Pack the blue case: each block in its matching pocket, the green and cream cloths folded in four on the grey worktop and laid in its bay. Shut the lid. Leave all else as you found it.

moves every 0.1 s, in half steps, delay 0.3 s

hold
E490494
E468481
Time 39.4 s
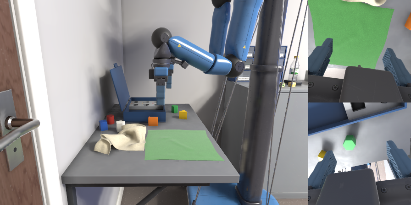C515 R523552537500600500508500600094e596515561 L508548433500600500507500600094e581515452

E445466
E437461
E450469
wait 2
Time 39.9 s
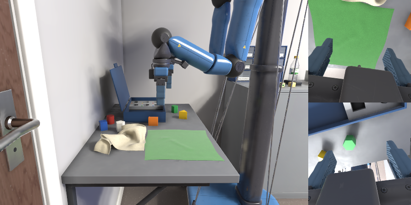C515 R523552537500600500508500600094e596515561 L508548434500600500507500600094e581515452

hold
hold
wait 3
B500503501
B500509502
B500517503
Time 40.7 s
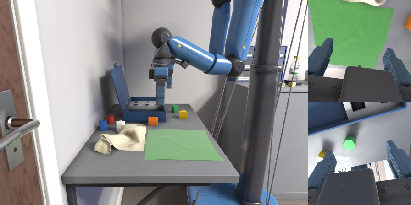C515 R523552537500600500508500600094e596515561 L508548434500600500507500600094e581515452

B499526504
B499534506
B499540508
B499544509
B499548509
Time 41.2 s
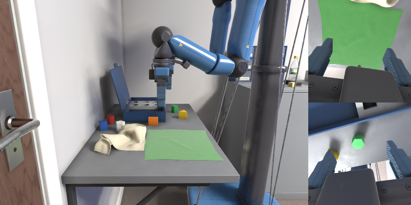C515 R522552528500600499506501600094e595515554 L508548424500600499506501600094e582515445

B499552510
B499554510
B499553510
B499553510
B499550510
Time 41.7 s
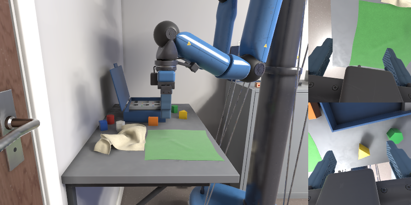C515 R520552494500600500502500600094e592515522 L510548390500600500502500600094e583515412

B499547509
B499542508
B499536507
B499529505
B500523504
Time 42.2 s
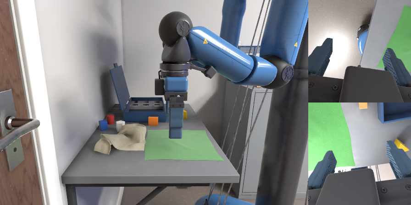C515 R520552463500600500499500600094e590515494 L514548358500600500499500600094e585515384

B500515503
hold
hold
hold
hold
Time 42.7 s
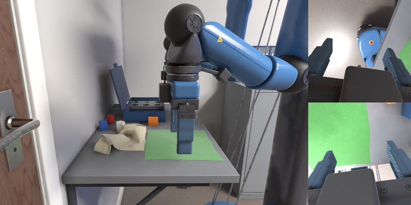C515 R520551451500600500497500600094e590515483 L515548346500600500497500600094e586515373

hold
hold
hold
R500508500e500508500 L500508500e500508500
R500524502e500524500 L500524502e500524500
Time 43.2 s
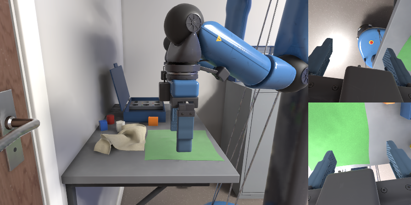C515 R520552452500600500497500600094e590515483 L515548347500600500497500600094e586515373

R500540502e500538500 L500538502e500538500
R500548502e502542500 L500546502e502542500
R500548500e504540502 L500550500e504542502
R500542498e502540500 L500544498e502540500
R500532498e498540500 L502532498e498540500
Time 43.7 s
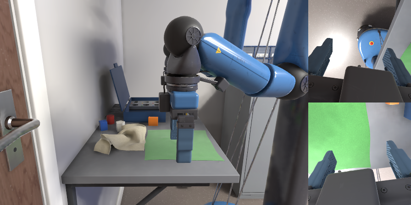C515 R520558452500600500497500600094e590520483 L515555347500600500497500600094e586520373

R500516500e496530498 L500516500e496530498
L500502502
hold
hold
hold
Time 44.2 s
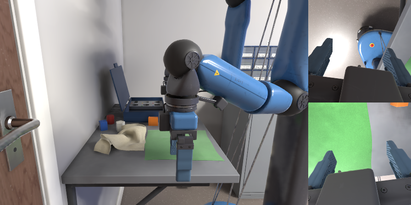C515 R520567452500600500497500600094e590531483 L515564347500600500497500600094e586530373

R488502518500502500489
R473502537500504500469
R457504553500508500500
R446506565500510500460
R444506571500510500470
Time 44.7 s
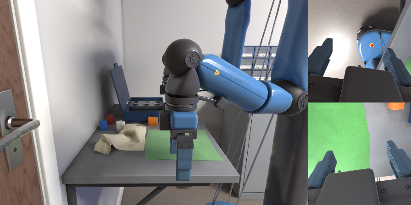C515 R517567456500600500499500600089e589531483 L515563347500600500497500600094e586530373

R446506567502508500478
R461512551502506500500
R475516531502504500500
R488510514
hold
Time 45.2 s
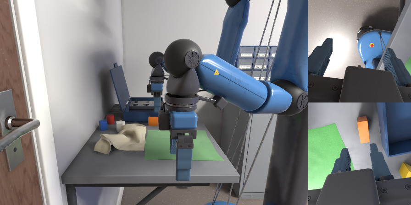C515 R504569472501600500507500600038e581530483 L515563347500600500497500600094e586530373

R502500500500500502500
hold
R500502500
R498516498
R498530496
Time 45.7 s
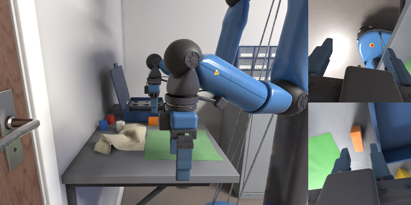C515 R502571474500600500508500600038e579530483 L515563347500600500497500600094e586530373

R498536494
R500536496
R500530498
R500524500
R500514500
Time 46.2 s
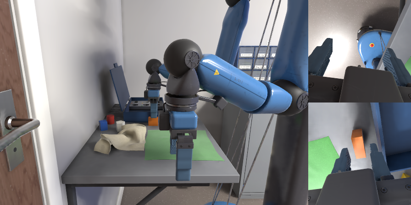C515 R501579474500600500508500600038e580530483 L515563347500600500497500600094e586530373

hold
hold
R500500500500500500462
hold
hold
hold
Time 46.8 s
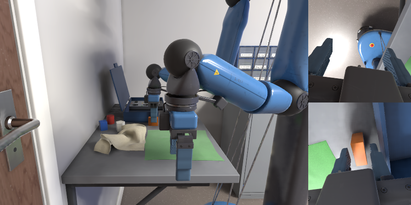C515 R501582473500600500508500600038e580530483 L515563347500600500497500600094e586530373

hold
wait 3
R500472500
R500444502
R498422508500504500500
R493414520500510500500
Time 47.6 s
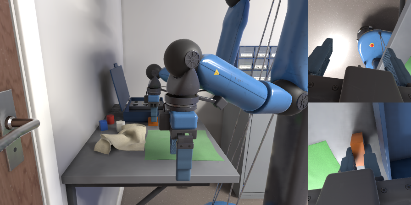C515 R501582473500600500508500600019e580530483 L515563347500600500497500600094e586530373

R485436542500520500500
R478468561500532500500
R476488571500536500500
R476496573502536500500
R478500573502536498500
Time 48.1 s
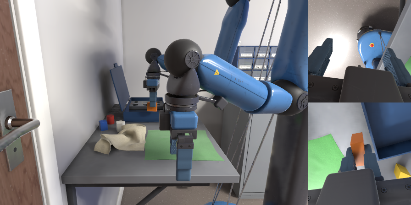C515 R499563480499600500519501598019e574529484 L515563347500600500497500600094e586530373

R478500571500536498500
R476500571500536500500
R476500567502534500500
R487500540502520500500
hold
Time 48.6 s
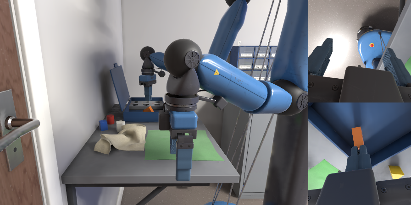C515 R493562498501600499549500587000e568527488 L515563347500600500497500600094e586530373

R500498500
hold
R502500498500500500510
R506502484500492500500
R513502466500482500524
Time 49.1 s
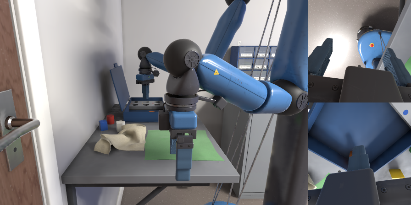C515 R490562508501600500562500578000e564526491 L515563347500600500497500600094e586530373

R519504448500474500500
R524506433500466500538
R526506427500462500500
R526506427500462500529
R526508429498464500500
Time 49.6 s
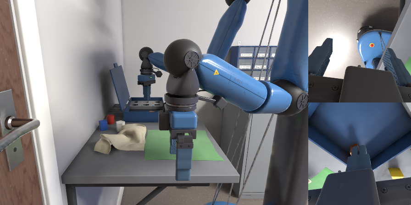C515 R492563501500600500552500585009e568527489 L515563347500600500497500600094e586530373

R526508431498466500509
R522504441500470500500
R515502456500478500500
R509502476498488500500
R502502492498496500500
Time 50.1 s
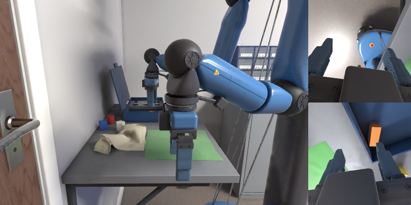C515 R499565481500600500520500598060e576529484 L515563347500600500497500600094e586530373

hold
hold
R498502514500508500493
R495504530500518500482
R493506544500526500500
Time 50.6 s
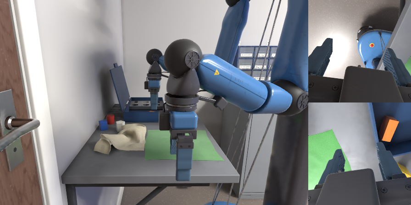C515 R502566474500600500509500600060e578529483 L515563347500600500497500600094e586530373

R491508552500530500472
R489508556500532500500
R489508554500532500478
R493506544500526500500
R495504530502518500500
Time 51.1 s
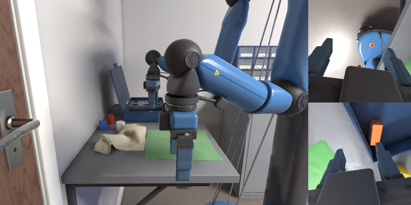C515 R500567485500600500530500596042e576529485 L515563347500600500497500600094e586530373

R498502514
R500500504
hold
hold
R502514496
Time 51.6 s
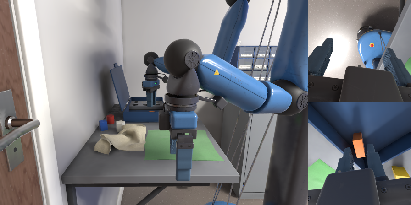C515 R498569493500600500546500589027e575529486 L515563347500600500497500600094e586530373

R504530492
R504536494
R502536496
R502532498
R500524498
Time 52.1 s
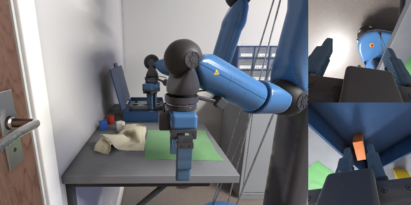C515 R498573492500600500545499589027e576529486 L515563347500600500497500600094e586530373

R500514500
hold
hold
R500498500500500500473
hold
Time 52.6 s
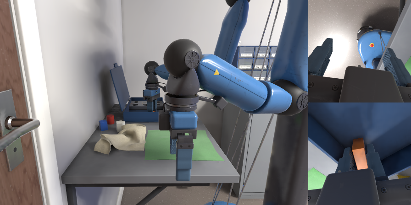C515 R499580492500600500545500589027e578529486 L515563347500600500497500600094e586530373

hold
hold
hold
hold
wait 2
R500474500
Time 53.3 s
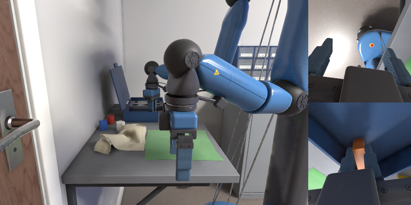C515 R499580492500600500545500589019e578529486 L515563347500600500497500600094e586530373

R500444502
R496422512500506502500
R489418528500514502500
R481444552500524500500
R472476571500532498500
R470494579500536498500
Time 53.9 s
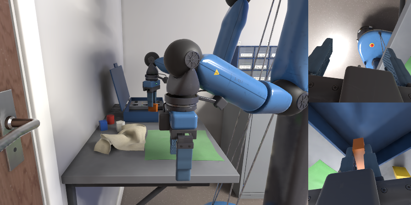C515 R497564495499600500550500587019e574529487 L515563347500600500497500600094e586530373

R470498579500536500500
R470498579500536500500
R472498577500538500500
R472498577502538500500
R470500579502536500500
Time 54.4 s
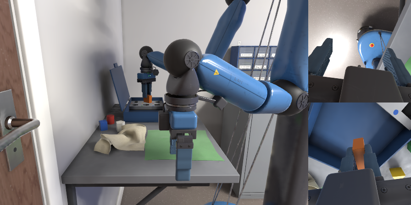C515 R489561516500600500575500566019e563525494 L515563347500600500497500600094e586530373

R470500579500536500500
R470498579500536502500
R470498579502536502500
R470498577502536500500
R472498577500536500500
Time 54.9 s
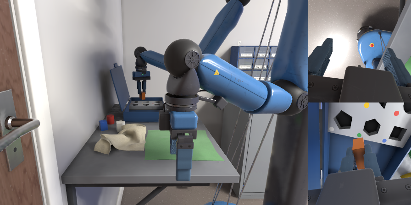C515 R482561536501600499592500538019e554520502 L515563347500600500497500600094e586530373

R474500573500534502500
R479506555502526502500
R487512534502516500500
R494508514
R498502504
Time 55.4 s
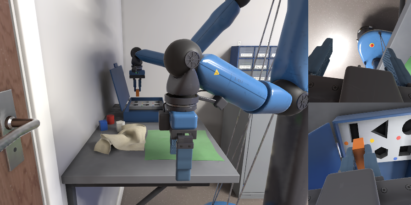C515 R474562558500600500600500504019e542507516 L515563347500600500497500600094e586530373

hold
hold
R498520496
R494538494500502500500
R496538496
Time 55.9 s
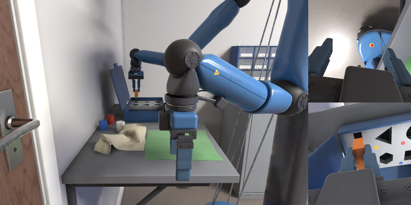C515 R473563560500600500600500501019e541506518 L515563347500600500497500600094e586530373

R498530498
R500524498
R500522498
R500526500
R500526500
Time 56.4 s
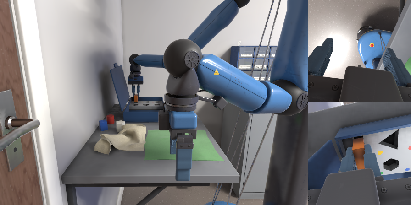C515 R472572559500600500600500500019e540505518 L515563347500600500497500600094e586530373

R500516500
hold
hold
R500500500500500500510
R500500500500500500506
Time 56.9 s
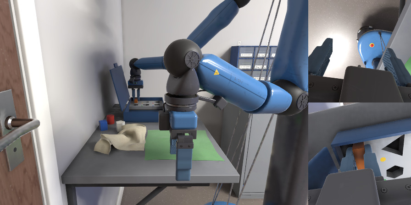C515 R472578559500600500600500500019e539504518 L515563347500600500497500600094e586530373

hold
hold
hold
hold
hold
hold
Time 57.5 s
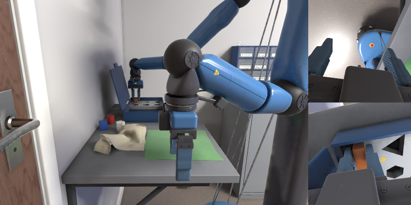C515 R472578559500600500600500500025e539504518 L515563347500600500497500600094e586530373

R500472500
R500446492500498500503
R503446460500488500500
R506462424500478500507
R507480400500474500500
R505494390500470498510
R505500388498468498500
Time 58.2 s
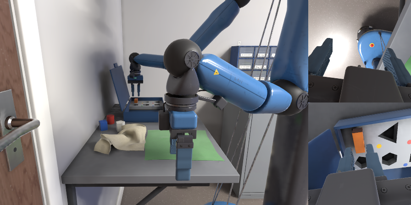C515 R472568551500600501600500509025e543510512 L515563347500600500497500600094e586530373

R507502390498470500504
R507502390498470500500
R507500390500468500504
R507500390500468500500
R505500390498470498504
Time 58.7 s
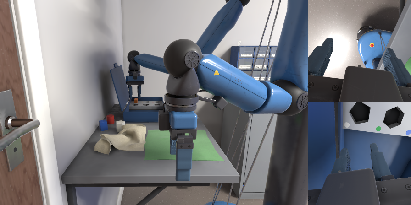C515 R474567523500600500594500534039e549517500 L515564347500600500497500600094e586530373

R505500390498470498500
R507500390500470500504
R505500390500470500500
R505500392498470500504
R503500392498470500500
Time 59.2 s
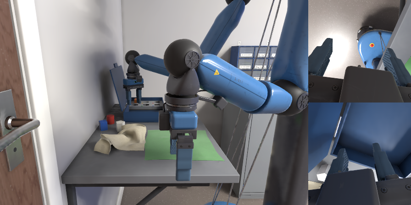C515 R475567490500600501578500562051e554522486 L515564347500600500497500600094e586530373

R497500394498470500500
R470500409498474500500
R446500433500482500500
R445506465500490500500
R456512489498496500503
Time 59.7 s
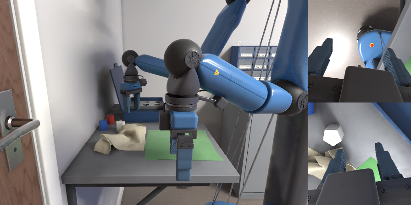C515 R473567461500600500558500582055e551520476 L515563347500600500497500600094e586530373

R476508501
hold
hold
R500500500500502502503
hold
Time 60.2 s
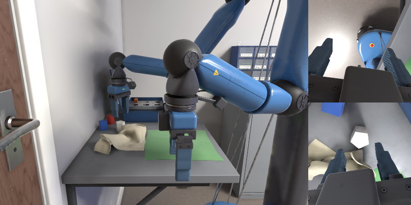C515 R464569456501600500554500584055e542514473 L515564347500600500497500600094e586530373

R500500500500500500500
hold
hold
hold
R500516502
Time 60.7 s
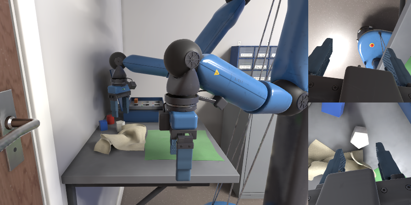C515 R464569456500600500554500584058e542514473 L515564347500600500497500600094e586530373

R498534502500502500500
R498540502500504500500
R498538502
R500534500
R500526500
R500514500
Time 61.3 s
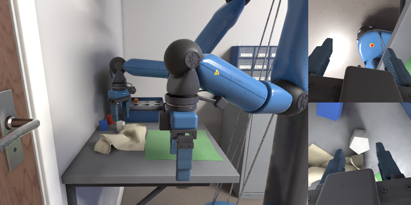C515 R463575457500600500556500583058e542514473 L515563347500600500497500600094e586530373

hold
hold
R500500500500500500460
R502500500500500500460
R500500500500500500460
R500500500
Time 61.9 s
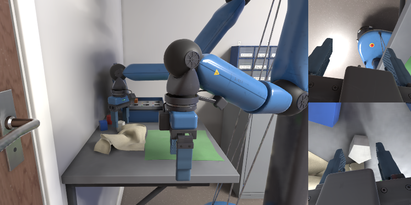C515 R463581457500600500556500583058e541513473 L515563347500600500497500600094e586530373

R500498500
R502498500500500500460
R500500500500500500490
R500500500500500500490
R500500500500500500490
hold
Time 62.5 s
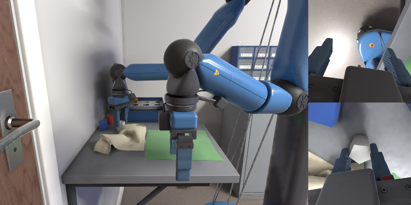C515 R463581457500600500556500583038e541513473 L515563347500600500497500600094e586530373

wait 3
R500474500
R502448500
R506424500
R516414500
R546434509
R569464524500498498500
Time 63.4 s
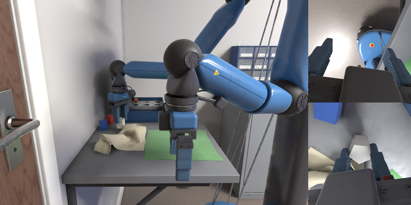C515 R464574457500600500556500583038e542514474 L515564347500600500497500600094e586530373

R557486556500494498500
R530496587500492498500
R507502602500490498500
R497502604502490500500
R493500602502490500500
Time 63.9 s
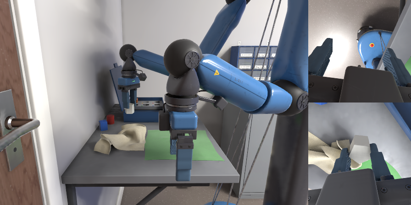C515 R475561465500600500553500585038e553521479 L515563347500600500497500600094e586530373

R493498600502490500500
R493498602502490500500
R495498602500490500500
R495500602500490500500
R493500602502490500500
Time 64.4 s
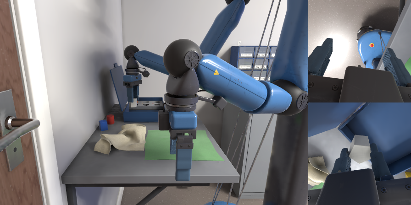C515 R475561494500600500545500589038e552520489 L515564347500600500497500600094e586530373

R493498600502490500500
R493498600500490502500
R495502598500490502500
R496506592502492500500
R496518560502494500500
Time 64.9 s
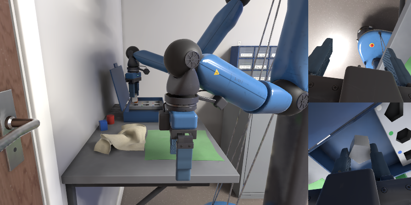C515 R473561522500600500536500593038e547517500 L515563347500600500497500600094e586530373

R499530526
R500522506
R500506500
hold
hold
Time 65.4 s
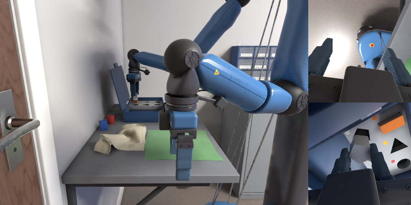C515 R472566539500600500530500595038e545513506 L515563347500600500497500600094e586530373

R502514502
R504528504
R504528502
R502522500
R500520500
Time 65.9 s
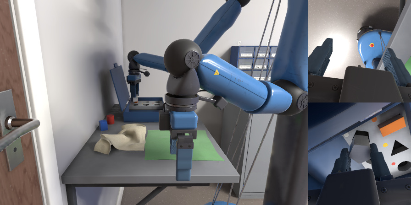C515 R472568539500600500531500595038e545514506 L515563347500600500497500600094e586530373

R500520500
R500522500
R500524500
R500514500
hold
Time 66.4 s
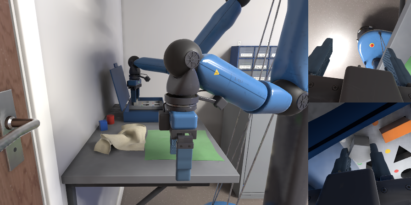C515 R472575540500600500531500595038e545514507 L515563347500600500497500600094e586530373

hold
hold
R500500500500500500510
R500500500500500500506
hold
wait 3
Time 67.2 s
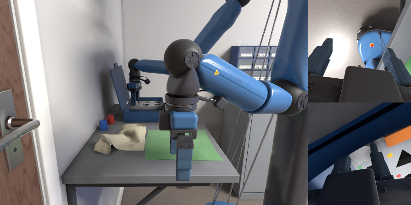C515 R472578540500600500531500595038e545514507 L515563347500600500497500600094e586530373

hold
hold
R502472500
R500448494500498500500
R501448462500490504500
R504460426500478510500
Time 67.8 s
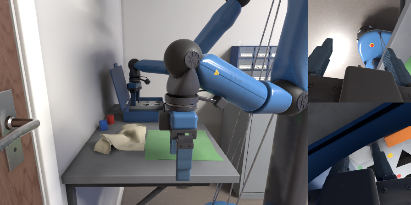C515 R473577539500600500531500595044e545514507 L515563347500600500497500600094e586530373

R505478404498472512500
R505492392498470512503
R505500390498468514500
R503500390498466516500
R503500390498468514500
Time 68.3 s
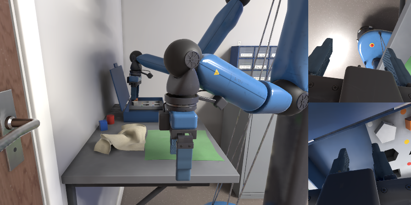C515 R473567523492600499514502599044e551519500 L515563347500600500497500600094e586530373

R505500390498468514500
R505500390498468514500
R505500390498468514503
R499498390498468514500
R489498394498468514500
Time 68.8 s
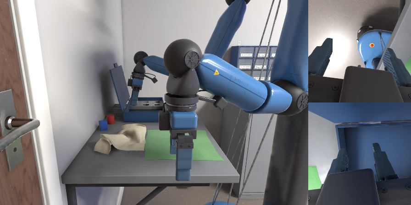C515 R474567492480598493482503598047e563525489 L515563347500600500497500600094e586530373

R460500413498474512500
R430500434498480510500
R407498464
R400500489500496502500
R418506500
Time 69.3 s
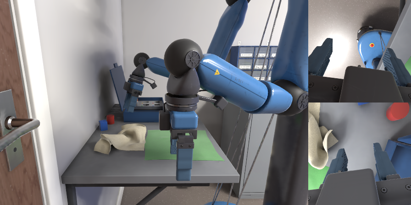C515 R466567463470594485454500589050e562525481 L515563347500600500497500600094e586530373

R446508501
R474504501
R494500504
hold
hold
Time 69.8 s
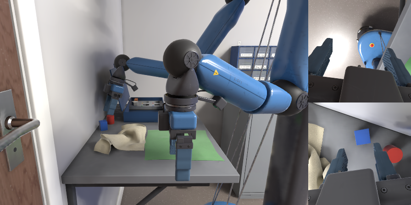C515 R448568461470594484452500588050e545516479 L515564347500600500497500600094e586530373

hold
hold
hold
R500500500
hold
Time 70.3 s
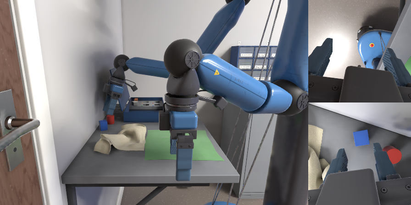C515 R448568462470594484453500588050e545517479 L515563347500600500497500600094e586530373

hold
R494516500500502500500
R488534500500504500500
R486540498
R486538498
R488532496
R492526496
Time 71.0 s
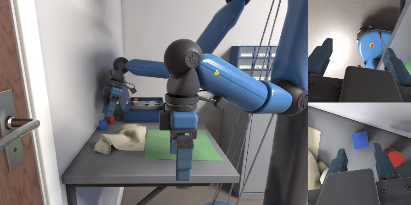C515 R446573461470594485454500589050e543515479 L515563347500600500497500600094e586530373

R496514498
hold
R500498500
R500498500500502500460
R500500500500502500460
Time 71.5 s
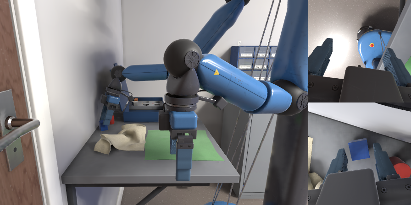C515 R444580461470594485454500589050e540513479 L515563347500600500497500600094e586530373

R500500500500500500460
R502500500500500500460
R502498500500500500468
hold
hold
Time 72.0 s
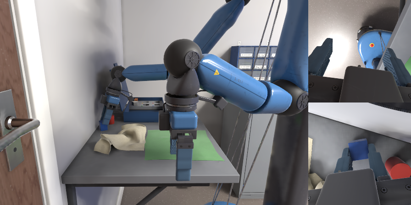C515 R443580461469594485455500589031e540513478 L515563347500600500497500600094e586530373

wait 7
R508474502
R518448506
R528428513
R542420515
R564434512
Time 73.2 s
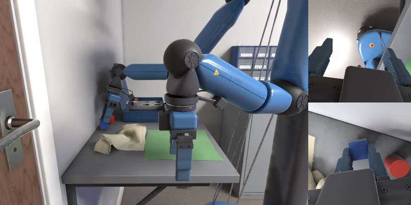C515 R445575461469594485455500589031e543515479 L515564347500600500497500600094e586530373

R586460508
R598482513
R597496523500504498500
R587502544500508498500
R574502568500512500500
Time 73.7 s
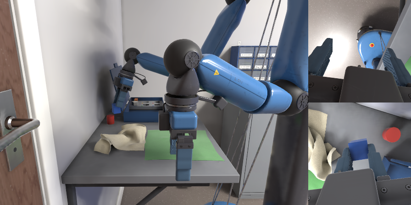C515 R462560464469594485455499589031e555522481 L515564347500600500497500600094e586530373

R558502586500514500500
R548502593500516498500
R541500597500518498500
R539500599500518500500
R541502599500518500500
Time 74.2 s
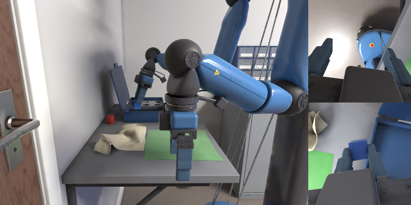C515 R482560481468594488464500593031e576529485 L515563347500600500497500600094e586530373

R541502599502518500500
R539500599502518500500
R539500599502518498500
R539500599502518498500
R541502599500518500500
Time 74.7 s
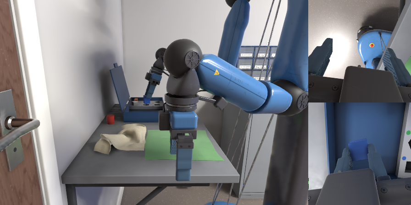C515 R495560510466594493481500598031e586530488 L515563347500600500497500600094e586530373

R541504597500518500500
R538508589502516500500
R524520561502510500500
R511532528
R504524510
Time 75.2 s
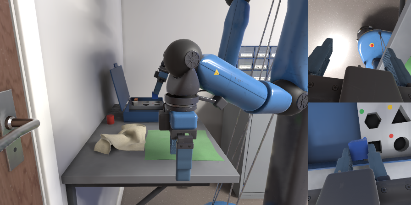C515 R505561536465594499497500600031e586530490 L515563347500600500497500600094e586530373

R502508502500502500500
hold
hold
R502514502
R502528504
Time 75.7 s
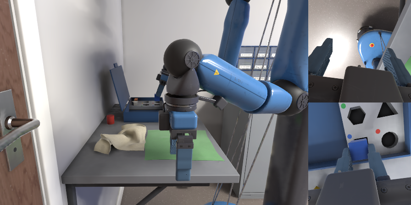C515 R507566540465594500500500600031e587530490 L515564347500600500497500600094e586530373

R500528502
R500522500
R500520500
R500520500
R500524500
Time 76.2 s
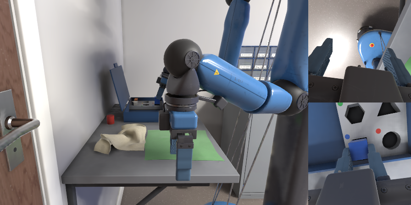C515 R507571540465594500500500600031e587530490 L515563347500600500497500600094e586530373

R502524500
R502514500
hold
R500500500
hold
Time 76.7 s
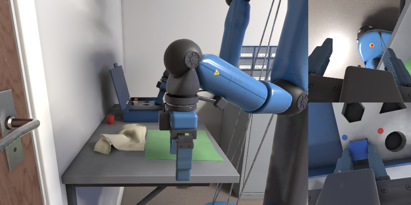C515 R507577540465594500500500600031e588530489 L515563347500600500497500600094e586530373

R500500500500500500510
R500500500500500500506
hold
hold
hold
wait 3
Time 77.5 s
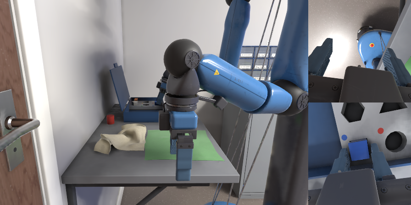C515 R507577540465594500500500600037e588530489 L515563347500600500497500600094e586530373

R500474500
R504450498500498498504
R526448485502492488500
R551460471503486480510
R565480464503482474500
R571496460503480472505
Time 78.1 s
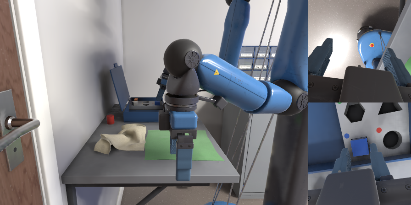C515 R510569539469595500497499600037e588530489 L515563347500600500497500600094e586530373

R573502458503478472500
R569504462503480472500
R553510471503484478500
R535514481502490486500
R516510490500496492500
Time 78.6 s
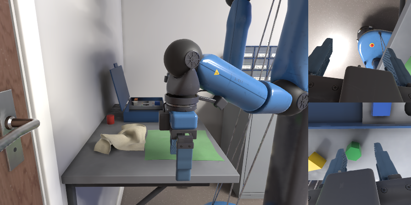C515 R526567529491600499480499598052e593531485 L515563347500600500497500600094e586530373

hold
hold
R500518502
R500534504
R500540504500498500500
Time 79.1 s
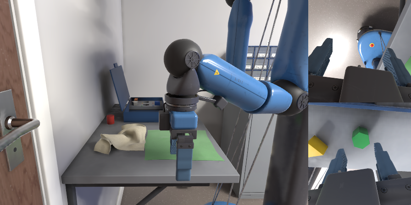C515 R533569526500600500474500597052e597531483 L515563347500600500497500600094e586530373

R500540502
R500536502
R500528500
R502514500
R502504500
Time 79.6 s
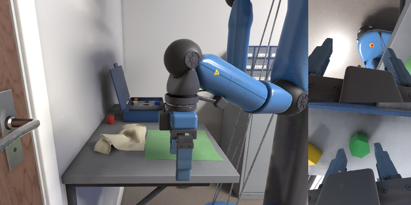C515 R532579527500600500473500596052e598531482 L515563347500600500497500600094e586530373

R500500500
R500500500500500500460
R500500500500500500460
R500498500500500500460
R500498500500500500460
R500500500500500500465
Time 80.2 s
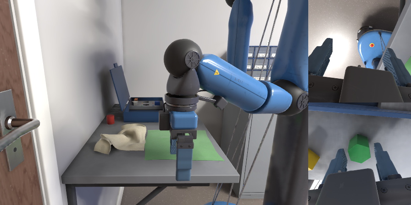C515 R533581527500600500473500596052e598531482 L515563347500600500497500600094e586530373

hold
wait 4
R500476500
R500450500
R496428500500500502500
R486418504502498502500
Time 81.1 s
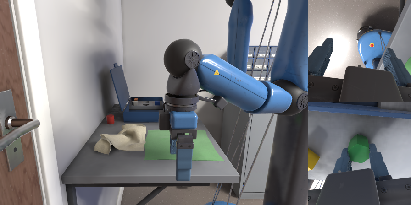C515 R533581527500600500473500596034e598531482 L515563347500600500497500600094e586530373

R456434515502492504500
R425460524502488504500
R411482530502486500500
R407494530500484498500
R407498530498482498500
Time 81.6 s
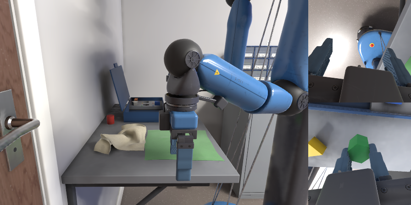C515 R526563529497600501470498595034e588531488 L515563347500600500497500600094e586530373

R409500528498484498500
R411502528498484498500
R417506526500484500500
R446518517
R478530507500496502500
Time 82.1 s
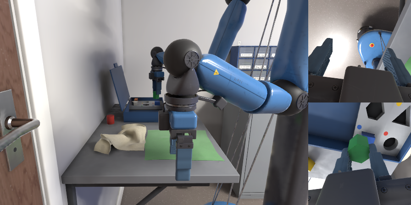C515 R500562537500600500455500589034e565525501 L515563347500600500497500600094e586530373

R496522502
hold
hold
hold
R498514504
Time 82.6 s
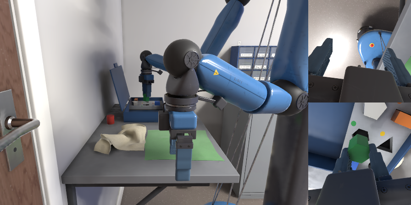C515 R490567540500600500449500586034e560522503 L515563347500600500497500600094e586530373

R496528506
R496528504500502500500
R498522502
R502520500
R502520500
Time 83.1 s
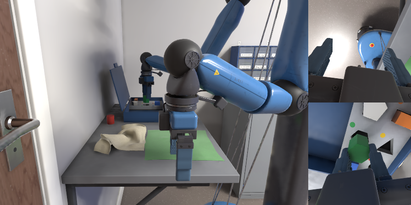C515 R490570541500600500450500586034e559522503 L515564347500600500497500600094e586530373

R500524500
R500524500
R500514500
hold
hold
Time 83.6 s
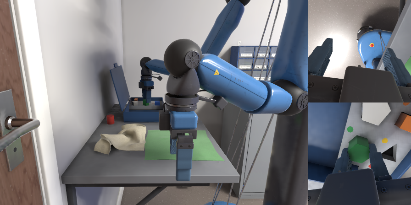C515 R490577541500600500450500587034e560522503 L515563347500600500497500600094e586530373

R500500500500500500510
R500500500500500500506
hold
hold
hold
hold
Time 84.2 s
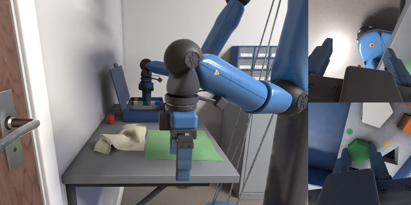C515 R490578541500600500450500587040e560522503 L515563347500600500497500600094e586530373

R500476498
R504450496
R525446481500496500500
R549456459500494500504
R568474444500492500500
R578492436500490498507
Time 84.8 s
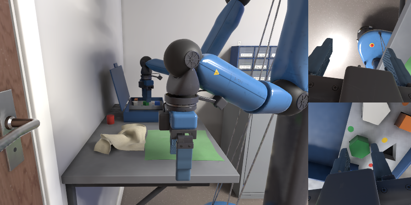C515 R490571540500600500450500587040e562523502 L515563347500600500497500600094e586530373

R582500434500488498500
R582502434500490500507
R580502434498490500500
R580502434498490498503
R580502434500490498500
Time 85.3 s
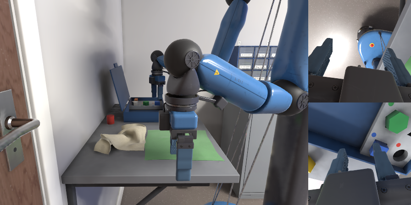C515 R510567524499600501442499582050e582530490 L515563347500600500497500600094e586530373

R580502434500490500500
R580500436498490500500
R574502440498490498504
R553508455
R535514473500496500500
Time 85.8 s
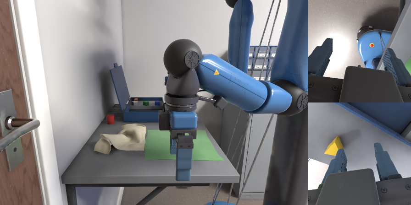C515 R532567506499600501435499576052e608530480 L515563347500600500497500600094e586530373

R516510486
R504504496
hold
hold
R498516504
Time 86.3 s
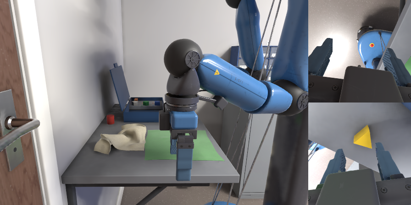C515 R543569497500600501432499573056e619527479 L515563347500600500497500600094e586530373

R498534506
R500540506
R500540506
R500534502
R500528500
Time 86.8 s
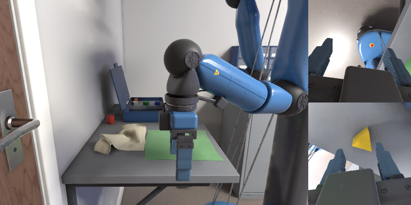C515 R542574498500600500432500573056e619527478 L515563347500600500497500600094e586530373

R500516500
hold
hold
R500498500500500500460
R500498500500500500460
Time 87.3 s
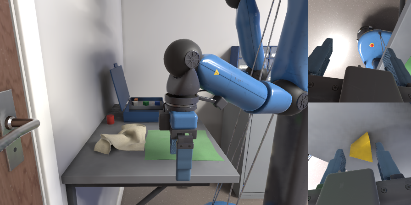C515 R542581499500600500432500573056e620527478 L515563347500600500497500600094e586530373

R500500500500500500460
R500500500
R500500500500500500460
R500498500500500500490
R500498500500500500490
R500500500500500500490
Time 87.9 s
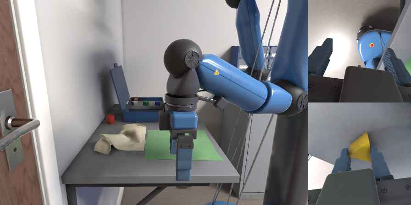C515 R542581499500600500432500573037e620527478 L515563347500600500497500600094e586530373

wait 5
R500472500
R498442502
R492420508
R481412520500502500500
R459438547500506504500
R436470570502508506500
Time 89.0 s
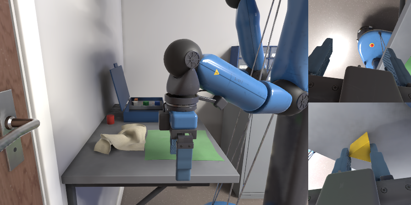C515 R542573499500600501432499573037e617527478 L515563347500600500497500600094e586530373

R426492582504508504500
R426498584504508502500
R428498582502510500500
R428498580500510500500
R428500580498510498500
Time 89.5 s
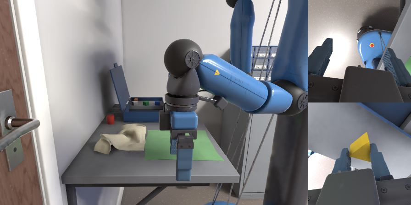C515 R529561513496600501435497576037e600530482 L515563347500600500497500600094e586530373

R428500580498510496500
R428498582498510496500
R426498582500510498500
R428500580500508500500
R434506572502508500500
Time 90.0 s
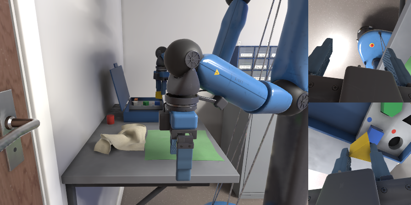C515 R507561538499600500444499583037e570526499 L515563347500600500497500600094e586530373

R455520551502506500500
R477532525
R492524508
hold
hold
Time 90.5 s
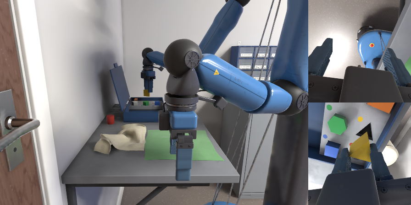C515 R492563555501600500449501586037e556518511 L515563347500600500497500600094e586530373

hold
R500516500500502500500
R498530500
R500528500
R500522500
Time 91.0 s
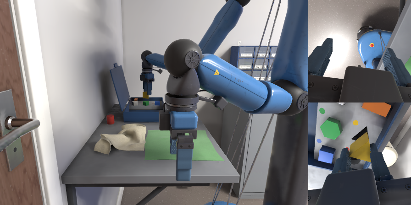C515 R491567556500600500450500586037e556518511 L515563347500600500497500600094e586530373

R500520500
R500520500
R500524500
R500524500
R500514500
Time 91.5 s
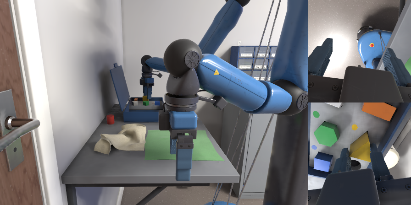C515 R490574556500600500450500587037e556518511 L515563347500600500497500600094e586530373

hold
hold
R502500500500500500510
R500500500500500500506
hold
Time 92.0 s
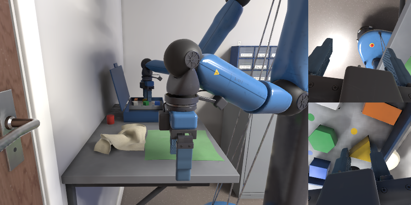C515 R490578556500600500450500587037e556518511 L515563347500600500497500600094e586530373

R500500500
hold
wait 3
R500474500
R500448496500502502500
R497444478502514504500
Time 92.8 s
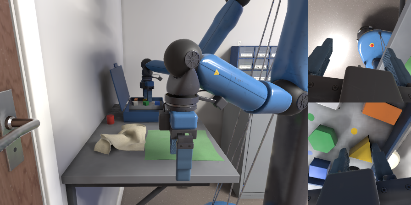C515 R490578556500600500450500587043e556518511 L515563347500600500497500600094e586530373

R493458456502526506500
R489476444502530510500
R488492440504532510500
R490500440504536510500
R490502442504536510503
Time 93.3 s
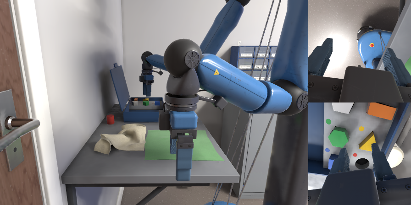C515 R489567550496600502462497592043e558520508 L515563347500600500497500600094e586530373

R490500442504534510500
R490500442504534512500
R490500440502534512500
R490500440502534510500
R490500442504534510500
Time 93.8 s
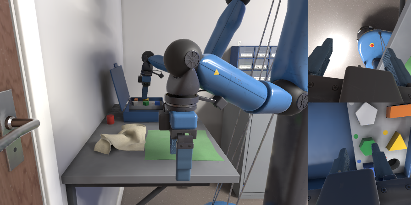C515 R486567533488599509495490599045e564525498 L515563347500600500497500600094e586530373

R490498442504534510500
R490500442504534512500
R490498442504536512500
R492498442502536510500
R492500442502534510503
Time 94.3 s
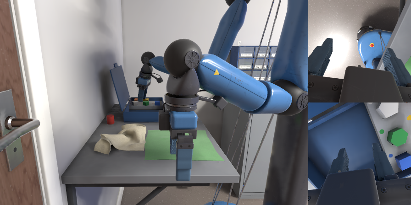C515 R483567517482597518529488595046e569527490 L515563347500600500497500600094e586530373

R492500442504534510500
R490500442504534510500
R490498442504534512500
R492498442504534512500
R492498442504534510500
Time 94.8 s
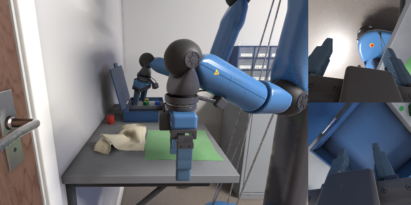C515 R480566500480594528560490579046e571528485 L515563347500600500497500600094e586530373

R490498442504534510500
R484500442502534510500
R474500443502534510500
R451498447504532510500
R427498454502526508500
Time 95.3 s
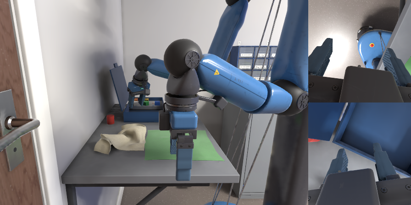C515 R477566482481590539585495552049e565526478 L515563347500600500497500600094e586530373

R411498474500516506500
R406500491
R424506504
R452510509
R478508505
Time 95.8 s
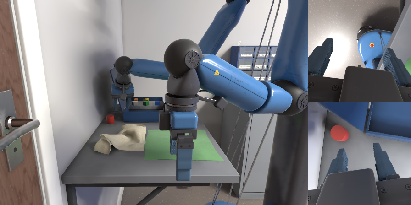C515 R457566473484588545594500534049e543514469 L515564347500600500497500600094e586530373

R494502502
hold
hold
R496518508
R490536516
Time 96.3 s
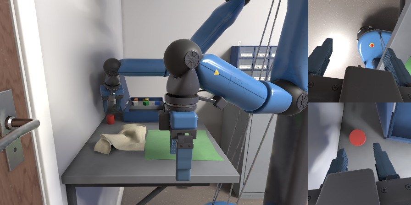C515 R450568474484588544594500534049e536509469 L515563347500600500497500600094e586530373

R489540520
R491538520
R494534516
R494526512
R498516508
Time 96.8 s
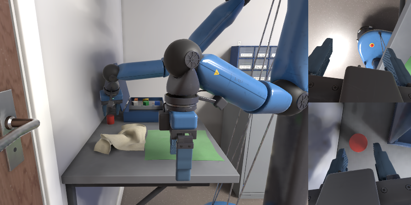C515 R448575477484588544594500534049e534507470 L515564347500600500497500600094e586530373

hold
hold
R500498500500500500460
R500498500500500500460
R500498500500500500460
hold
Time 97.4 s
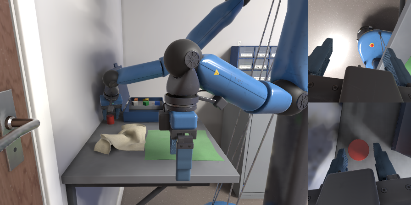C515 R447580479484588544594500534049e531504470 L515563347500600500497500600094e586530373

R502500500500500500464
hold
hold
R500500500
hold
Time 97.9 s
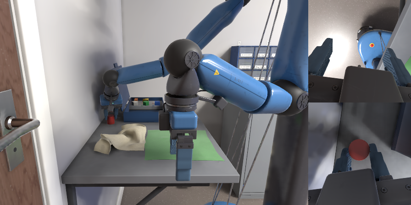C515 R447580479484588544594500534036e531505471 L515563347500600500497500600094e586530373

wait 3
R504476488
R511448474
R519426462
R531418459
R561434468
R588462484
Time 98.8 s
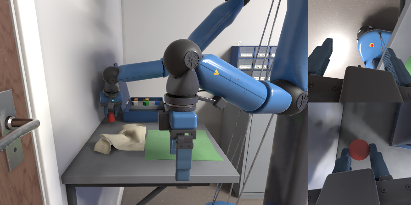C515 R449573476483588544594501535036e536508469 L515564347500600500497500600094e586530373

R602484507502496498500
R601496529502490498500
R585502556500480498500
R566502580500470498500
R550500591502466500500
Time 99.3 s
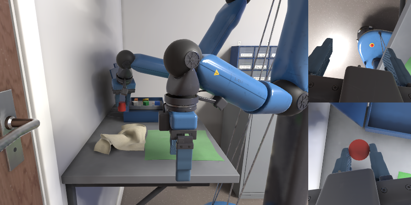C515 R466560470482588543593501536036e552519470 L515564347500600500497500600094e586530373

R537500595502464500500
R531500595502462500500
R531500595502462500500
R533500595502462500500
R534498593500464500500
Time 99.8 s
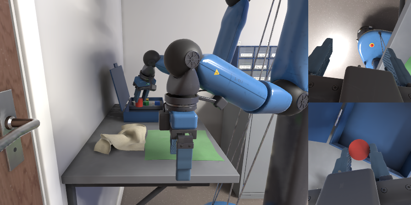C515 R484560494470589536577500564036e580530483 L515563347500600500497500600094e586530373

R532498593500464500500
R532500593502462500500
R534500593502462500500
R534500593502462500500
R534498593502462500500
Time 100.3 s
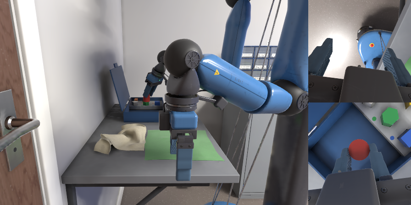C515 R493560520459588522549501587036e591531485 L515563347500600500497500600094e586530373

R534500593502464500500
R534502593502464500500
R534506587502464498500
R522520559500476498500
R511532528500488500500
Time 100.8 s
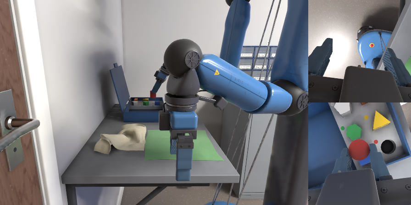C515 R502560543453588509519500598036e588530489 L515563347500600500497500600094e586530373

R504522508
R502506500
hold
hold
R500514502
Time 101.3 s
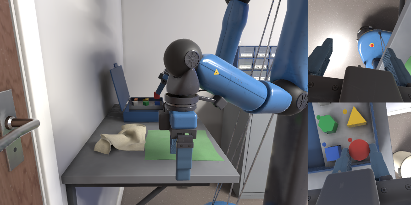C515 R507566557452588499500500600036e584529497 L515563347500600500497500600094e586530373

R500526502
R500526502
R500520500
R500520500
R500520498
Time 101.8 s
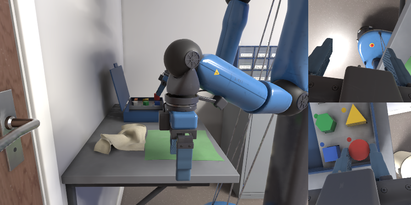C515 R507569558453588500500500600036e584530496 L515563347500600500497500600094e586530373

R502522500
R502524500
R500516500
hold
hold
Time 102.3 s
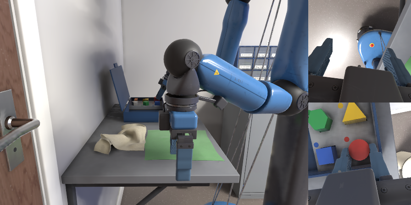C515 R507575557453588500500500600036e585530496 L515563347500600500497500600094e586530373

R500498500500500500510
R500498500500500500505
hold
hold
hold
hold
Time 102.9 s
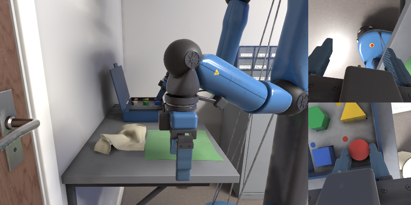C515 R507577558453588500500500600041e585530496 L515563347500600500497500600094e586530373

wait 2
R500474500 L502502510500510500497
R502450492502498498500 L505504522500520500500
R507454466504486496500 L507506528500524500494
R512470436506474494500 L507508530500528500490
R514484422508468492500 L507508532500532500500
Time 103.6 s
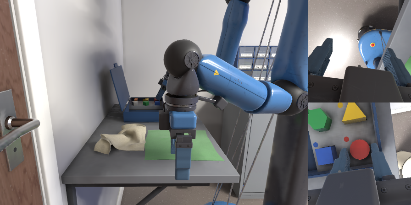C515 R507573557453588500500500600041e585530496 L515564349500600500503500600094e587530373

R516496416508466490500 L507508536500534500495
R516500414506464490500 L509508538500536500500
R516502416506464490503 L509508538502536500496
R516502418508466492500 L507510538502536500500
R516500418508466492500 L507510540500536500496
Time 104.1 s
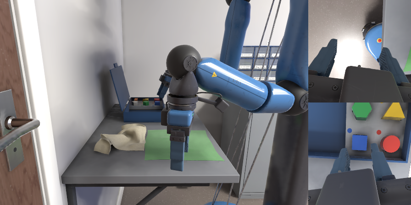C515 R511567536461592494470493595041e591531487 L518566359500600499535501594079e592531376

R516500416508466492500 L509508538500534500500
R516502416508466490500 L509508538500534500496
R516502418506466490500 L509510538502536500500
R516500418506466492500 L507508538502536500495
R516500418508466492500 L507508540500536500500
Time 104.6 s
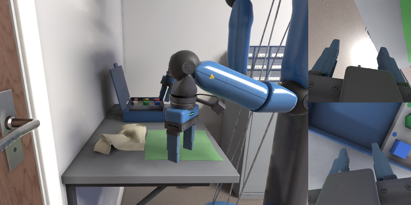C515 R515568515470595491443490581044e598531482 L520569369500600500562500579067e596531377

R516500418508466490500 L509510540500536500496
R518504418506466490500 L509510538502536500500
R516506420506466492500 L507508538502536500496
R516510420506466490500 L507508538500536500500
R516514418506466490500 L507508538500534500495
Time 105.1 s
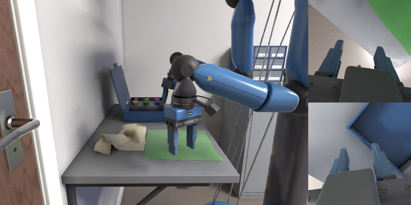C515 R520568490483598492417490555044e606530483 L522572381500600500587500549058e600531377

R514516418506466492500 L509508538500534500500
R514518420506466490500 L509510538500534500497
R514518422508466490500 L507508534502532500500
R514518424506468492500 L505506528502528500500
R512514438504474494500 L505506524500524500500
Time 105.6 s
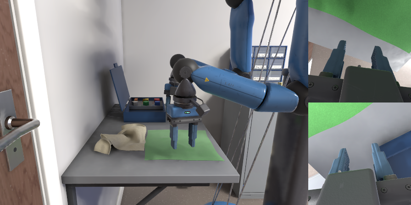C515 R524572468494600496403495524044e604530487 L524574392500600499598500517046e601531376

R507510456502482494500 L505506522500518500500
R503506478 L504502512502510500500
L500500504502504500497
R500500500500500500500 L500500500500500500497
L500500500500500500497
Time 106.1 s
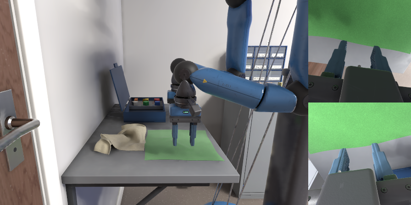C515 R527575454500600500400500503044e599531487 L525576398500600500600500498046e601531376

hold
L500498500
hold
hold
hold
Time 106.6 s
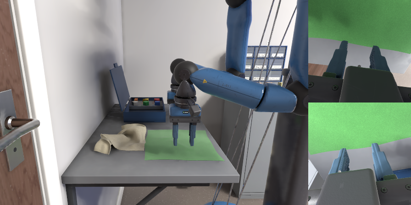C515 R527576454500600500400500503044e598531487 L525576398500600500600500497043e601531376

R500520506 L500520500
R502538510 L500540498
R502544508 L502546498
R500542504 L500542500
R500536502 L500536500
R500526500 L500526500
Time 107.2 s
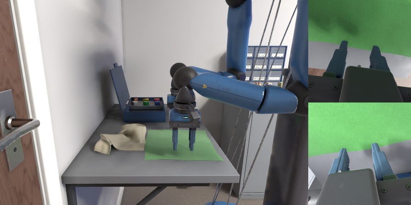C515 R527581455500600500400500503044e600531487 L525581397500600500600500497043e601531375

R500514500 L500512500
hold
hold
R500504500500500500490 L500506500500500500490
R500504500500500500490 L500506500500500500490
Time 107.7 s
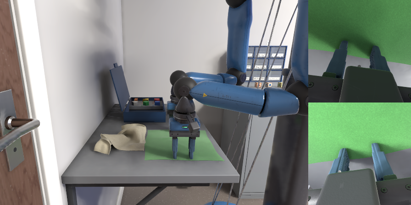C515 R527588455500600500400500503043e600530487 L525588398500600500600500497043e602530375

R500504500500500500490 L500506500500500500490
hold
R500504500500500500490 L500506500500500500490
R500504500500500500490 L500506500500500500490
R500504500500500500490 L500506500500500500490
R500504500500500500490
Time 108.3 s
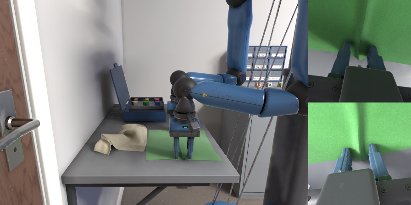C515 R527588455500600500400500503034e600530487 L525588398500600500600500497033e602531375

R500504500500500500490
R498504500500500500492 L500506500500500500490
R498504500500500500493 L500506500502500500490
L500506498502500500490
R500504502500500500495
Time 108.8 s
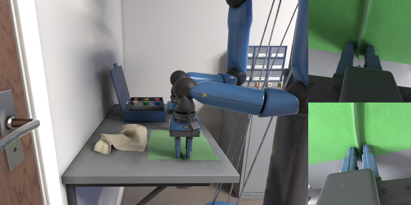C515 R527588455500600500400500503007e600530488 L525588398500600500600500497023e602531375

L500506500500500500493
L500506500500500500493
R500504500 L500506500500500500493
hold
hold
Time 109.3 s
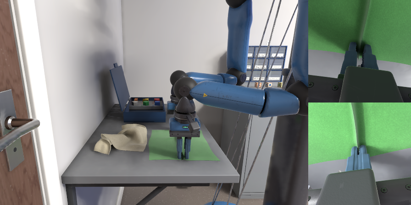C515 R527588455500600500400500503002e600530488 L525588398500600500600500497005e602531375

hold
R500500500 L500502500
R500498500 L500498500
R500494500 L498494500500500500495
R500490500 L500490500
R500482500 L500482500
R502470502 L502472502
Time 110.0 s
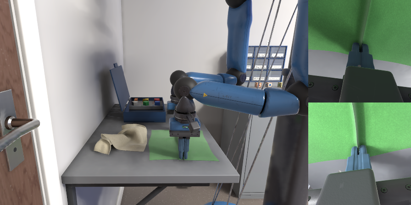C515 R527587455500600500400500503002e600531488 L525587398500600500600500497004e602531375

R508448508 L508448508
R516430516500498500500 L520428517
R525422527500496500500 L531422531500496500500
R533420535500496500500 L539420541502494502500
R531420539498496508500 L541420545506496508500
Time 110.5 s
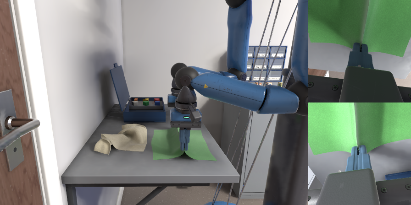C515 R528578457499600500400499503002e601530488 L527578399499600500600501497002e602531375

R521430537496496514500 L531430543510496512500
R479476523500496506500 L485476528504498504500
R436526508504498494500 L438526510496500492500
R416554500504500488500 L416554500494498488500
R418564500502500490500 L418562498496498490500
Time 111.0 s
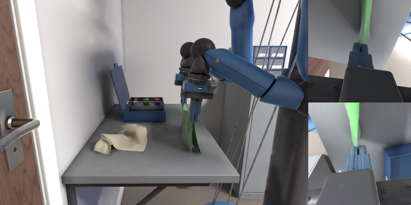C515 R534558466493600497400493499002e609529490 L535558409492600504600508501002e605530372

R428566500 L430566498498500496500
R440562500 L440564498
R448558501 L448558497
R452554501 L452554497
R458546501 L458546497
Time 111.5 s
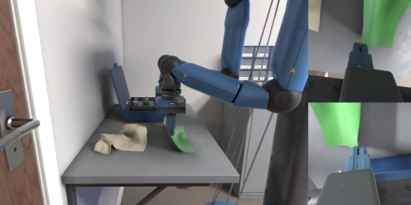C515 R513574466501600500400501499002e591531484 L514574410501600500600499501002e588530380

R466534501 L466536497
R482518502 L482518500
L498504500
hold
hold
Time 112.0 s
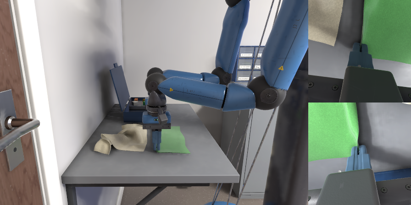C515 R502586466500600500400500499002e581530482 L503586409501600500600499501002e579529383

L500500500
hold
R498502500
R498502500 L498500500
hold
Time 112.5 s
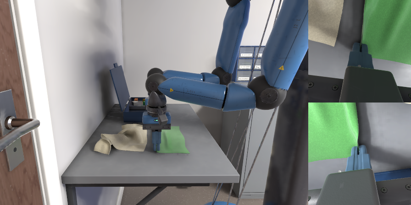C515 R502586467500600500400500499002e581530482 L503586409500600500600500501002e579529383

L500500500
hold
hold
R500500500500500500532 L500500500500500500532
hold
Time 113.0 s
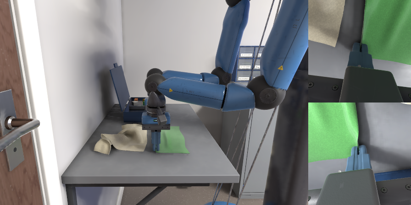C515 R502586467500600500400500499002e581530482 L503587409500600500600500501002e578529383

hold
hold
hold
hold
hold
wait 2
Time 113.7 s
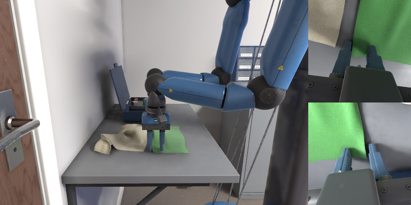C515 R502586467500600500400500499034e581530482 L503587409500600500600500501034e578529383

hold
hold
hold
L502498500
R502498500
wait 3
R500476500500502500500 L500478500
R502456500500506500500 L504456492
R506460500500518500500 L523458467
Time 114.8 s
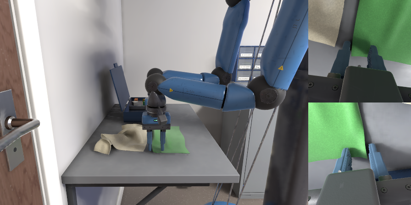C515 R502586467500600500400500499034e581530482 L503586409500600500600500501034e579529383

R510474498500530498500 L542470441
R512484498500534498500 L550482427
R512490498500536500500 L554492419
R512494500500536500500 L554496419
R510496500500534498500 L554494419
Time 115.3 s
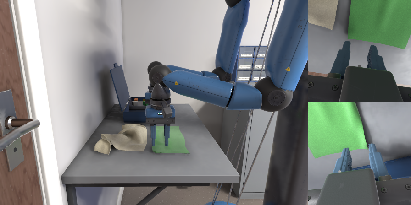C515 R503578467500600500401500512034e581530482 L507578402500600501600500502034e584530380

R510498500498534498500 L554494419
R510498500498536500500 L554494419
R512498500500536500500 L552494421
R512498500500534500500 L550496427
R512500500500534500500 L540496441
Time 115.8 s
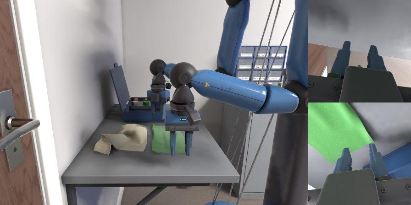C515 R506577466501600499410501545034e583530483 L522576380500600501600500501034e601531377

R510500500500536500500 L527498459
R510498498500536498500 L515500478
R510498498498534498500
R510500500498534500500
R510500500500536500500
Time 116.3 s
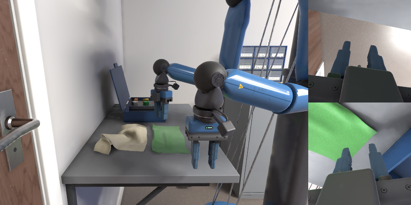C515 R510576466500600499431501572034e587530483 L534575363500600501600500501034e611530380

R512498500500536500500
R512498500500534500500
R510498500500534498500
R510498498498536498500
R510500498498534500500
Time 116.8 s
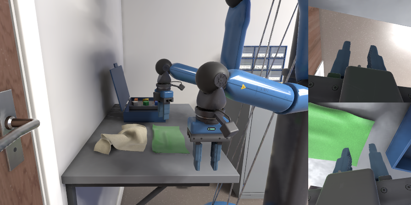C515 R513576466500600498463502593034e590531484 L534575362500600501600500501034e611530380

R510500500500530500500
R508498500500524500500
R506498500500520500500
hold
R502500500
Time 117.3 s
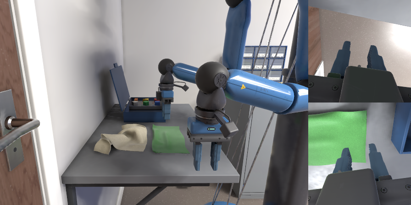C515 R515576466500600497493503600034e593531484 L534575362500600501600500501034e611530380

R500500500500500500500
hold
R500502500
R502520500
R502538502
R500544502
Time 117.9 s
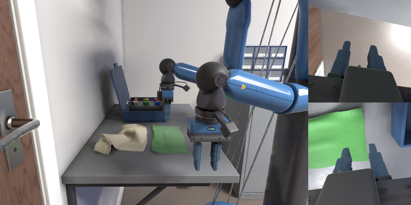C515 R516576466500600497500503600034e593531484 L534575362500600501600500501034e611530380

R500542500
R500536500
R500526500500500500487
R500512500
R500506500500502500477
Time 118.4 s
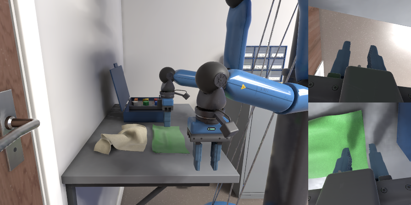C515 R516587466500600497500503600034e594531485 L534575362500600501600500501034e611530380

hold
R500506502500500500493
R500506502500498500494
hold
hold
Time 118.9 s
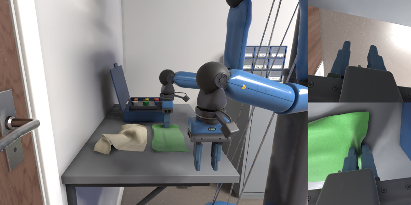C515 R516588466500600497501503600006e594531485 L535575362500600501600500501034e611530380

hold
R502506502502500500490
hold
hold
R502482494504500498500
R502456484510500498500
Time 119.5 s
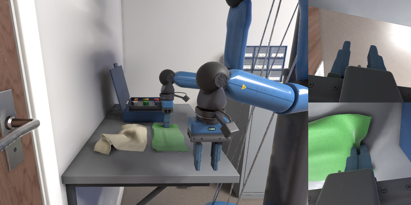C515 R516588466499600497500503600004e594531485 L535575362500600501600500501034e611530380

R499434468516500500500
R499428450518500500500
R500436434518500500500
R500448422516500502500
R498462414510500506500
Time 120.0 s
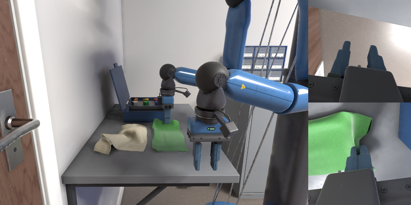C515 R516579463500600504500496600004e592531484 L534575362500600500600500501034e611530380

R496476410506502510500
R498492408508502508500
R500506408510500502500
R500522412516500496500
R500538420520500493500
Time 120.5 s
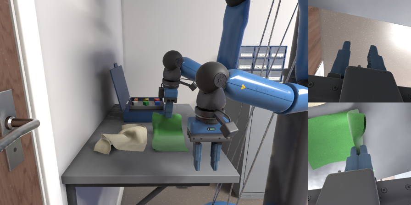C515 R516566438494598518502482598004e580529473 L534575362500600500600500501034e611530380

R502554432520500491500
R503566446516500492500
R501562464508500496500
R501548480502500498500
R500526492
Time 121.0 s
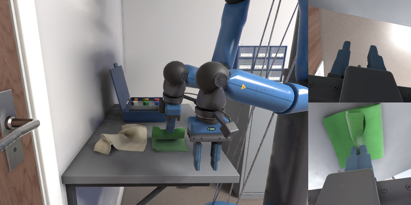C515 R516575418498594534501466594004e570523458 L534575362500600500600500501034e611530380

R500508498
R500502500
hold
hold
R500498502500500500524
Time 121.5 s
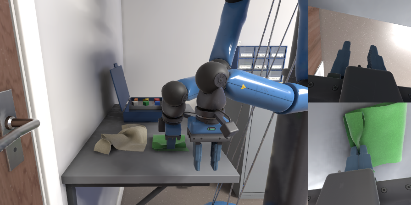C515 R516585412500593538500462593004e566520451 L534575362500600500600500501034e611530380

hold
L500498500
R500500500
hold
hold
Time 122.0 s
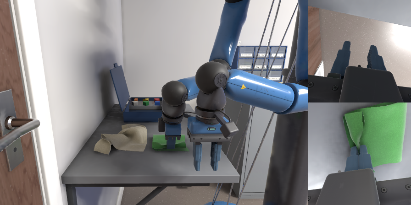C515 R516585412500593538500462593013e566520451 L534575362500600501600500501034e611530380

hold
hold
hold
R500476500
R500456504496500500506
R499458524486500500500
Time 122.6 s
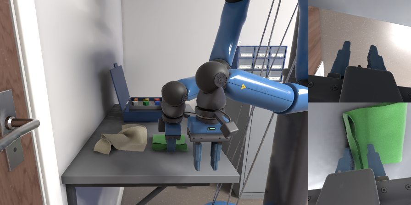C515 R516585412500593538500462593028e566520451 L534575362500600501600500501034e611530380

R501472546474500499512
R501486556468500499500
R502494558466500501510
R501498554468500501500
R501498550470500499503
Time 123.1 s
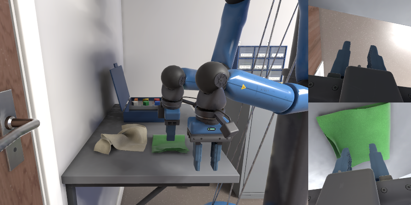C515 R516577419500597524500476597040e570524460 L534575362500600501600500501034e611530380

R501498540476500499500
R501498528482500500500
R500500514
hold
R500500500
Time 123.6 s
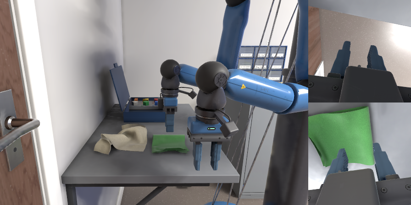C515 R516576432500600496500504600048e581530476 L534575362500600501600500501034e611530380

hold
R500502500 L500500500
R500520500
R500538502
R502544502
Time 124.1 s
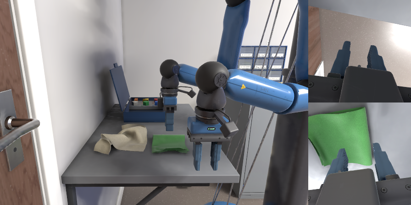C515 R516576433500600494500506600048e583530478 L534575362500600501600500501034e611530380

R500542500
R500534500
R500524500500500502488
R502514500
R502506500498502500476
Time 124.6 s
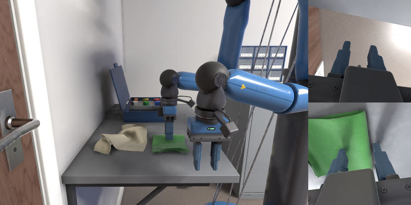C515 R516586433501600495500505600048e584530478 L534575362500600501600500501034e611530380

hold
R500506496498500500472
hold
R502506500500500500493
R502506500500500500494
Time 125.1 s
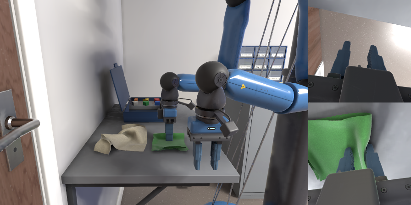C515 R516588433500600494500506600013e584530479 L534575362500600500600500501034e611530380

hold
hold
hold
hold
hold
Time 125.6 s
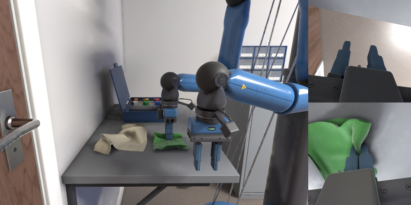C515 R516588433499600494500506600006e584530479 L534575362500600501600500501034e611530380

hold
R502482504504500498500
R500454508506500498500
R493430520508500500500
R491422538508500500500
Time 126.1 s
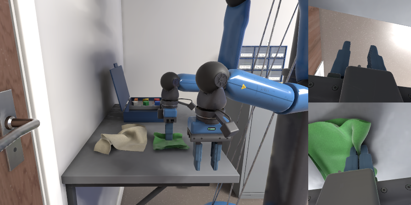C515 R516587433499600494500506600005e584530479 L534575362500600501600500501034e611530380

R486434564506500498500
R480450585
R477460595
R475466597500500502500
R471472597500500504500
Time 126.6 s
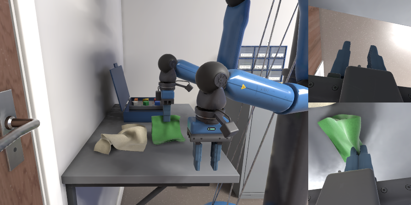C515 R513568446500600500500500600005e583530480 L534575362500600501600500501034e611530380

R467478595502500506500
R461484595
R459494597
R457502597502500496500
R455508595502500494500
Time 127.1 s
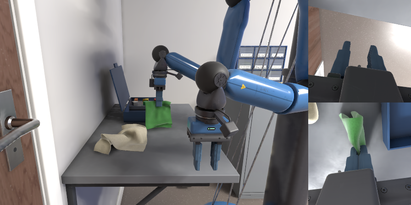C515 R506562470497600499500501600005e582530482 L534575362500600501600500501034e611530380

R460518589
R468528581
R474534571
R480540565
R484544558
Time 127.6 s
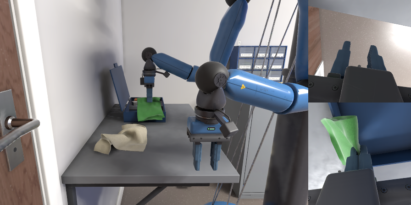C515 R494565497500600500500500600005e570528488 L534575362500600501600500501034e611530380

R491546552500500500500
R495544546
R497542538
R499538530
R499532526
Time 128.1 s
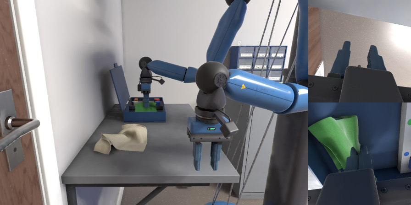C515 R490576512500600499500501600005e567527491 L534575362500600501600500501034e611530380

R500518514
R500506504
hold
hold
R502500500500500500529
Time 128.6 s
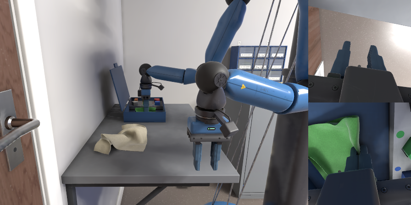C515 R490584518500600500500500600005e566526494 L534575362500600501600500501034e611530380

hold
hold
hold
hold
hold
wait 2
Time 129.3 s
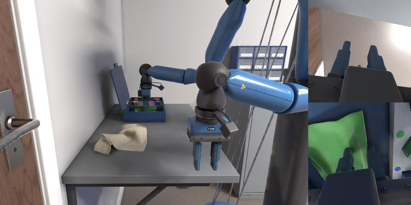C515 R490584518500600500500500600034e566526494 L534575362500600501600500501034e611530380

R500474500 L481500520500504500503
R500446498500498500500 L463498539500506500506
R500432492500492500500 L446498557500508500500
R500432484500484500504 L434498568500510500510
R501454476500474498500 L430498574500512500500
R501482470500466498507 L428496576500512500504
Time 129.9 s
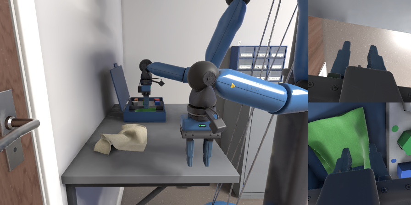C515 R490576518500600500499500600034e566526494 L529574368500600500600500498036e608530379

R503496466500464500500 L428496576502512500500
R503498466500464500504 L426496576502512500504
R503500466500464500500 L428498576502512502500
R503500468500464500500 L428498576502512502504
R503500468500464500500 L430496574500512500500
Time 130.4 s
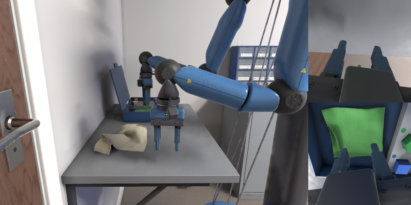C515 R490568510500600500471500596043e566526492 L509574388501600500599499487052e589530378

R503500466500464500505 L434496570500512500500
R503500466500464500500 L446496557502508502500
R503500466498464500500 L461498539502506502500
R503498466498464500500 L479498519
R503498466500464500505 L496498504500502500503
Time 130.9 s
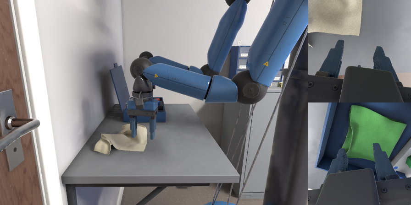C515 R491568501500600501440499580048e568527489 L490574408501600499597499476056e567526385

R503500466500464500500
R501500466500464500500
R497500468500464500500
R495502468500464500503
R493502466500466500500
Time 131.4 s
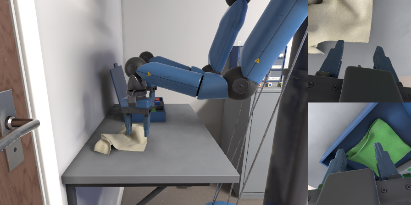C515 R492568492500600500416500554053e569527486 L486573412500600500597500474059e562523388

R493500466500466500500
R489500466500464500500
R487502468500464500500
R485504468500464500500
R481502467498464500503
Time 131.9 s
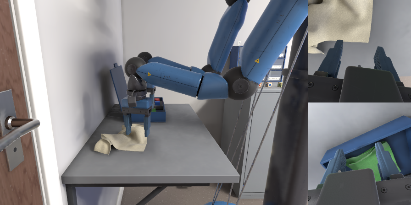C515 R489569481500600501402500519056e568527484 L486573412500600500597500474059e562523388

R479502465498464500500
R477504465500464500500
R475504467500464500500
R475504467500464500500
R475504465500466500500
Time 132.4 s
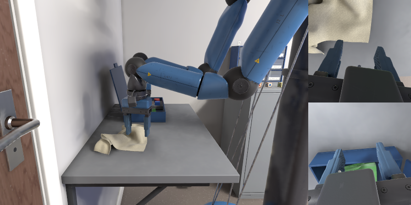C515 R485570473500600500401500487059e563526482 L486573412500600500597500474059e562523388

R475504465500466500500
R475502467500464502500
R475502467498464502500
R475504465498464500500
R473504465500464500500
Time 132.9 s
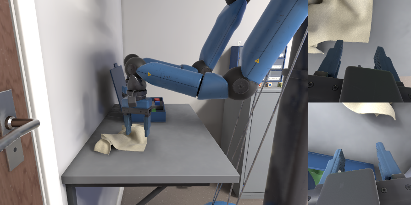C515 R477571463500600501413500451059e555522477 L486573412500600500597500474059e562523388

R475504465500464500500
R475504467500464500500
R477504469500466500500
R477502469500468502500
R483502476500474502500
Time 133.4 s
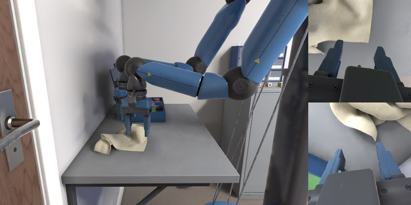C515 R470572454500600500433500426059e548518474 L486573412500600500597500474059e562523388

R486500482500482500500
R492500490500490500500
hold
hold
hold
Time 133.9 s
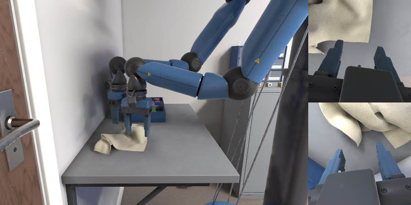C515 R465573447500600501453501412059e542513469 L486573412500600500597500474059e562523388

hold
R506506500500492500478 L498508502500500500481
R510512498500484500500 L498518502
R516518498500476500500 L496528504
R518524498500474500500 L496536504
R514534498500480500500 L496542502
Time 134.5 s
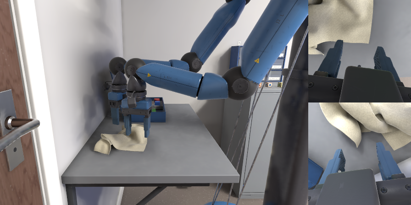C515 R466575447500600501459500409057e543514470 L486575412500600500597500474055e562523388

R508542498500488500500 L498546502
R502538498 L500540500
R500528500498498500491 L500528500500500502490
R500514500 L500514500
R500504500500500500481 L502504500500500500490
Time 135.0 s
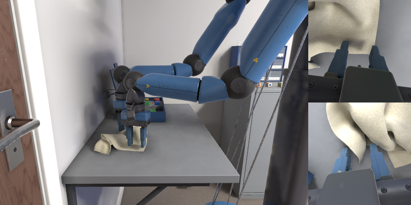C515 R469584447500600501473501404037e545515470 L485587413501600500596499474040e561523388

R500498500
R500500500500500500490 L500504500500500500490
R500500500500500500491 L500504500500500500490
R500500500500502500491 L502504498500500500490
R500500500500502500491 L502504498500500500490
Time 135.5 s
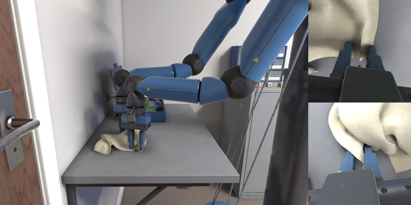C515 R469586447500600500474500403018e544515470 L485588413500600500596500474026e561523388

R500500500500500500500 L502506498500498500492
R500500500500498500494 L502506500500500500495
R500500500500500500500
hold
hold
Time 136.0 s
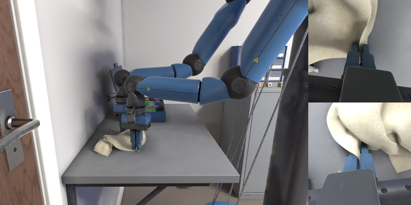C515 R469586447500600500474500404008e545515470 L485588413499600500597500474004e561523388

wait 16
R498500500
hold
hold
R500496500 L500502500
R500492500 L500498500
R500492500 L500494500
R500488500 L502488498
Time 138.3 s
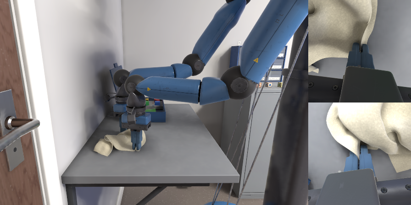C515 R469586447500600500473500404006e545515470 L485588413500600500596500474003e561523388

R500476500 L502476498
R500462500500502500500 L500462500
R496442502500510504500 L490440496502498502500
R492426506498520508500 L482424492502494506500
R488430508496528510500 L474428487500492510500
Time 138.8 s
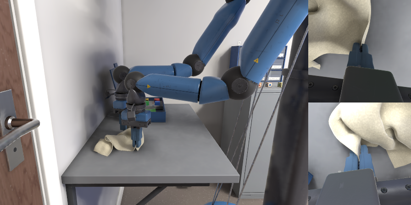C515 R469580447500600500473500404006e545515470 L485582413500600500596500474003e561523388

R486442510496532510500 L470438485500492512500
R484448512496536510500 L468444485500492512500
R484450510496536510500 L468448485500492512500
R484450510496534512500 L468448483502492512500
R484450510496534512500 L468448483502492512500
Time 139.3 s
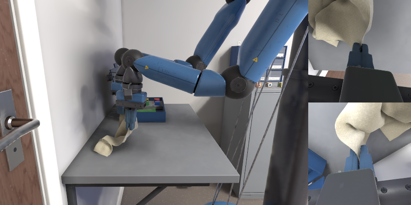C515 R466563449491600498452494413006e547517471 L479565410491600500598509480003e560522388

R484452510496536512500 L468450485500492512500
R484452512494536512500 L468450485500494512500
R484452512492534512500 L468450483502494512500
R484452510492534512500 L468450485502492512500
R484454510492534512500 L468452485502492512500
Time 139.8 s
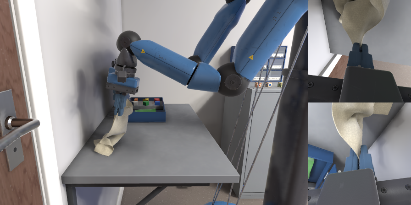C515 R461550451479598498426483434006e547517472 L470551405480598500597520487003e556520387

R484456510490532512500 L470452485502492514500
R486456510488532512500 L470450485502492514500
R486454510488534510500 L468452485502492512500
R486454512490532510500 L468454483502494512500
R486458510490530512500 L470456483502494512500
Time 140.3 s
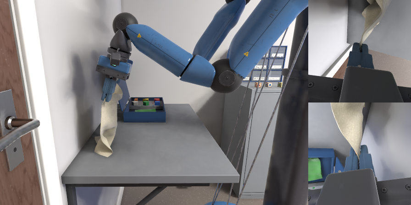C515 R456536455467594498411468466006e545516473 L461536401467594500594533495003e550517387

R488466508492526510500 L478464487502494510500
R492476506494518506500 L484472492502496506500
R496486504496510504500 L492486496502498504500
L498496500
hold
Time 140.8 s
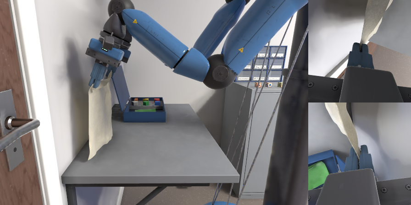C515 R453526457458591499409458493006e543515473 L453526397458591500591542501003e545514386

hold
hold
hold
hold
hold
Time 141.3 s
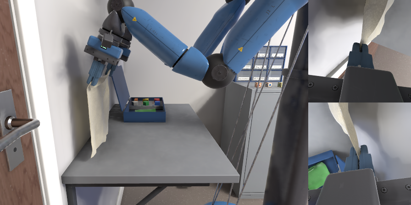C515 R453525457458591499410458495006e543515473 L453525397458591500591542501003e545514386

R520516501 L520516501
R544534501 L544534501
R568544500500500498500 L568544500500500498500
R588546500500500494500 L588546500500500494500
R598544501500500492500 L598544503500500490500
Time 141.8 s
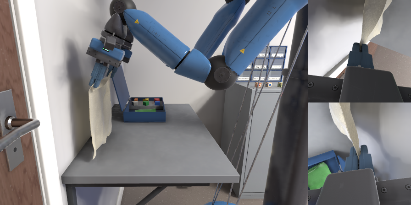C515 R457529457458591499410458495006e548518474 L457529397458591500591542501003e550517385

R600540501500500490500 L600540503500500488500
R600540503500500486500 L600542501500500488500
R598544503500500484500 L600544501500500486500
R598550501500500484500 L598548503498500484500
R596554501500500486500 L594554503498500484500
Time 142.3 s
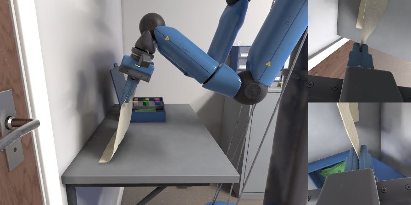C515 R480540457464593500407464495006e565526476 L481540397464593500593536501003e567525383

R592558500500500486500 L592560502500500484500
R590562500500500484500 L590562502500500486500
R586566500500500484500 L588566500500500484500
R584568502500500484500 L584568500500500484500
R584568502500500484500 L584568502500500484500
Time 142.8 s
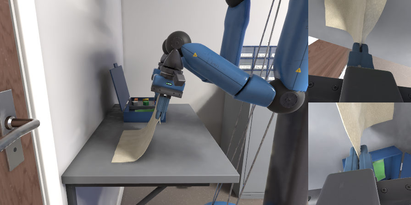C515 R509557458478598500402478495006e591531484 L510557398479598499598521501003e593531378

R584566502498500484500 L584566502500500484500
R582562500498500486500 L582562500500500486500
R578554500500500488500 L578554500502500488500
R570544502500498490500 L570544502502500490500
R562536502500500492500 L562536502500500492500
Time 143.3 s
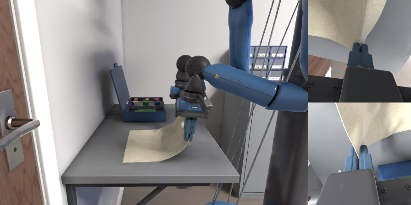C515 R533575458492600500400492495006e608529492 L533575398493600499600507502003e612529371

R554530501500500494500 L554528501
R544522501500500496500 L542522499500500496500
R524512501498500498500 L524512501
L508504500
R498500500500500498500 L500500500
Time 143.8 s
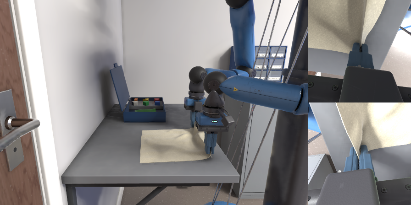C515 R548584458499600501400499494006e617527498 L549584398499600500600501501003e621527366

hold
hold
hold
hold
hold
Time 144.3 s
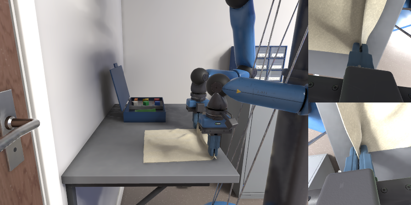C515 R550585458500600500400500494006e618526499 L551585398500600500600500502003e623526364

hold
hold
hold
hold
hold
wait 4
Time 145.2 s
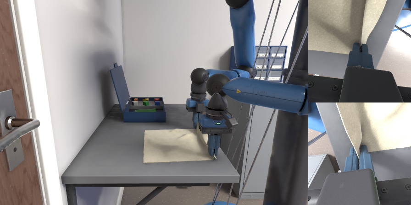C515 R550585458500600500400500494006e618526499 L551585398500600500600500502003e623526364

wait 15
R500500500500500500530 L500500500500500500533
hold
hold
hold
hold
hold
hold
hold
R500476498 L500478500
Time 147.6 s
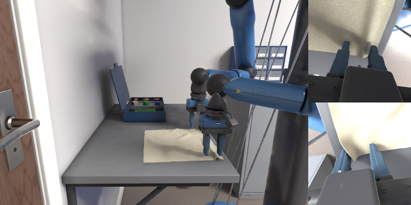C515 R550585458500600500400500494036e618526499 L551585398500600500600500502036e623526364

R494456498500500500503 L494458500500500500503
R464458495 L464458495
R430470490500502500506 L432468492500498500507
R412484488 L416482490
R412492490500502500504 L414494490500498498508
R430496492500502500500 L430496492
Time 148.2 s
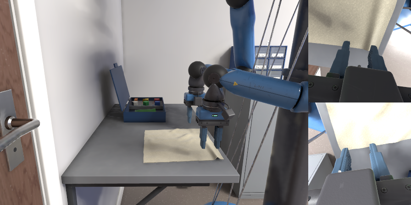C515 R545578458500600500400500495036e616527497 L545578398499600500600501502036e621527366

R454496493 L454496495
R480496495 L480498497
R496498500 L496498500
hold
hold
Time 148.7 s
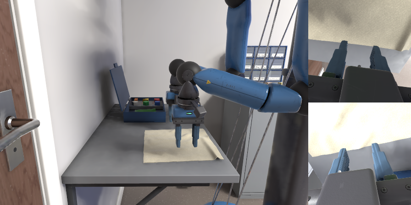C515 R526576455501600500400500496044e599531487 L527576396501600501600499503044e604530375

R500520502500502500500 L500520500
R500538504 L500538502
R500544504 L500544502
R500542502 L502542500
R502534500 L502534500
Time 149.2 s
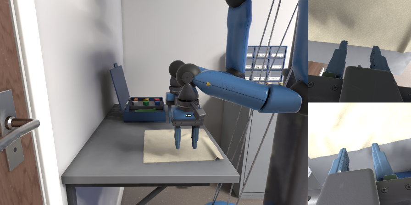C515 R526579456500600500400500497044e598531487 L527579396500600500600500503044e603530375

R502524500500500502489 L500526500500500502489
R500514500 L500514500
R500506500500500500490 L502504500500500500490
L500506500500500498490
L498506500500500500490
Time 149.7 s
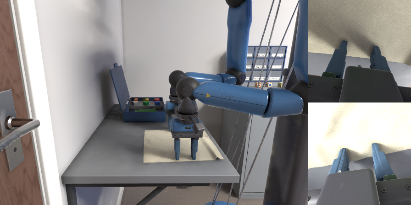C515 R526588456500600500400500497044e600530487 L527588396500600500600500503044e604530375

R498506500500500500490 L498504500500500500490
R500506500500500500490 L498504500500500500490
R500506500500500500490
R500506500500500500490 L500506500500500500490
R500506500500500500490 L500506500500500500490
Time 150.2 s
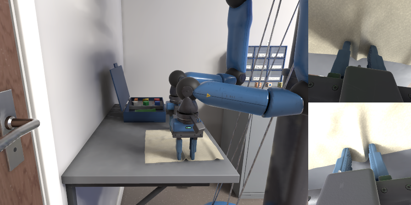C515 R526588456500600500400500497034e599531487 L527588396500600500600500503023e604530375

R500506500500500500490 L500504500500500500493
R500506500500500500490 L500506500500500500493
R498506502500500500493
R498506502500500498494
R500506500500500498495
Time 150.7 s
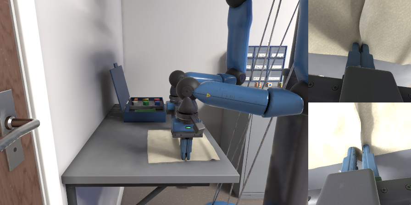C515 R526588456499600500400499497012e599531487 L527588396499600500600501503005e604530375

R500506500500500500500
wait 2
R500504502 L500502498
R500500502 L500498498
R500498502 L500494500500500498495
R500492500 L500490500
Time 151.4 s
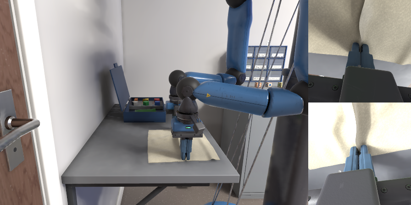C515 R526587456500600500400500497006e599531487 L527588396499600500600501503005e604530375

R500480500 L502480500
R502466502 L502468502
R502444508 L500444512
R500424518 L497422522502500502500
R497412530498502506500 L497412534504502506500
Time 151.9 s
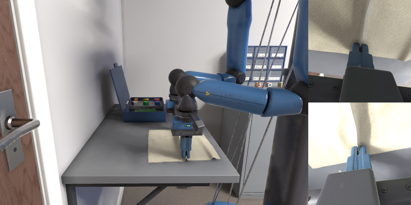C515 R526584456500600500400500497003e599531487 L527584396500600500600500503003e604530375

R495410538496502512500 L493410546504502510500
R489418540496502514500 L485416550506502514500
R475436537498502514500 L473434543508502512500
R447484523502500502500 L447484525502500500500
R424532506504500488500 L424534506494500488500
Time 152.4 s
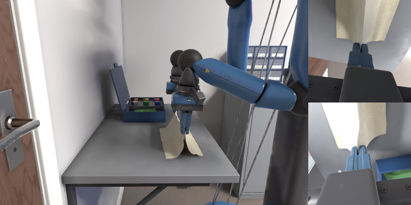C515 R525562463494600498400493498003e601530487 L526562405494600502600506502002e599531376

R418558500504500484500 L416560496494500486500
R422564500504500486500 L422564496496500490500
R432566500 L432566498496500496500
R440566500 L440566498
R446562501 L446562499500500502500
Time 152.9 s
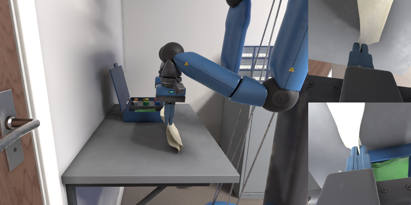C515 R510564467497600499400497499003e587530483 L511564409498600502600502502002e584530382

R450556501 L448556497
R458546501 L456546497
R466536501 L466536497
R482520502 L484520498
hold
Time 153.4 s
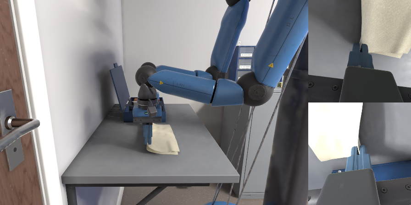C515 R492583467500600500400500498003e570528481 L493583408501600500600499501002e568526385

L502500500
hold
hold
L500502500
R498502500
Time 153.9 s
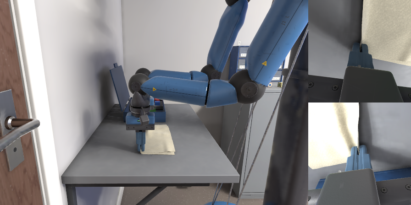C515 R489586467500600500400500498003e568527480 L490586408500600500600500502002e566525386

R498502500 L500504500
hold
hold
hold
R500500500500500500531 L500500500500500500532
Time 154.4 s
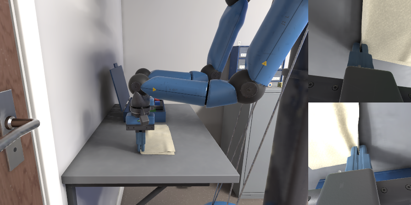C515 R489587467500600500400500499003e568527480 L489587408500600500600500501002e566525386

hold
hold
hold
hold
R500500500
hold
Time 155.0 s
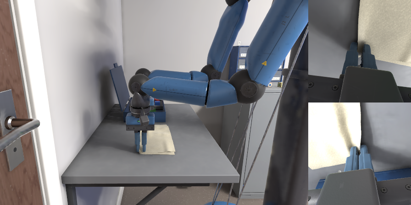C515 R489587467500600500400500499020e568527480 L489587408500600500600500501025e566525386

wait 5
R502498500 L502498500
L502496500
R502498500
hold
hold
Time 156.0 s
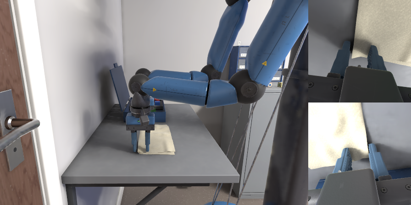C515 R489586467500600500400500499034e568527480 L490586408500600500600500501034e566525386

R500476500500502500500 L502474498
R502456500500506500500 L508452490
R506458502500518500500 L533458465
R510474502500530498500 L560474440
R512484502500534498500 L574486426
R512490502500534500500 L576492424
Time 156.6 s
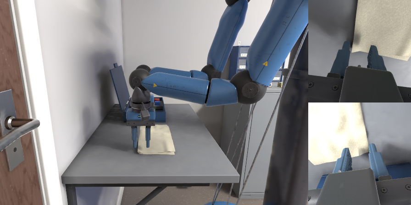C515 R489581468499600500400499501034e568527480 L490581407500600500600500501034e567526385

R510494502498536500500 L576494424
R510496502498536500500 L574496424
R512498504500534498500 L574496422
R512498504500534498500 L574494422
R510498502500536500500 L574494424
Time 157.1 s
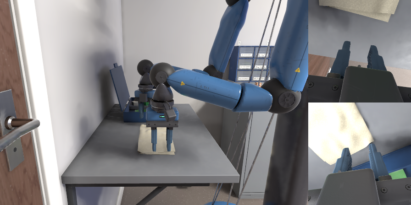C515 R492577468500600499406500535034e571528481 L511576386499600501600501501034e592531377

R512498502500536500500 L570496430
R512498502500534500500 L558496444
R510500502500534500500 L541498459
R510500504498534500500 L521500479
R510498504498534498500 L506500492
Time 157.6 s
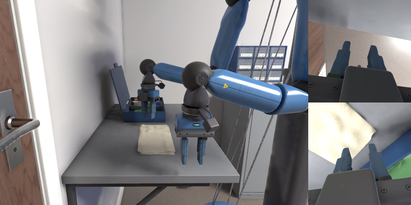C515 R495576469500600499422501562034e573528482 L529575367500600501600500501034e607530378

R510498502500536498500
R510500502500536500500
R512500502500534500500
R512498502500534500500
R512498504500536500500
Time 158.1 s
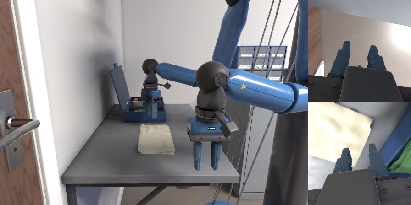C515 R498576470501600498447502585034e576529482 L534575362500600500600500501034e611530380

R510498504498536498500
R510500502498532498500
R510500502500530500500
R508498502500524500500
R506498502500518500500
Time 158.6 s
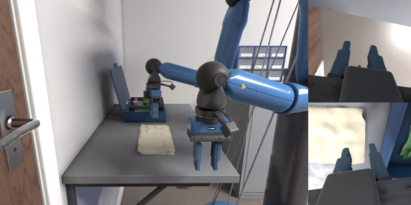C515 R501576471500600497482503598034e580530483 L534575362500600500600500501034e611530380

R504500500500510500500
R500500500500504500500
hold
hold
R502520498
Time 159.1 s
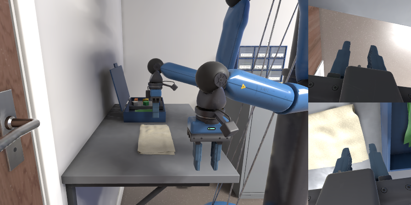C515 R503576471500600497499503600034e581530483 L534575362500600500600500501034e611530380

R502538498
R500544500
R500544500
R500536500
R500526500500500500487
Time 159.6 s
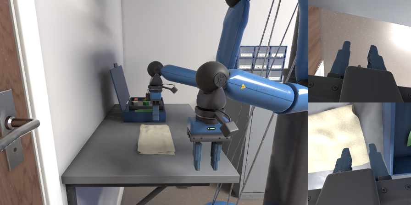C515 R503580471500600497499503600034e582530483 L534575362500600500600500501034e611530380

R500512500
R502508500500500500477
hold
R502508502500500500490
R502508502500500500494
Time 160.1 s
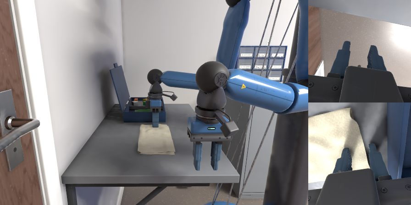C515 R503588471500600497499503600032e582530483 L535575362500600500600500501034e611529380

R502508502502500498494
R502508502502500498493
R502508502500500498495
R502508502
hold
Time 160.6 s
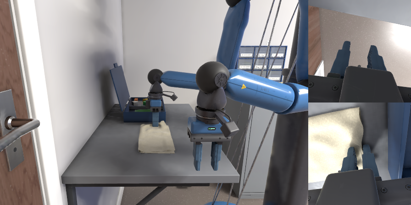C515 R503588471500600497499503600005e582530483 L535575362500600500600500501034e611530380

R502508502502500500500
hold
hold
hold
R502494498
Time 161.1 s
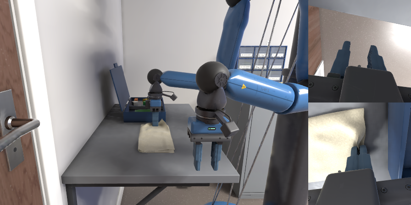C515 R503588471499600497499503600003e582530483 L535575362500600500600500501034e611530380

R502476494504500498500
R500460488508500500500
R500450484510500500500
R500458484510500500500
R500470488508500500500
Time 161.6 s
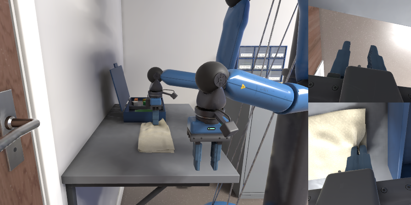C515 R503584470500600499499501600003e582530483 L534575362500600500600500501034e611530380

R500484494
hold
hold
R500522504496500500500
R500542508494500500500
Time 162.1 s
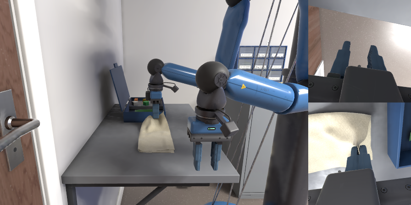C515 R503576467500600506499494600003e580530481 L534575362500600500600500501034e611530380

R502548508494500500500
R500542506494500500500
R500526506496500500500
hold
hold
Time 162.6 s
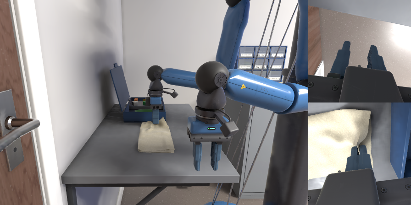C515 R503584468500600501499499600003e581530482 L534575362500600500600500501034e611530380

hold
R500500500500500500540
R500500500500500500540
R500500500500500500540
R500500500500500500540
hold
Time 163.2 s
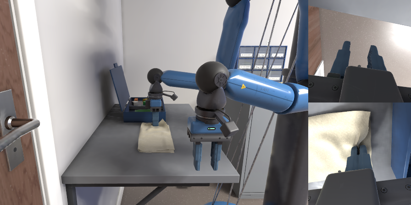C515 R503587469500600500499500600005e581530482 L534575362500600500600500501034e611530380

hold
hold
hold
hold
hold
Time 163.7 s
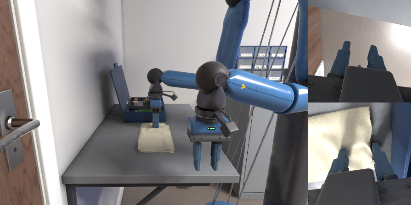C515 R503587469500600500499500600045e581530482 L534575362500600500600500501034e611530380

R496476502498500500500
R488452504496500500500
R480448505496500500500
R478458505494500500500
R484478504
R494494502
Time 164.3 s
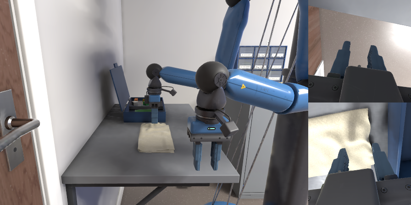C515 R501580469500600498499502600045e580530482 L534575362500600500600500501034e611530380

hold
hold
hold
R500520500
R500540500
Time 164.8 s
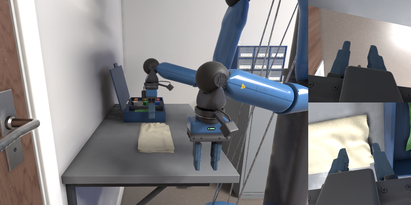C515 R498576470500600496499504600045e577529482 L534575362500600500600500501034e611530380

R500546502
R500542502
R500534500
R500524500500500500489
R500512500
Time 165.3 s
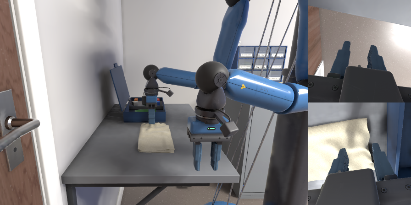C515 R498584470500600496499504600045e577529483 L534575362500600500600500501034e611530380

R500506500500502502478
hold
R500506500500500500466
hold
R502506502500500498492
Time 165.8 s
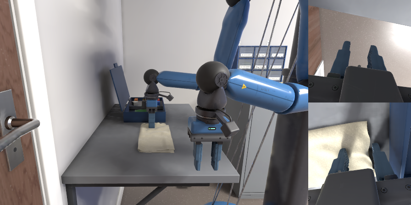C515 R498588470499600496500504600038e577529483 L535575362500600500600500501034e611529380

R502506502500500498494
hold
hold
hold
hold
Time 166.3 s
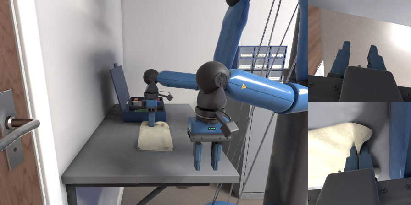C515 R498588470500600496499504600005e577529483 L535575362500600500600500501034e611530380

R502504500500500500490
R502500500
R502496500
R502492498
R500484494504500500500
R500472490506500500500
R501452478510500500500
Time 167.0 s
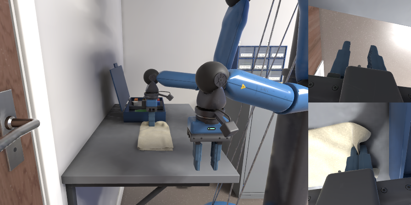C515 R498587470500600496499504600004e578529483 L534575362500600500600500501034e611530380

R501438464516500500500
R499438448518500498500
R500444436516500498500
R500452426516500500500
R502464420516500500500
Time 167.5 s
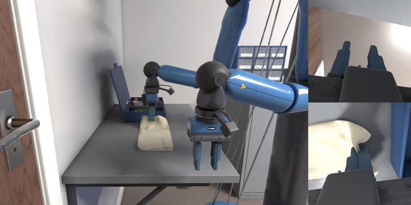C515 R498575464499600506499494600003e574529479 L534575362500600500600500501034e611530380

R502478416514500500500
R500490414512500500500
R500502414514500500500
R502514416516500498500
R502528420516500498500
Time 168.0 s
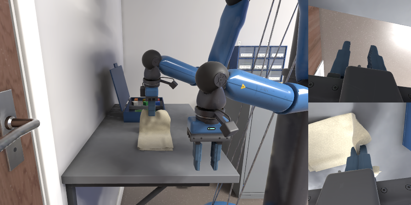C515 R499565442499598521499479598003e566525467 L534575362500600500600500501034e611530380

R500542426514500500500
R500556438510500500500
R501566450506500500500
R501560468
R500546482
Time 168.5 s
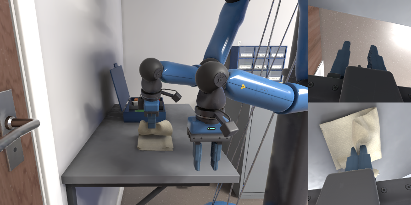C515 R499572422500594535499465594003e559518454 L534575362500600500600500501034e611530380

R500526492
R500508498
hold
hold
R500500500500500500524
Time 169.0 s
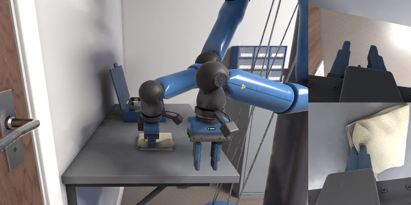C515 R499585414500593538500462593003e554512446 L534575362500600500600500501034e611530380

hold
hold
hold
hold
hold
hold
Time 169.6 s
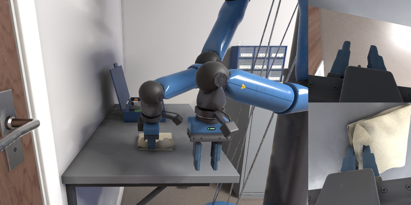C515 R499585413500593537500463593027e554512446 L534575362500600500600500501034e611530380

hold
hold
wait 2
R500476502
R502454506498500500506
R503458528486500500500
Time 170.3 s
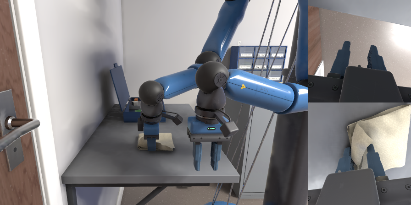C515 R499585413500593537500463593027e554512446 L534575362500600500600500501034e611530380

R509474554474500499512
R510486568468500499500
R510494572466500499508
R510498570468500499500
R510498564470500499503
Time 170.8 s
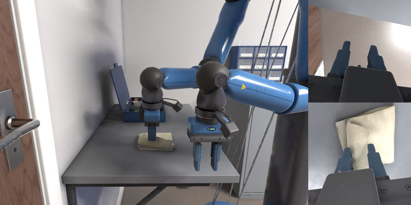C515 R499577419500596527499473596037e560519456 L534575361500600500600500501034e611530380

R509498550476500499500
R507498534482500500500
R504500518
R500500506498500500500
hold
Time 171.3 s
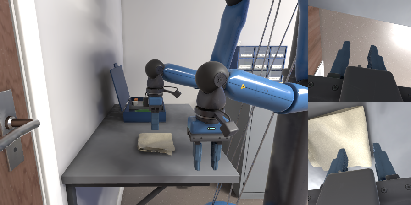C515 R502576438500600497499503600048e574528475 L534575362500600500600500501034e611530380

hold
R501500476504500500500
R499500450506500500497
R498500426506500500500
R498500412508500500500
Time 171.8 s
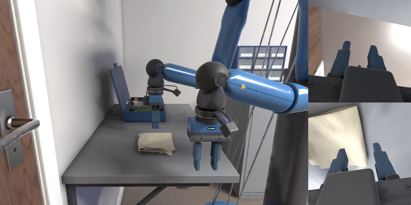C515 R502576439500600494499506600048e574528475 L534575362500600500600500501034e611530380

R499500406510500500500
R498498410508500500500
R498498428506500500500
R499498450
R501498476500500500497
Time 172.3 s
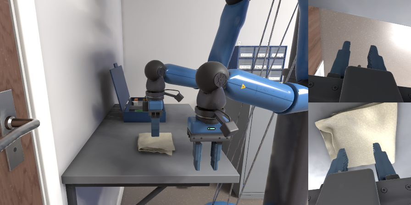C515 R502576416500600503499497600048e564523461 L534575362500600500600500501034e611530380

R500500494
hold
hold
hold
hold
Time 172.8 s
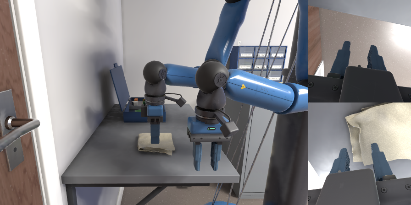C515 R502576407500600505499495600042e562520457 L534575362500600500600500501034e611530380

R500518500
R500538500
R502546500
R500542500
R500534500
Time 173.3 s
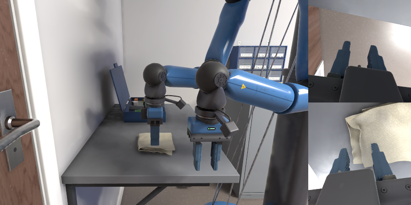C515 R502579407500600505499495600042e562520457 L534575362500600500600500501034e611530380

R500524500500500500489
R500512500
R502508502500500500479
hold
R500508500500500500472
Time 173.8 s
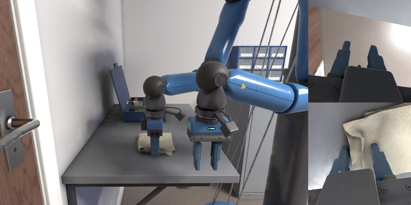C515 R502587407500600505499495600042e561520456 L534574362500600500600500501034e611529380

hold
R502510500498500500494
R502510500498500500494
hold
hold
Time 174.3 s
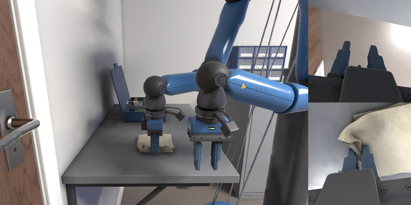C515 R502587407499600505499495600005e561520456 L535575362500600500600500501034e611530380

hold
R502510502500500498490
hold
hold
hold
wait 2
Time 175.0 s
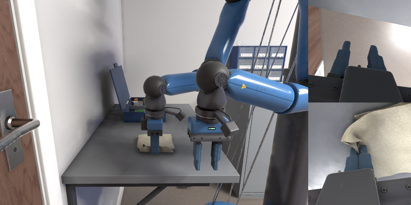C515 R502587407500600505499495600004e561520456 L535575362500600500600500501034e611530380

R502488510498500500500
R501466520496500500500
R499446534494500500500
R501436548494500500500
R502440560496500498500
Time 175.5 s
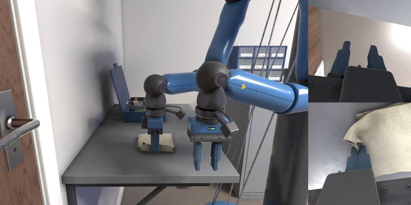C515 R502585408499600504499496600003e562521457 L534575362500600500600500501034e611530380

R500448570498500498500
R498462576
R498476580
R500490582
R500502578
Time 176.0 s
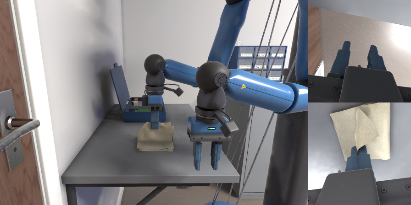C515 R502570423500600499499501600003e567525466 L534574362500600500600500501034e611530380

R500508564
R499508546
R499506524
hold
R500500500
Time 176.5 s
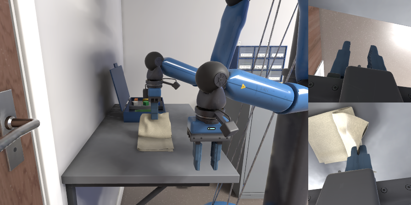C515 R501569443500600500499500600003e572528475 L534575362500600500600500501034e611530380

hold
hold
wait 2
R501496478506500500500
R501496454514500500500
R500502440522500501500
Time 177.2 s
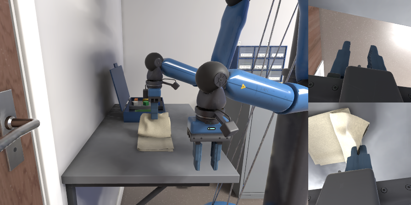C515 R501570445500600500499500600003e573528476 L534575362500600500600500501034e611530380

R500510432524500501500
R502522432524498501500
R502536436524498501500
R500548444522500501500
R499552452520500501500
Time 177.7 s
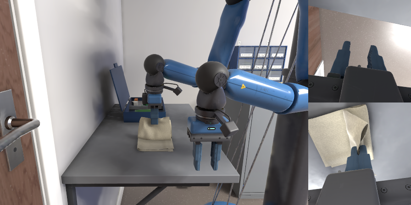C515 R501571431500598517499483598003e567525467 L534575362500600500600500501034e611530380

R501546462516500500500
R503536474510500500500
R500520488504500502500
hold
R502500500500500500500
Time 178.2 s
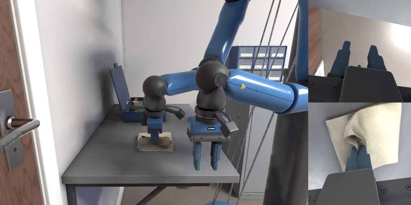C515 R502584418500593536499464593003e559517452 L534575362500600500600500501034e611530380

hold
hold
R500500500500500500525
hold
hold
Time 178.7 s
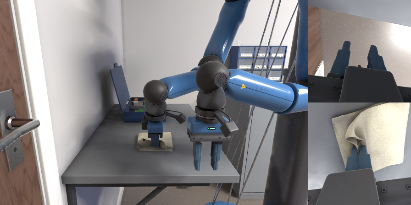C515 R502585417499593537499463593003e558516450 L534575362500600500600500501034e611530380

hold
hold
hold
hold
hold
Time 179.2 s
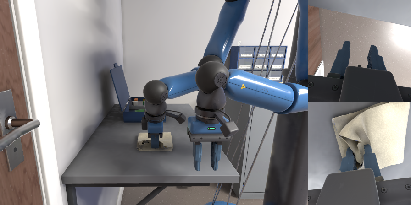C515 R502585417499593537499463593028e558516450 L534575362500600500600500501034e611530380

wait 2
R500478502
R500456506498500500506
R501458522486500500500
R503470542474500499512
R503484554468500499500
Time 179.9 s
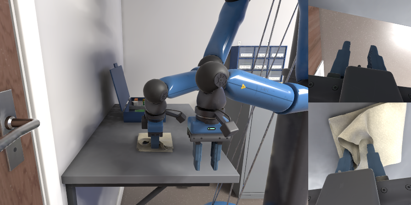C515 R502583417499593537499463593028e558516450 L534575362500600500600500501034e611530380

R503494556466500499505
R503498554466500499500
R503498550470500499503
R503498538476500499500
R501498526482500500500
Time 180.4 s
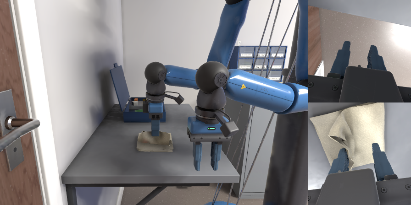C515 R502576427500599514499486599045e567525465 L534575362500600500600500501034e611530380

R500498514
hold
R500500500
hold
R500504500500500500494
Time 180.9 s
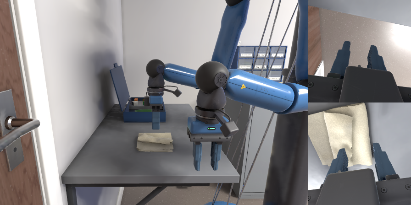C515 R503576437500600494499506600048e574528475 L534575362500600500600500501034e611530380

R500520502
R500536504
R500542504
R500542502
R502536500
R502524500500500500489
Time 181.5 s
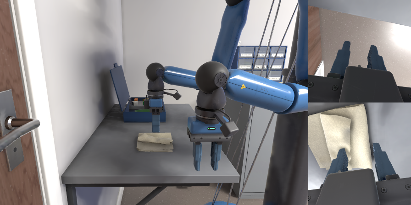C515 R503580437500600494499506600048e574528475 L534575362500600500600500501034e611530380

R500512500
R502508502500502500490
hold
R502508504502500500490
R502508504502500498490
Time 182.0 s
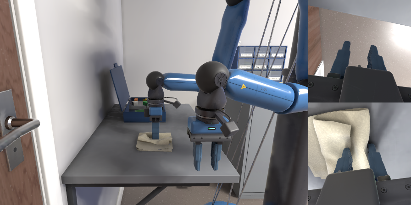C515 R503587437500600493499507600025e575528475 L535575362500600500600500501034e611529380

R502510504502500498493
R502508504502500498493
R502508504502500498493
hold
hold
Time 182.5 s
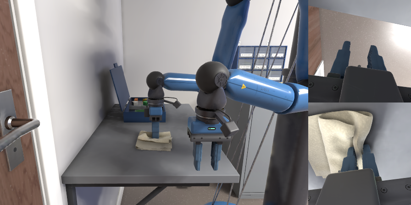C515 R502587437499600493499507600014e575528476 L535575362500600500600500501034e611530380

R502508502502500500494
R502510500502500500494
R502510502502500498494
R502508502
R502510502500500498495
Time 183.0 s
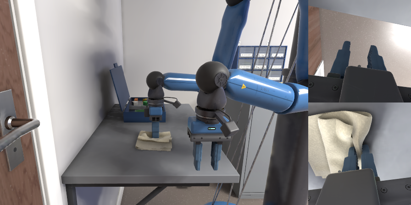C515 R502587437499600494499506600011e575528475 L535575362500600500600500501034e611530380

hold
R502508500
hold
R502508500502500500490
hold
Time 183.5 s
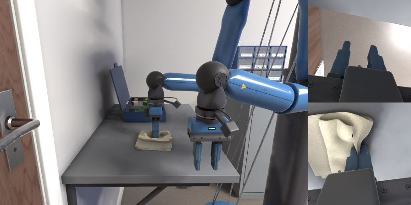C515 R503587437500600493499507600004e575528476 L535575362500600500600500501034e611530380

hold
R502486500502500498500
R502460502504500498500
R500432508508500500500
R500412516508500500500
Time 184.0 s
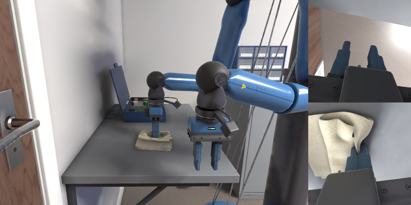C515 R503586437500600495499505600003e575528475 L535575362500600500600500501034e611530380

R499408530506500500500
R499414546502500504500
R496424560498500510500
R496434570496500516500
R498456580498500514500
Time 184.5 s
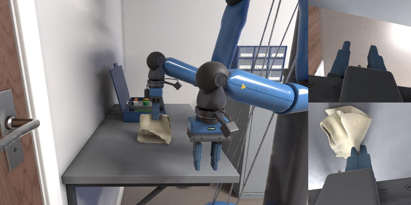C515 R502566442498600499499501600003e573528475 L534575362500600500600500501034e611530380

R498476586500500510500
R498488572502502506500
R499494550
R499498526502500502500
hold
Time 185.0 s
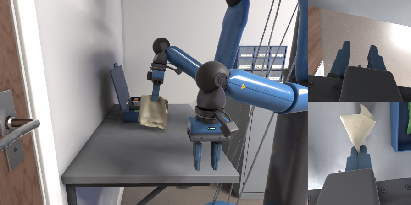C515 R502553464487599497499503600003e580530482 L534574362500600500600500501034e611530380

L500500500
hold
hold
hold
hold
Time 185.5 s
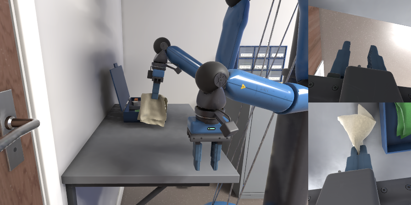C515 R502553468486599497499502600003e581530482 L534575362500600500600500501034e611530380

hold
hold
hold
hold
hold
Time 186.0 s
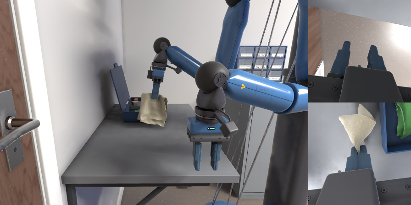C515 R501553468486599497499503600003e581530482 L534575362500600500600500501034e611530380

hold
hold
hold
hold
hold
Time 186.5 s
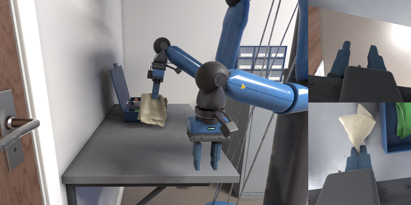C515 R501553468486599497499503600003e581530482 L534575362500600500600500501034e611530380

hold
hold
hold
hold
hold
hold
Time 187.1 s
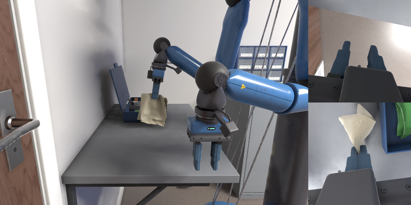C515 R502553468486599497499503600003e581530482 L534575362500600500600500501034e611530380

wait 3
R493506522500500498500
R487512548502500494500
R480518569502500492500
R476522583502500490500
R474526589504500488500
R474528589504500488500
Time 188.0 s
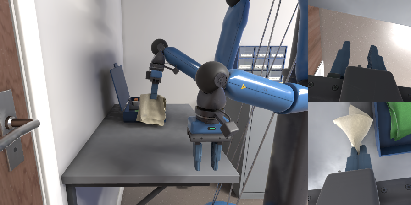C515 R499556477490599498499502600003e578529483 L534575362500600500600500501034e611530380

R478532583502500490500
R482534574502500494500
R484538566
R488540562
R493542556
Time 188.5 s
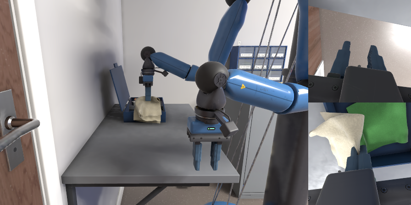C515 R493563498500600499499501600003e570528488 L534575362500600500600500501034e611530380

R493542550
R495540542
R497538536
R499534532
R501528526
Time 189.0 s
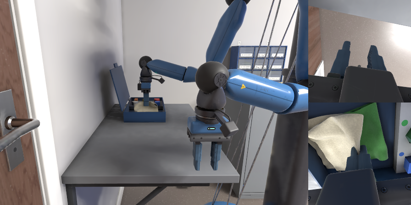C515 R490576515500600500499500600003e566526493 L534575362500600500600500501034e611530380

R502516514
hold
hold
hold
hold
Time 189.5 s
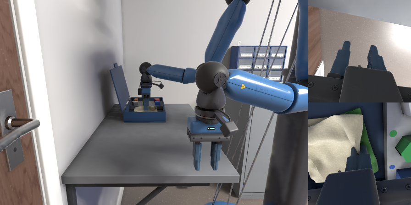C515 R490582520500600500499500600003e566526494 L534575362500600500600500501034e611530380

R500500500500500500531
hold
hold
hold
hold
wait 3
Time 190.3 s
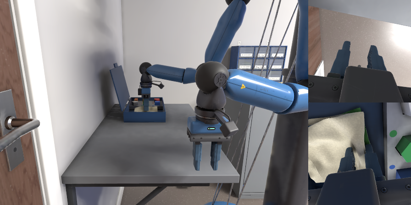C515 R490582520500600500499500600029e566526494 L534575362500600500600500501034e611530380

R500474500
R500448500500502500500
R500430500498510502500
R498424502496518504503
R496436504494526506500
R496454504492530508500
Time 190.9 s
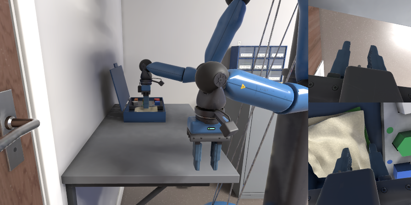C515 R490575520499600500501500600034e565526494 L534575362500600500600500501034e611530380

R496464502490532508500
R496468502490532508500
R494468504490534508500
R494468504492534508503
R492466504492532510500
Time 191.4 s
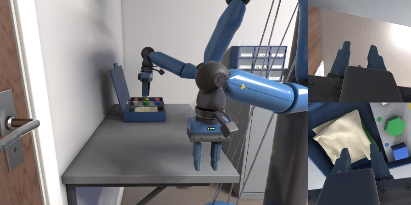C515 R489561521492600494524507597037e565525496 L534575362500600500600500501034e611530380

R492466504490532510500
R488464504490532508500
R484462504492532508500
R480460503492532510500
R474456505492532510500
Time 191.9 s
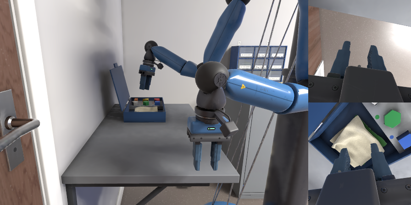C515 R487551522480597489555520581040e565525498 L534575362500600500600500501034e611530380

R468454505492532510500
R462452505492534510500
R456448505490534508500
R452446503490532508500
R452446505492532510500
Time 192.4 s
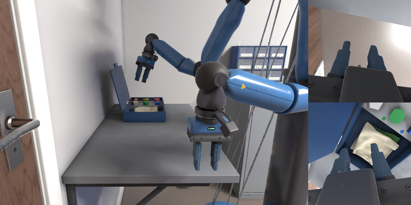C515 R480540523470595490573530561040e561524500 L534575362500600500600500501034e611530380

R452446505492532510500
R450444505492532510500
R450444505492532510500
R454446507492532508500
R456450505492530508500
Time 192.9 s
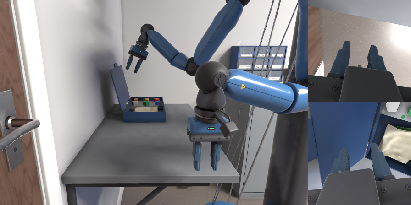C515 R467525524459591493585541532040e551518503 L534575362500600500600500501034e611530380

R464460503494524508500
R476472503496516506500
R488484502498508504500
hold
hold
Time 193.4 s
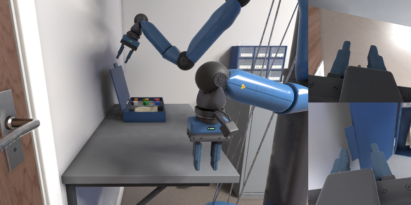C515 R455512526451587499587549504040e541511505 L534575362500600500600500501034e611530380

R500500500500500500500
R498502500
R490518500
R482534500
R484538500
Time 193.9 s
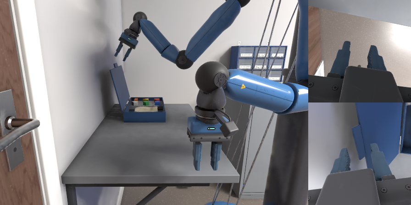C515 R453510526450586500586550500040e540511505 L534575362500600500600500501034e611530380

R498534500498500500490
R534518501496498500500
R570498502494496502487
R590496502492494502500
R596506503490494500500
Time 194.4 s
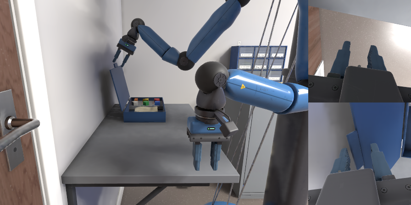C515 R453518526450586498586550500041e544513504 L534575362500600500600500501034e611530380

R596524503490496500500
R590534502490496500500
R586544502490496500500
R582554502490496500500
R576564502490494502500
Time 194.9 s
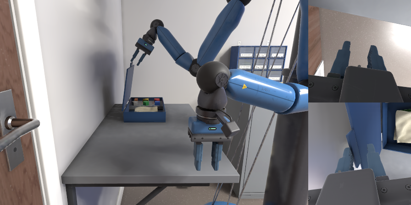C515 R476517526445583490584555501028e557521504 L535575362500600500600500501034e611529380

R570572502490494502500
R562580502490494502500
R554584501490494506500
R548586501492494508500
R548582501494494510500
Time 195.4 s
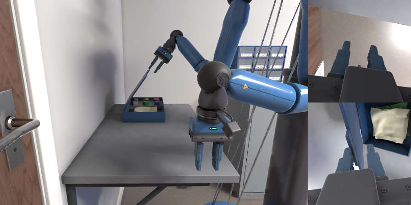C515 R502530526440577480579561500027e584530493 L535574362500600500600500501034e611530380

R544580499494492512500
R542580499492492512500
R534580499494494514500
R524578501494494514500
R514568500496496512500
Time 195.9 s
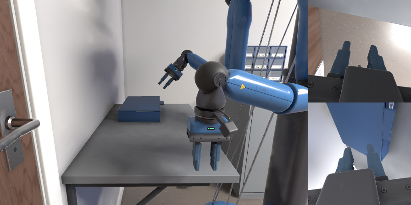C515 R514553526434569469572570501027e597531480 L534575362500600500600500502034e611530380

R508558500496496510500
R506548500498496508500
R504538502498498508500
R504522500
R502508500
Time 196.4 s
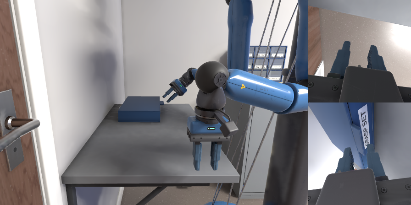C515 R518571526428559463563578501027e597530477 L534575362500600500600500501034e611530380

hold
hold
R518486508
R536468519500500498523
R539446521504500490500
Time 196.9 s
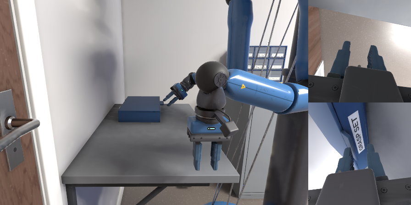C515 R518574526427557463562579500027e597530477 L534575362500600500600500501034e611530380

R536430519509502480540
R528422515511506472540
R518424510511506470540
R512440506509504476537
R508458504506502484500
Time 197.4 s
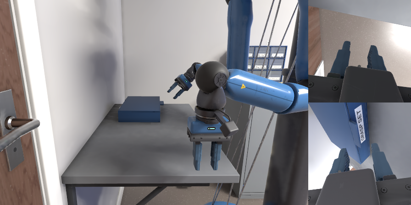C515 R528559531434568468572570502057e597530477 L534575362500600500600500501034e611530380

R504478502504500492500
hold
R500498500
hold
hold
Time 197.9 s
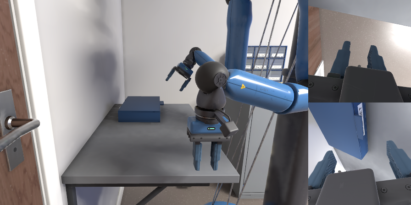C515 R530549532444578473580559504094e596531480 L534575362500600500600500501034e611530380

hold
hold
hold
hold
hold
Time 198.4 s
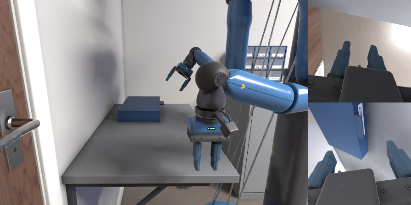C515 R530549532443578473580560504094e596531481 L534575362500600500600500501034e611530380

hold
hold
hold
hold
hold
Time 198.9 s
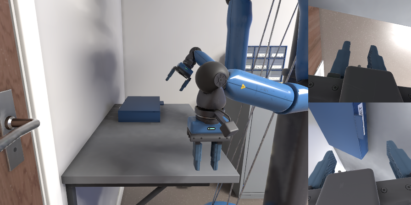C515 R530549532443578473580560504094e596531481 L534575362500600500600500501034e611530380

done
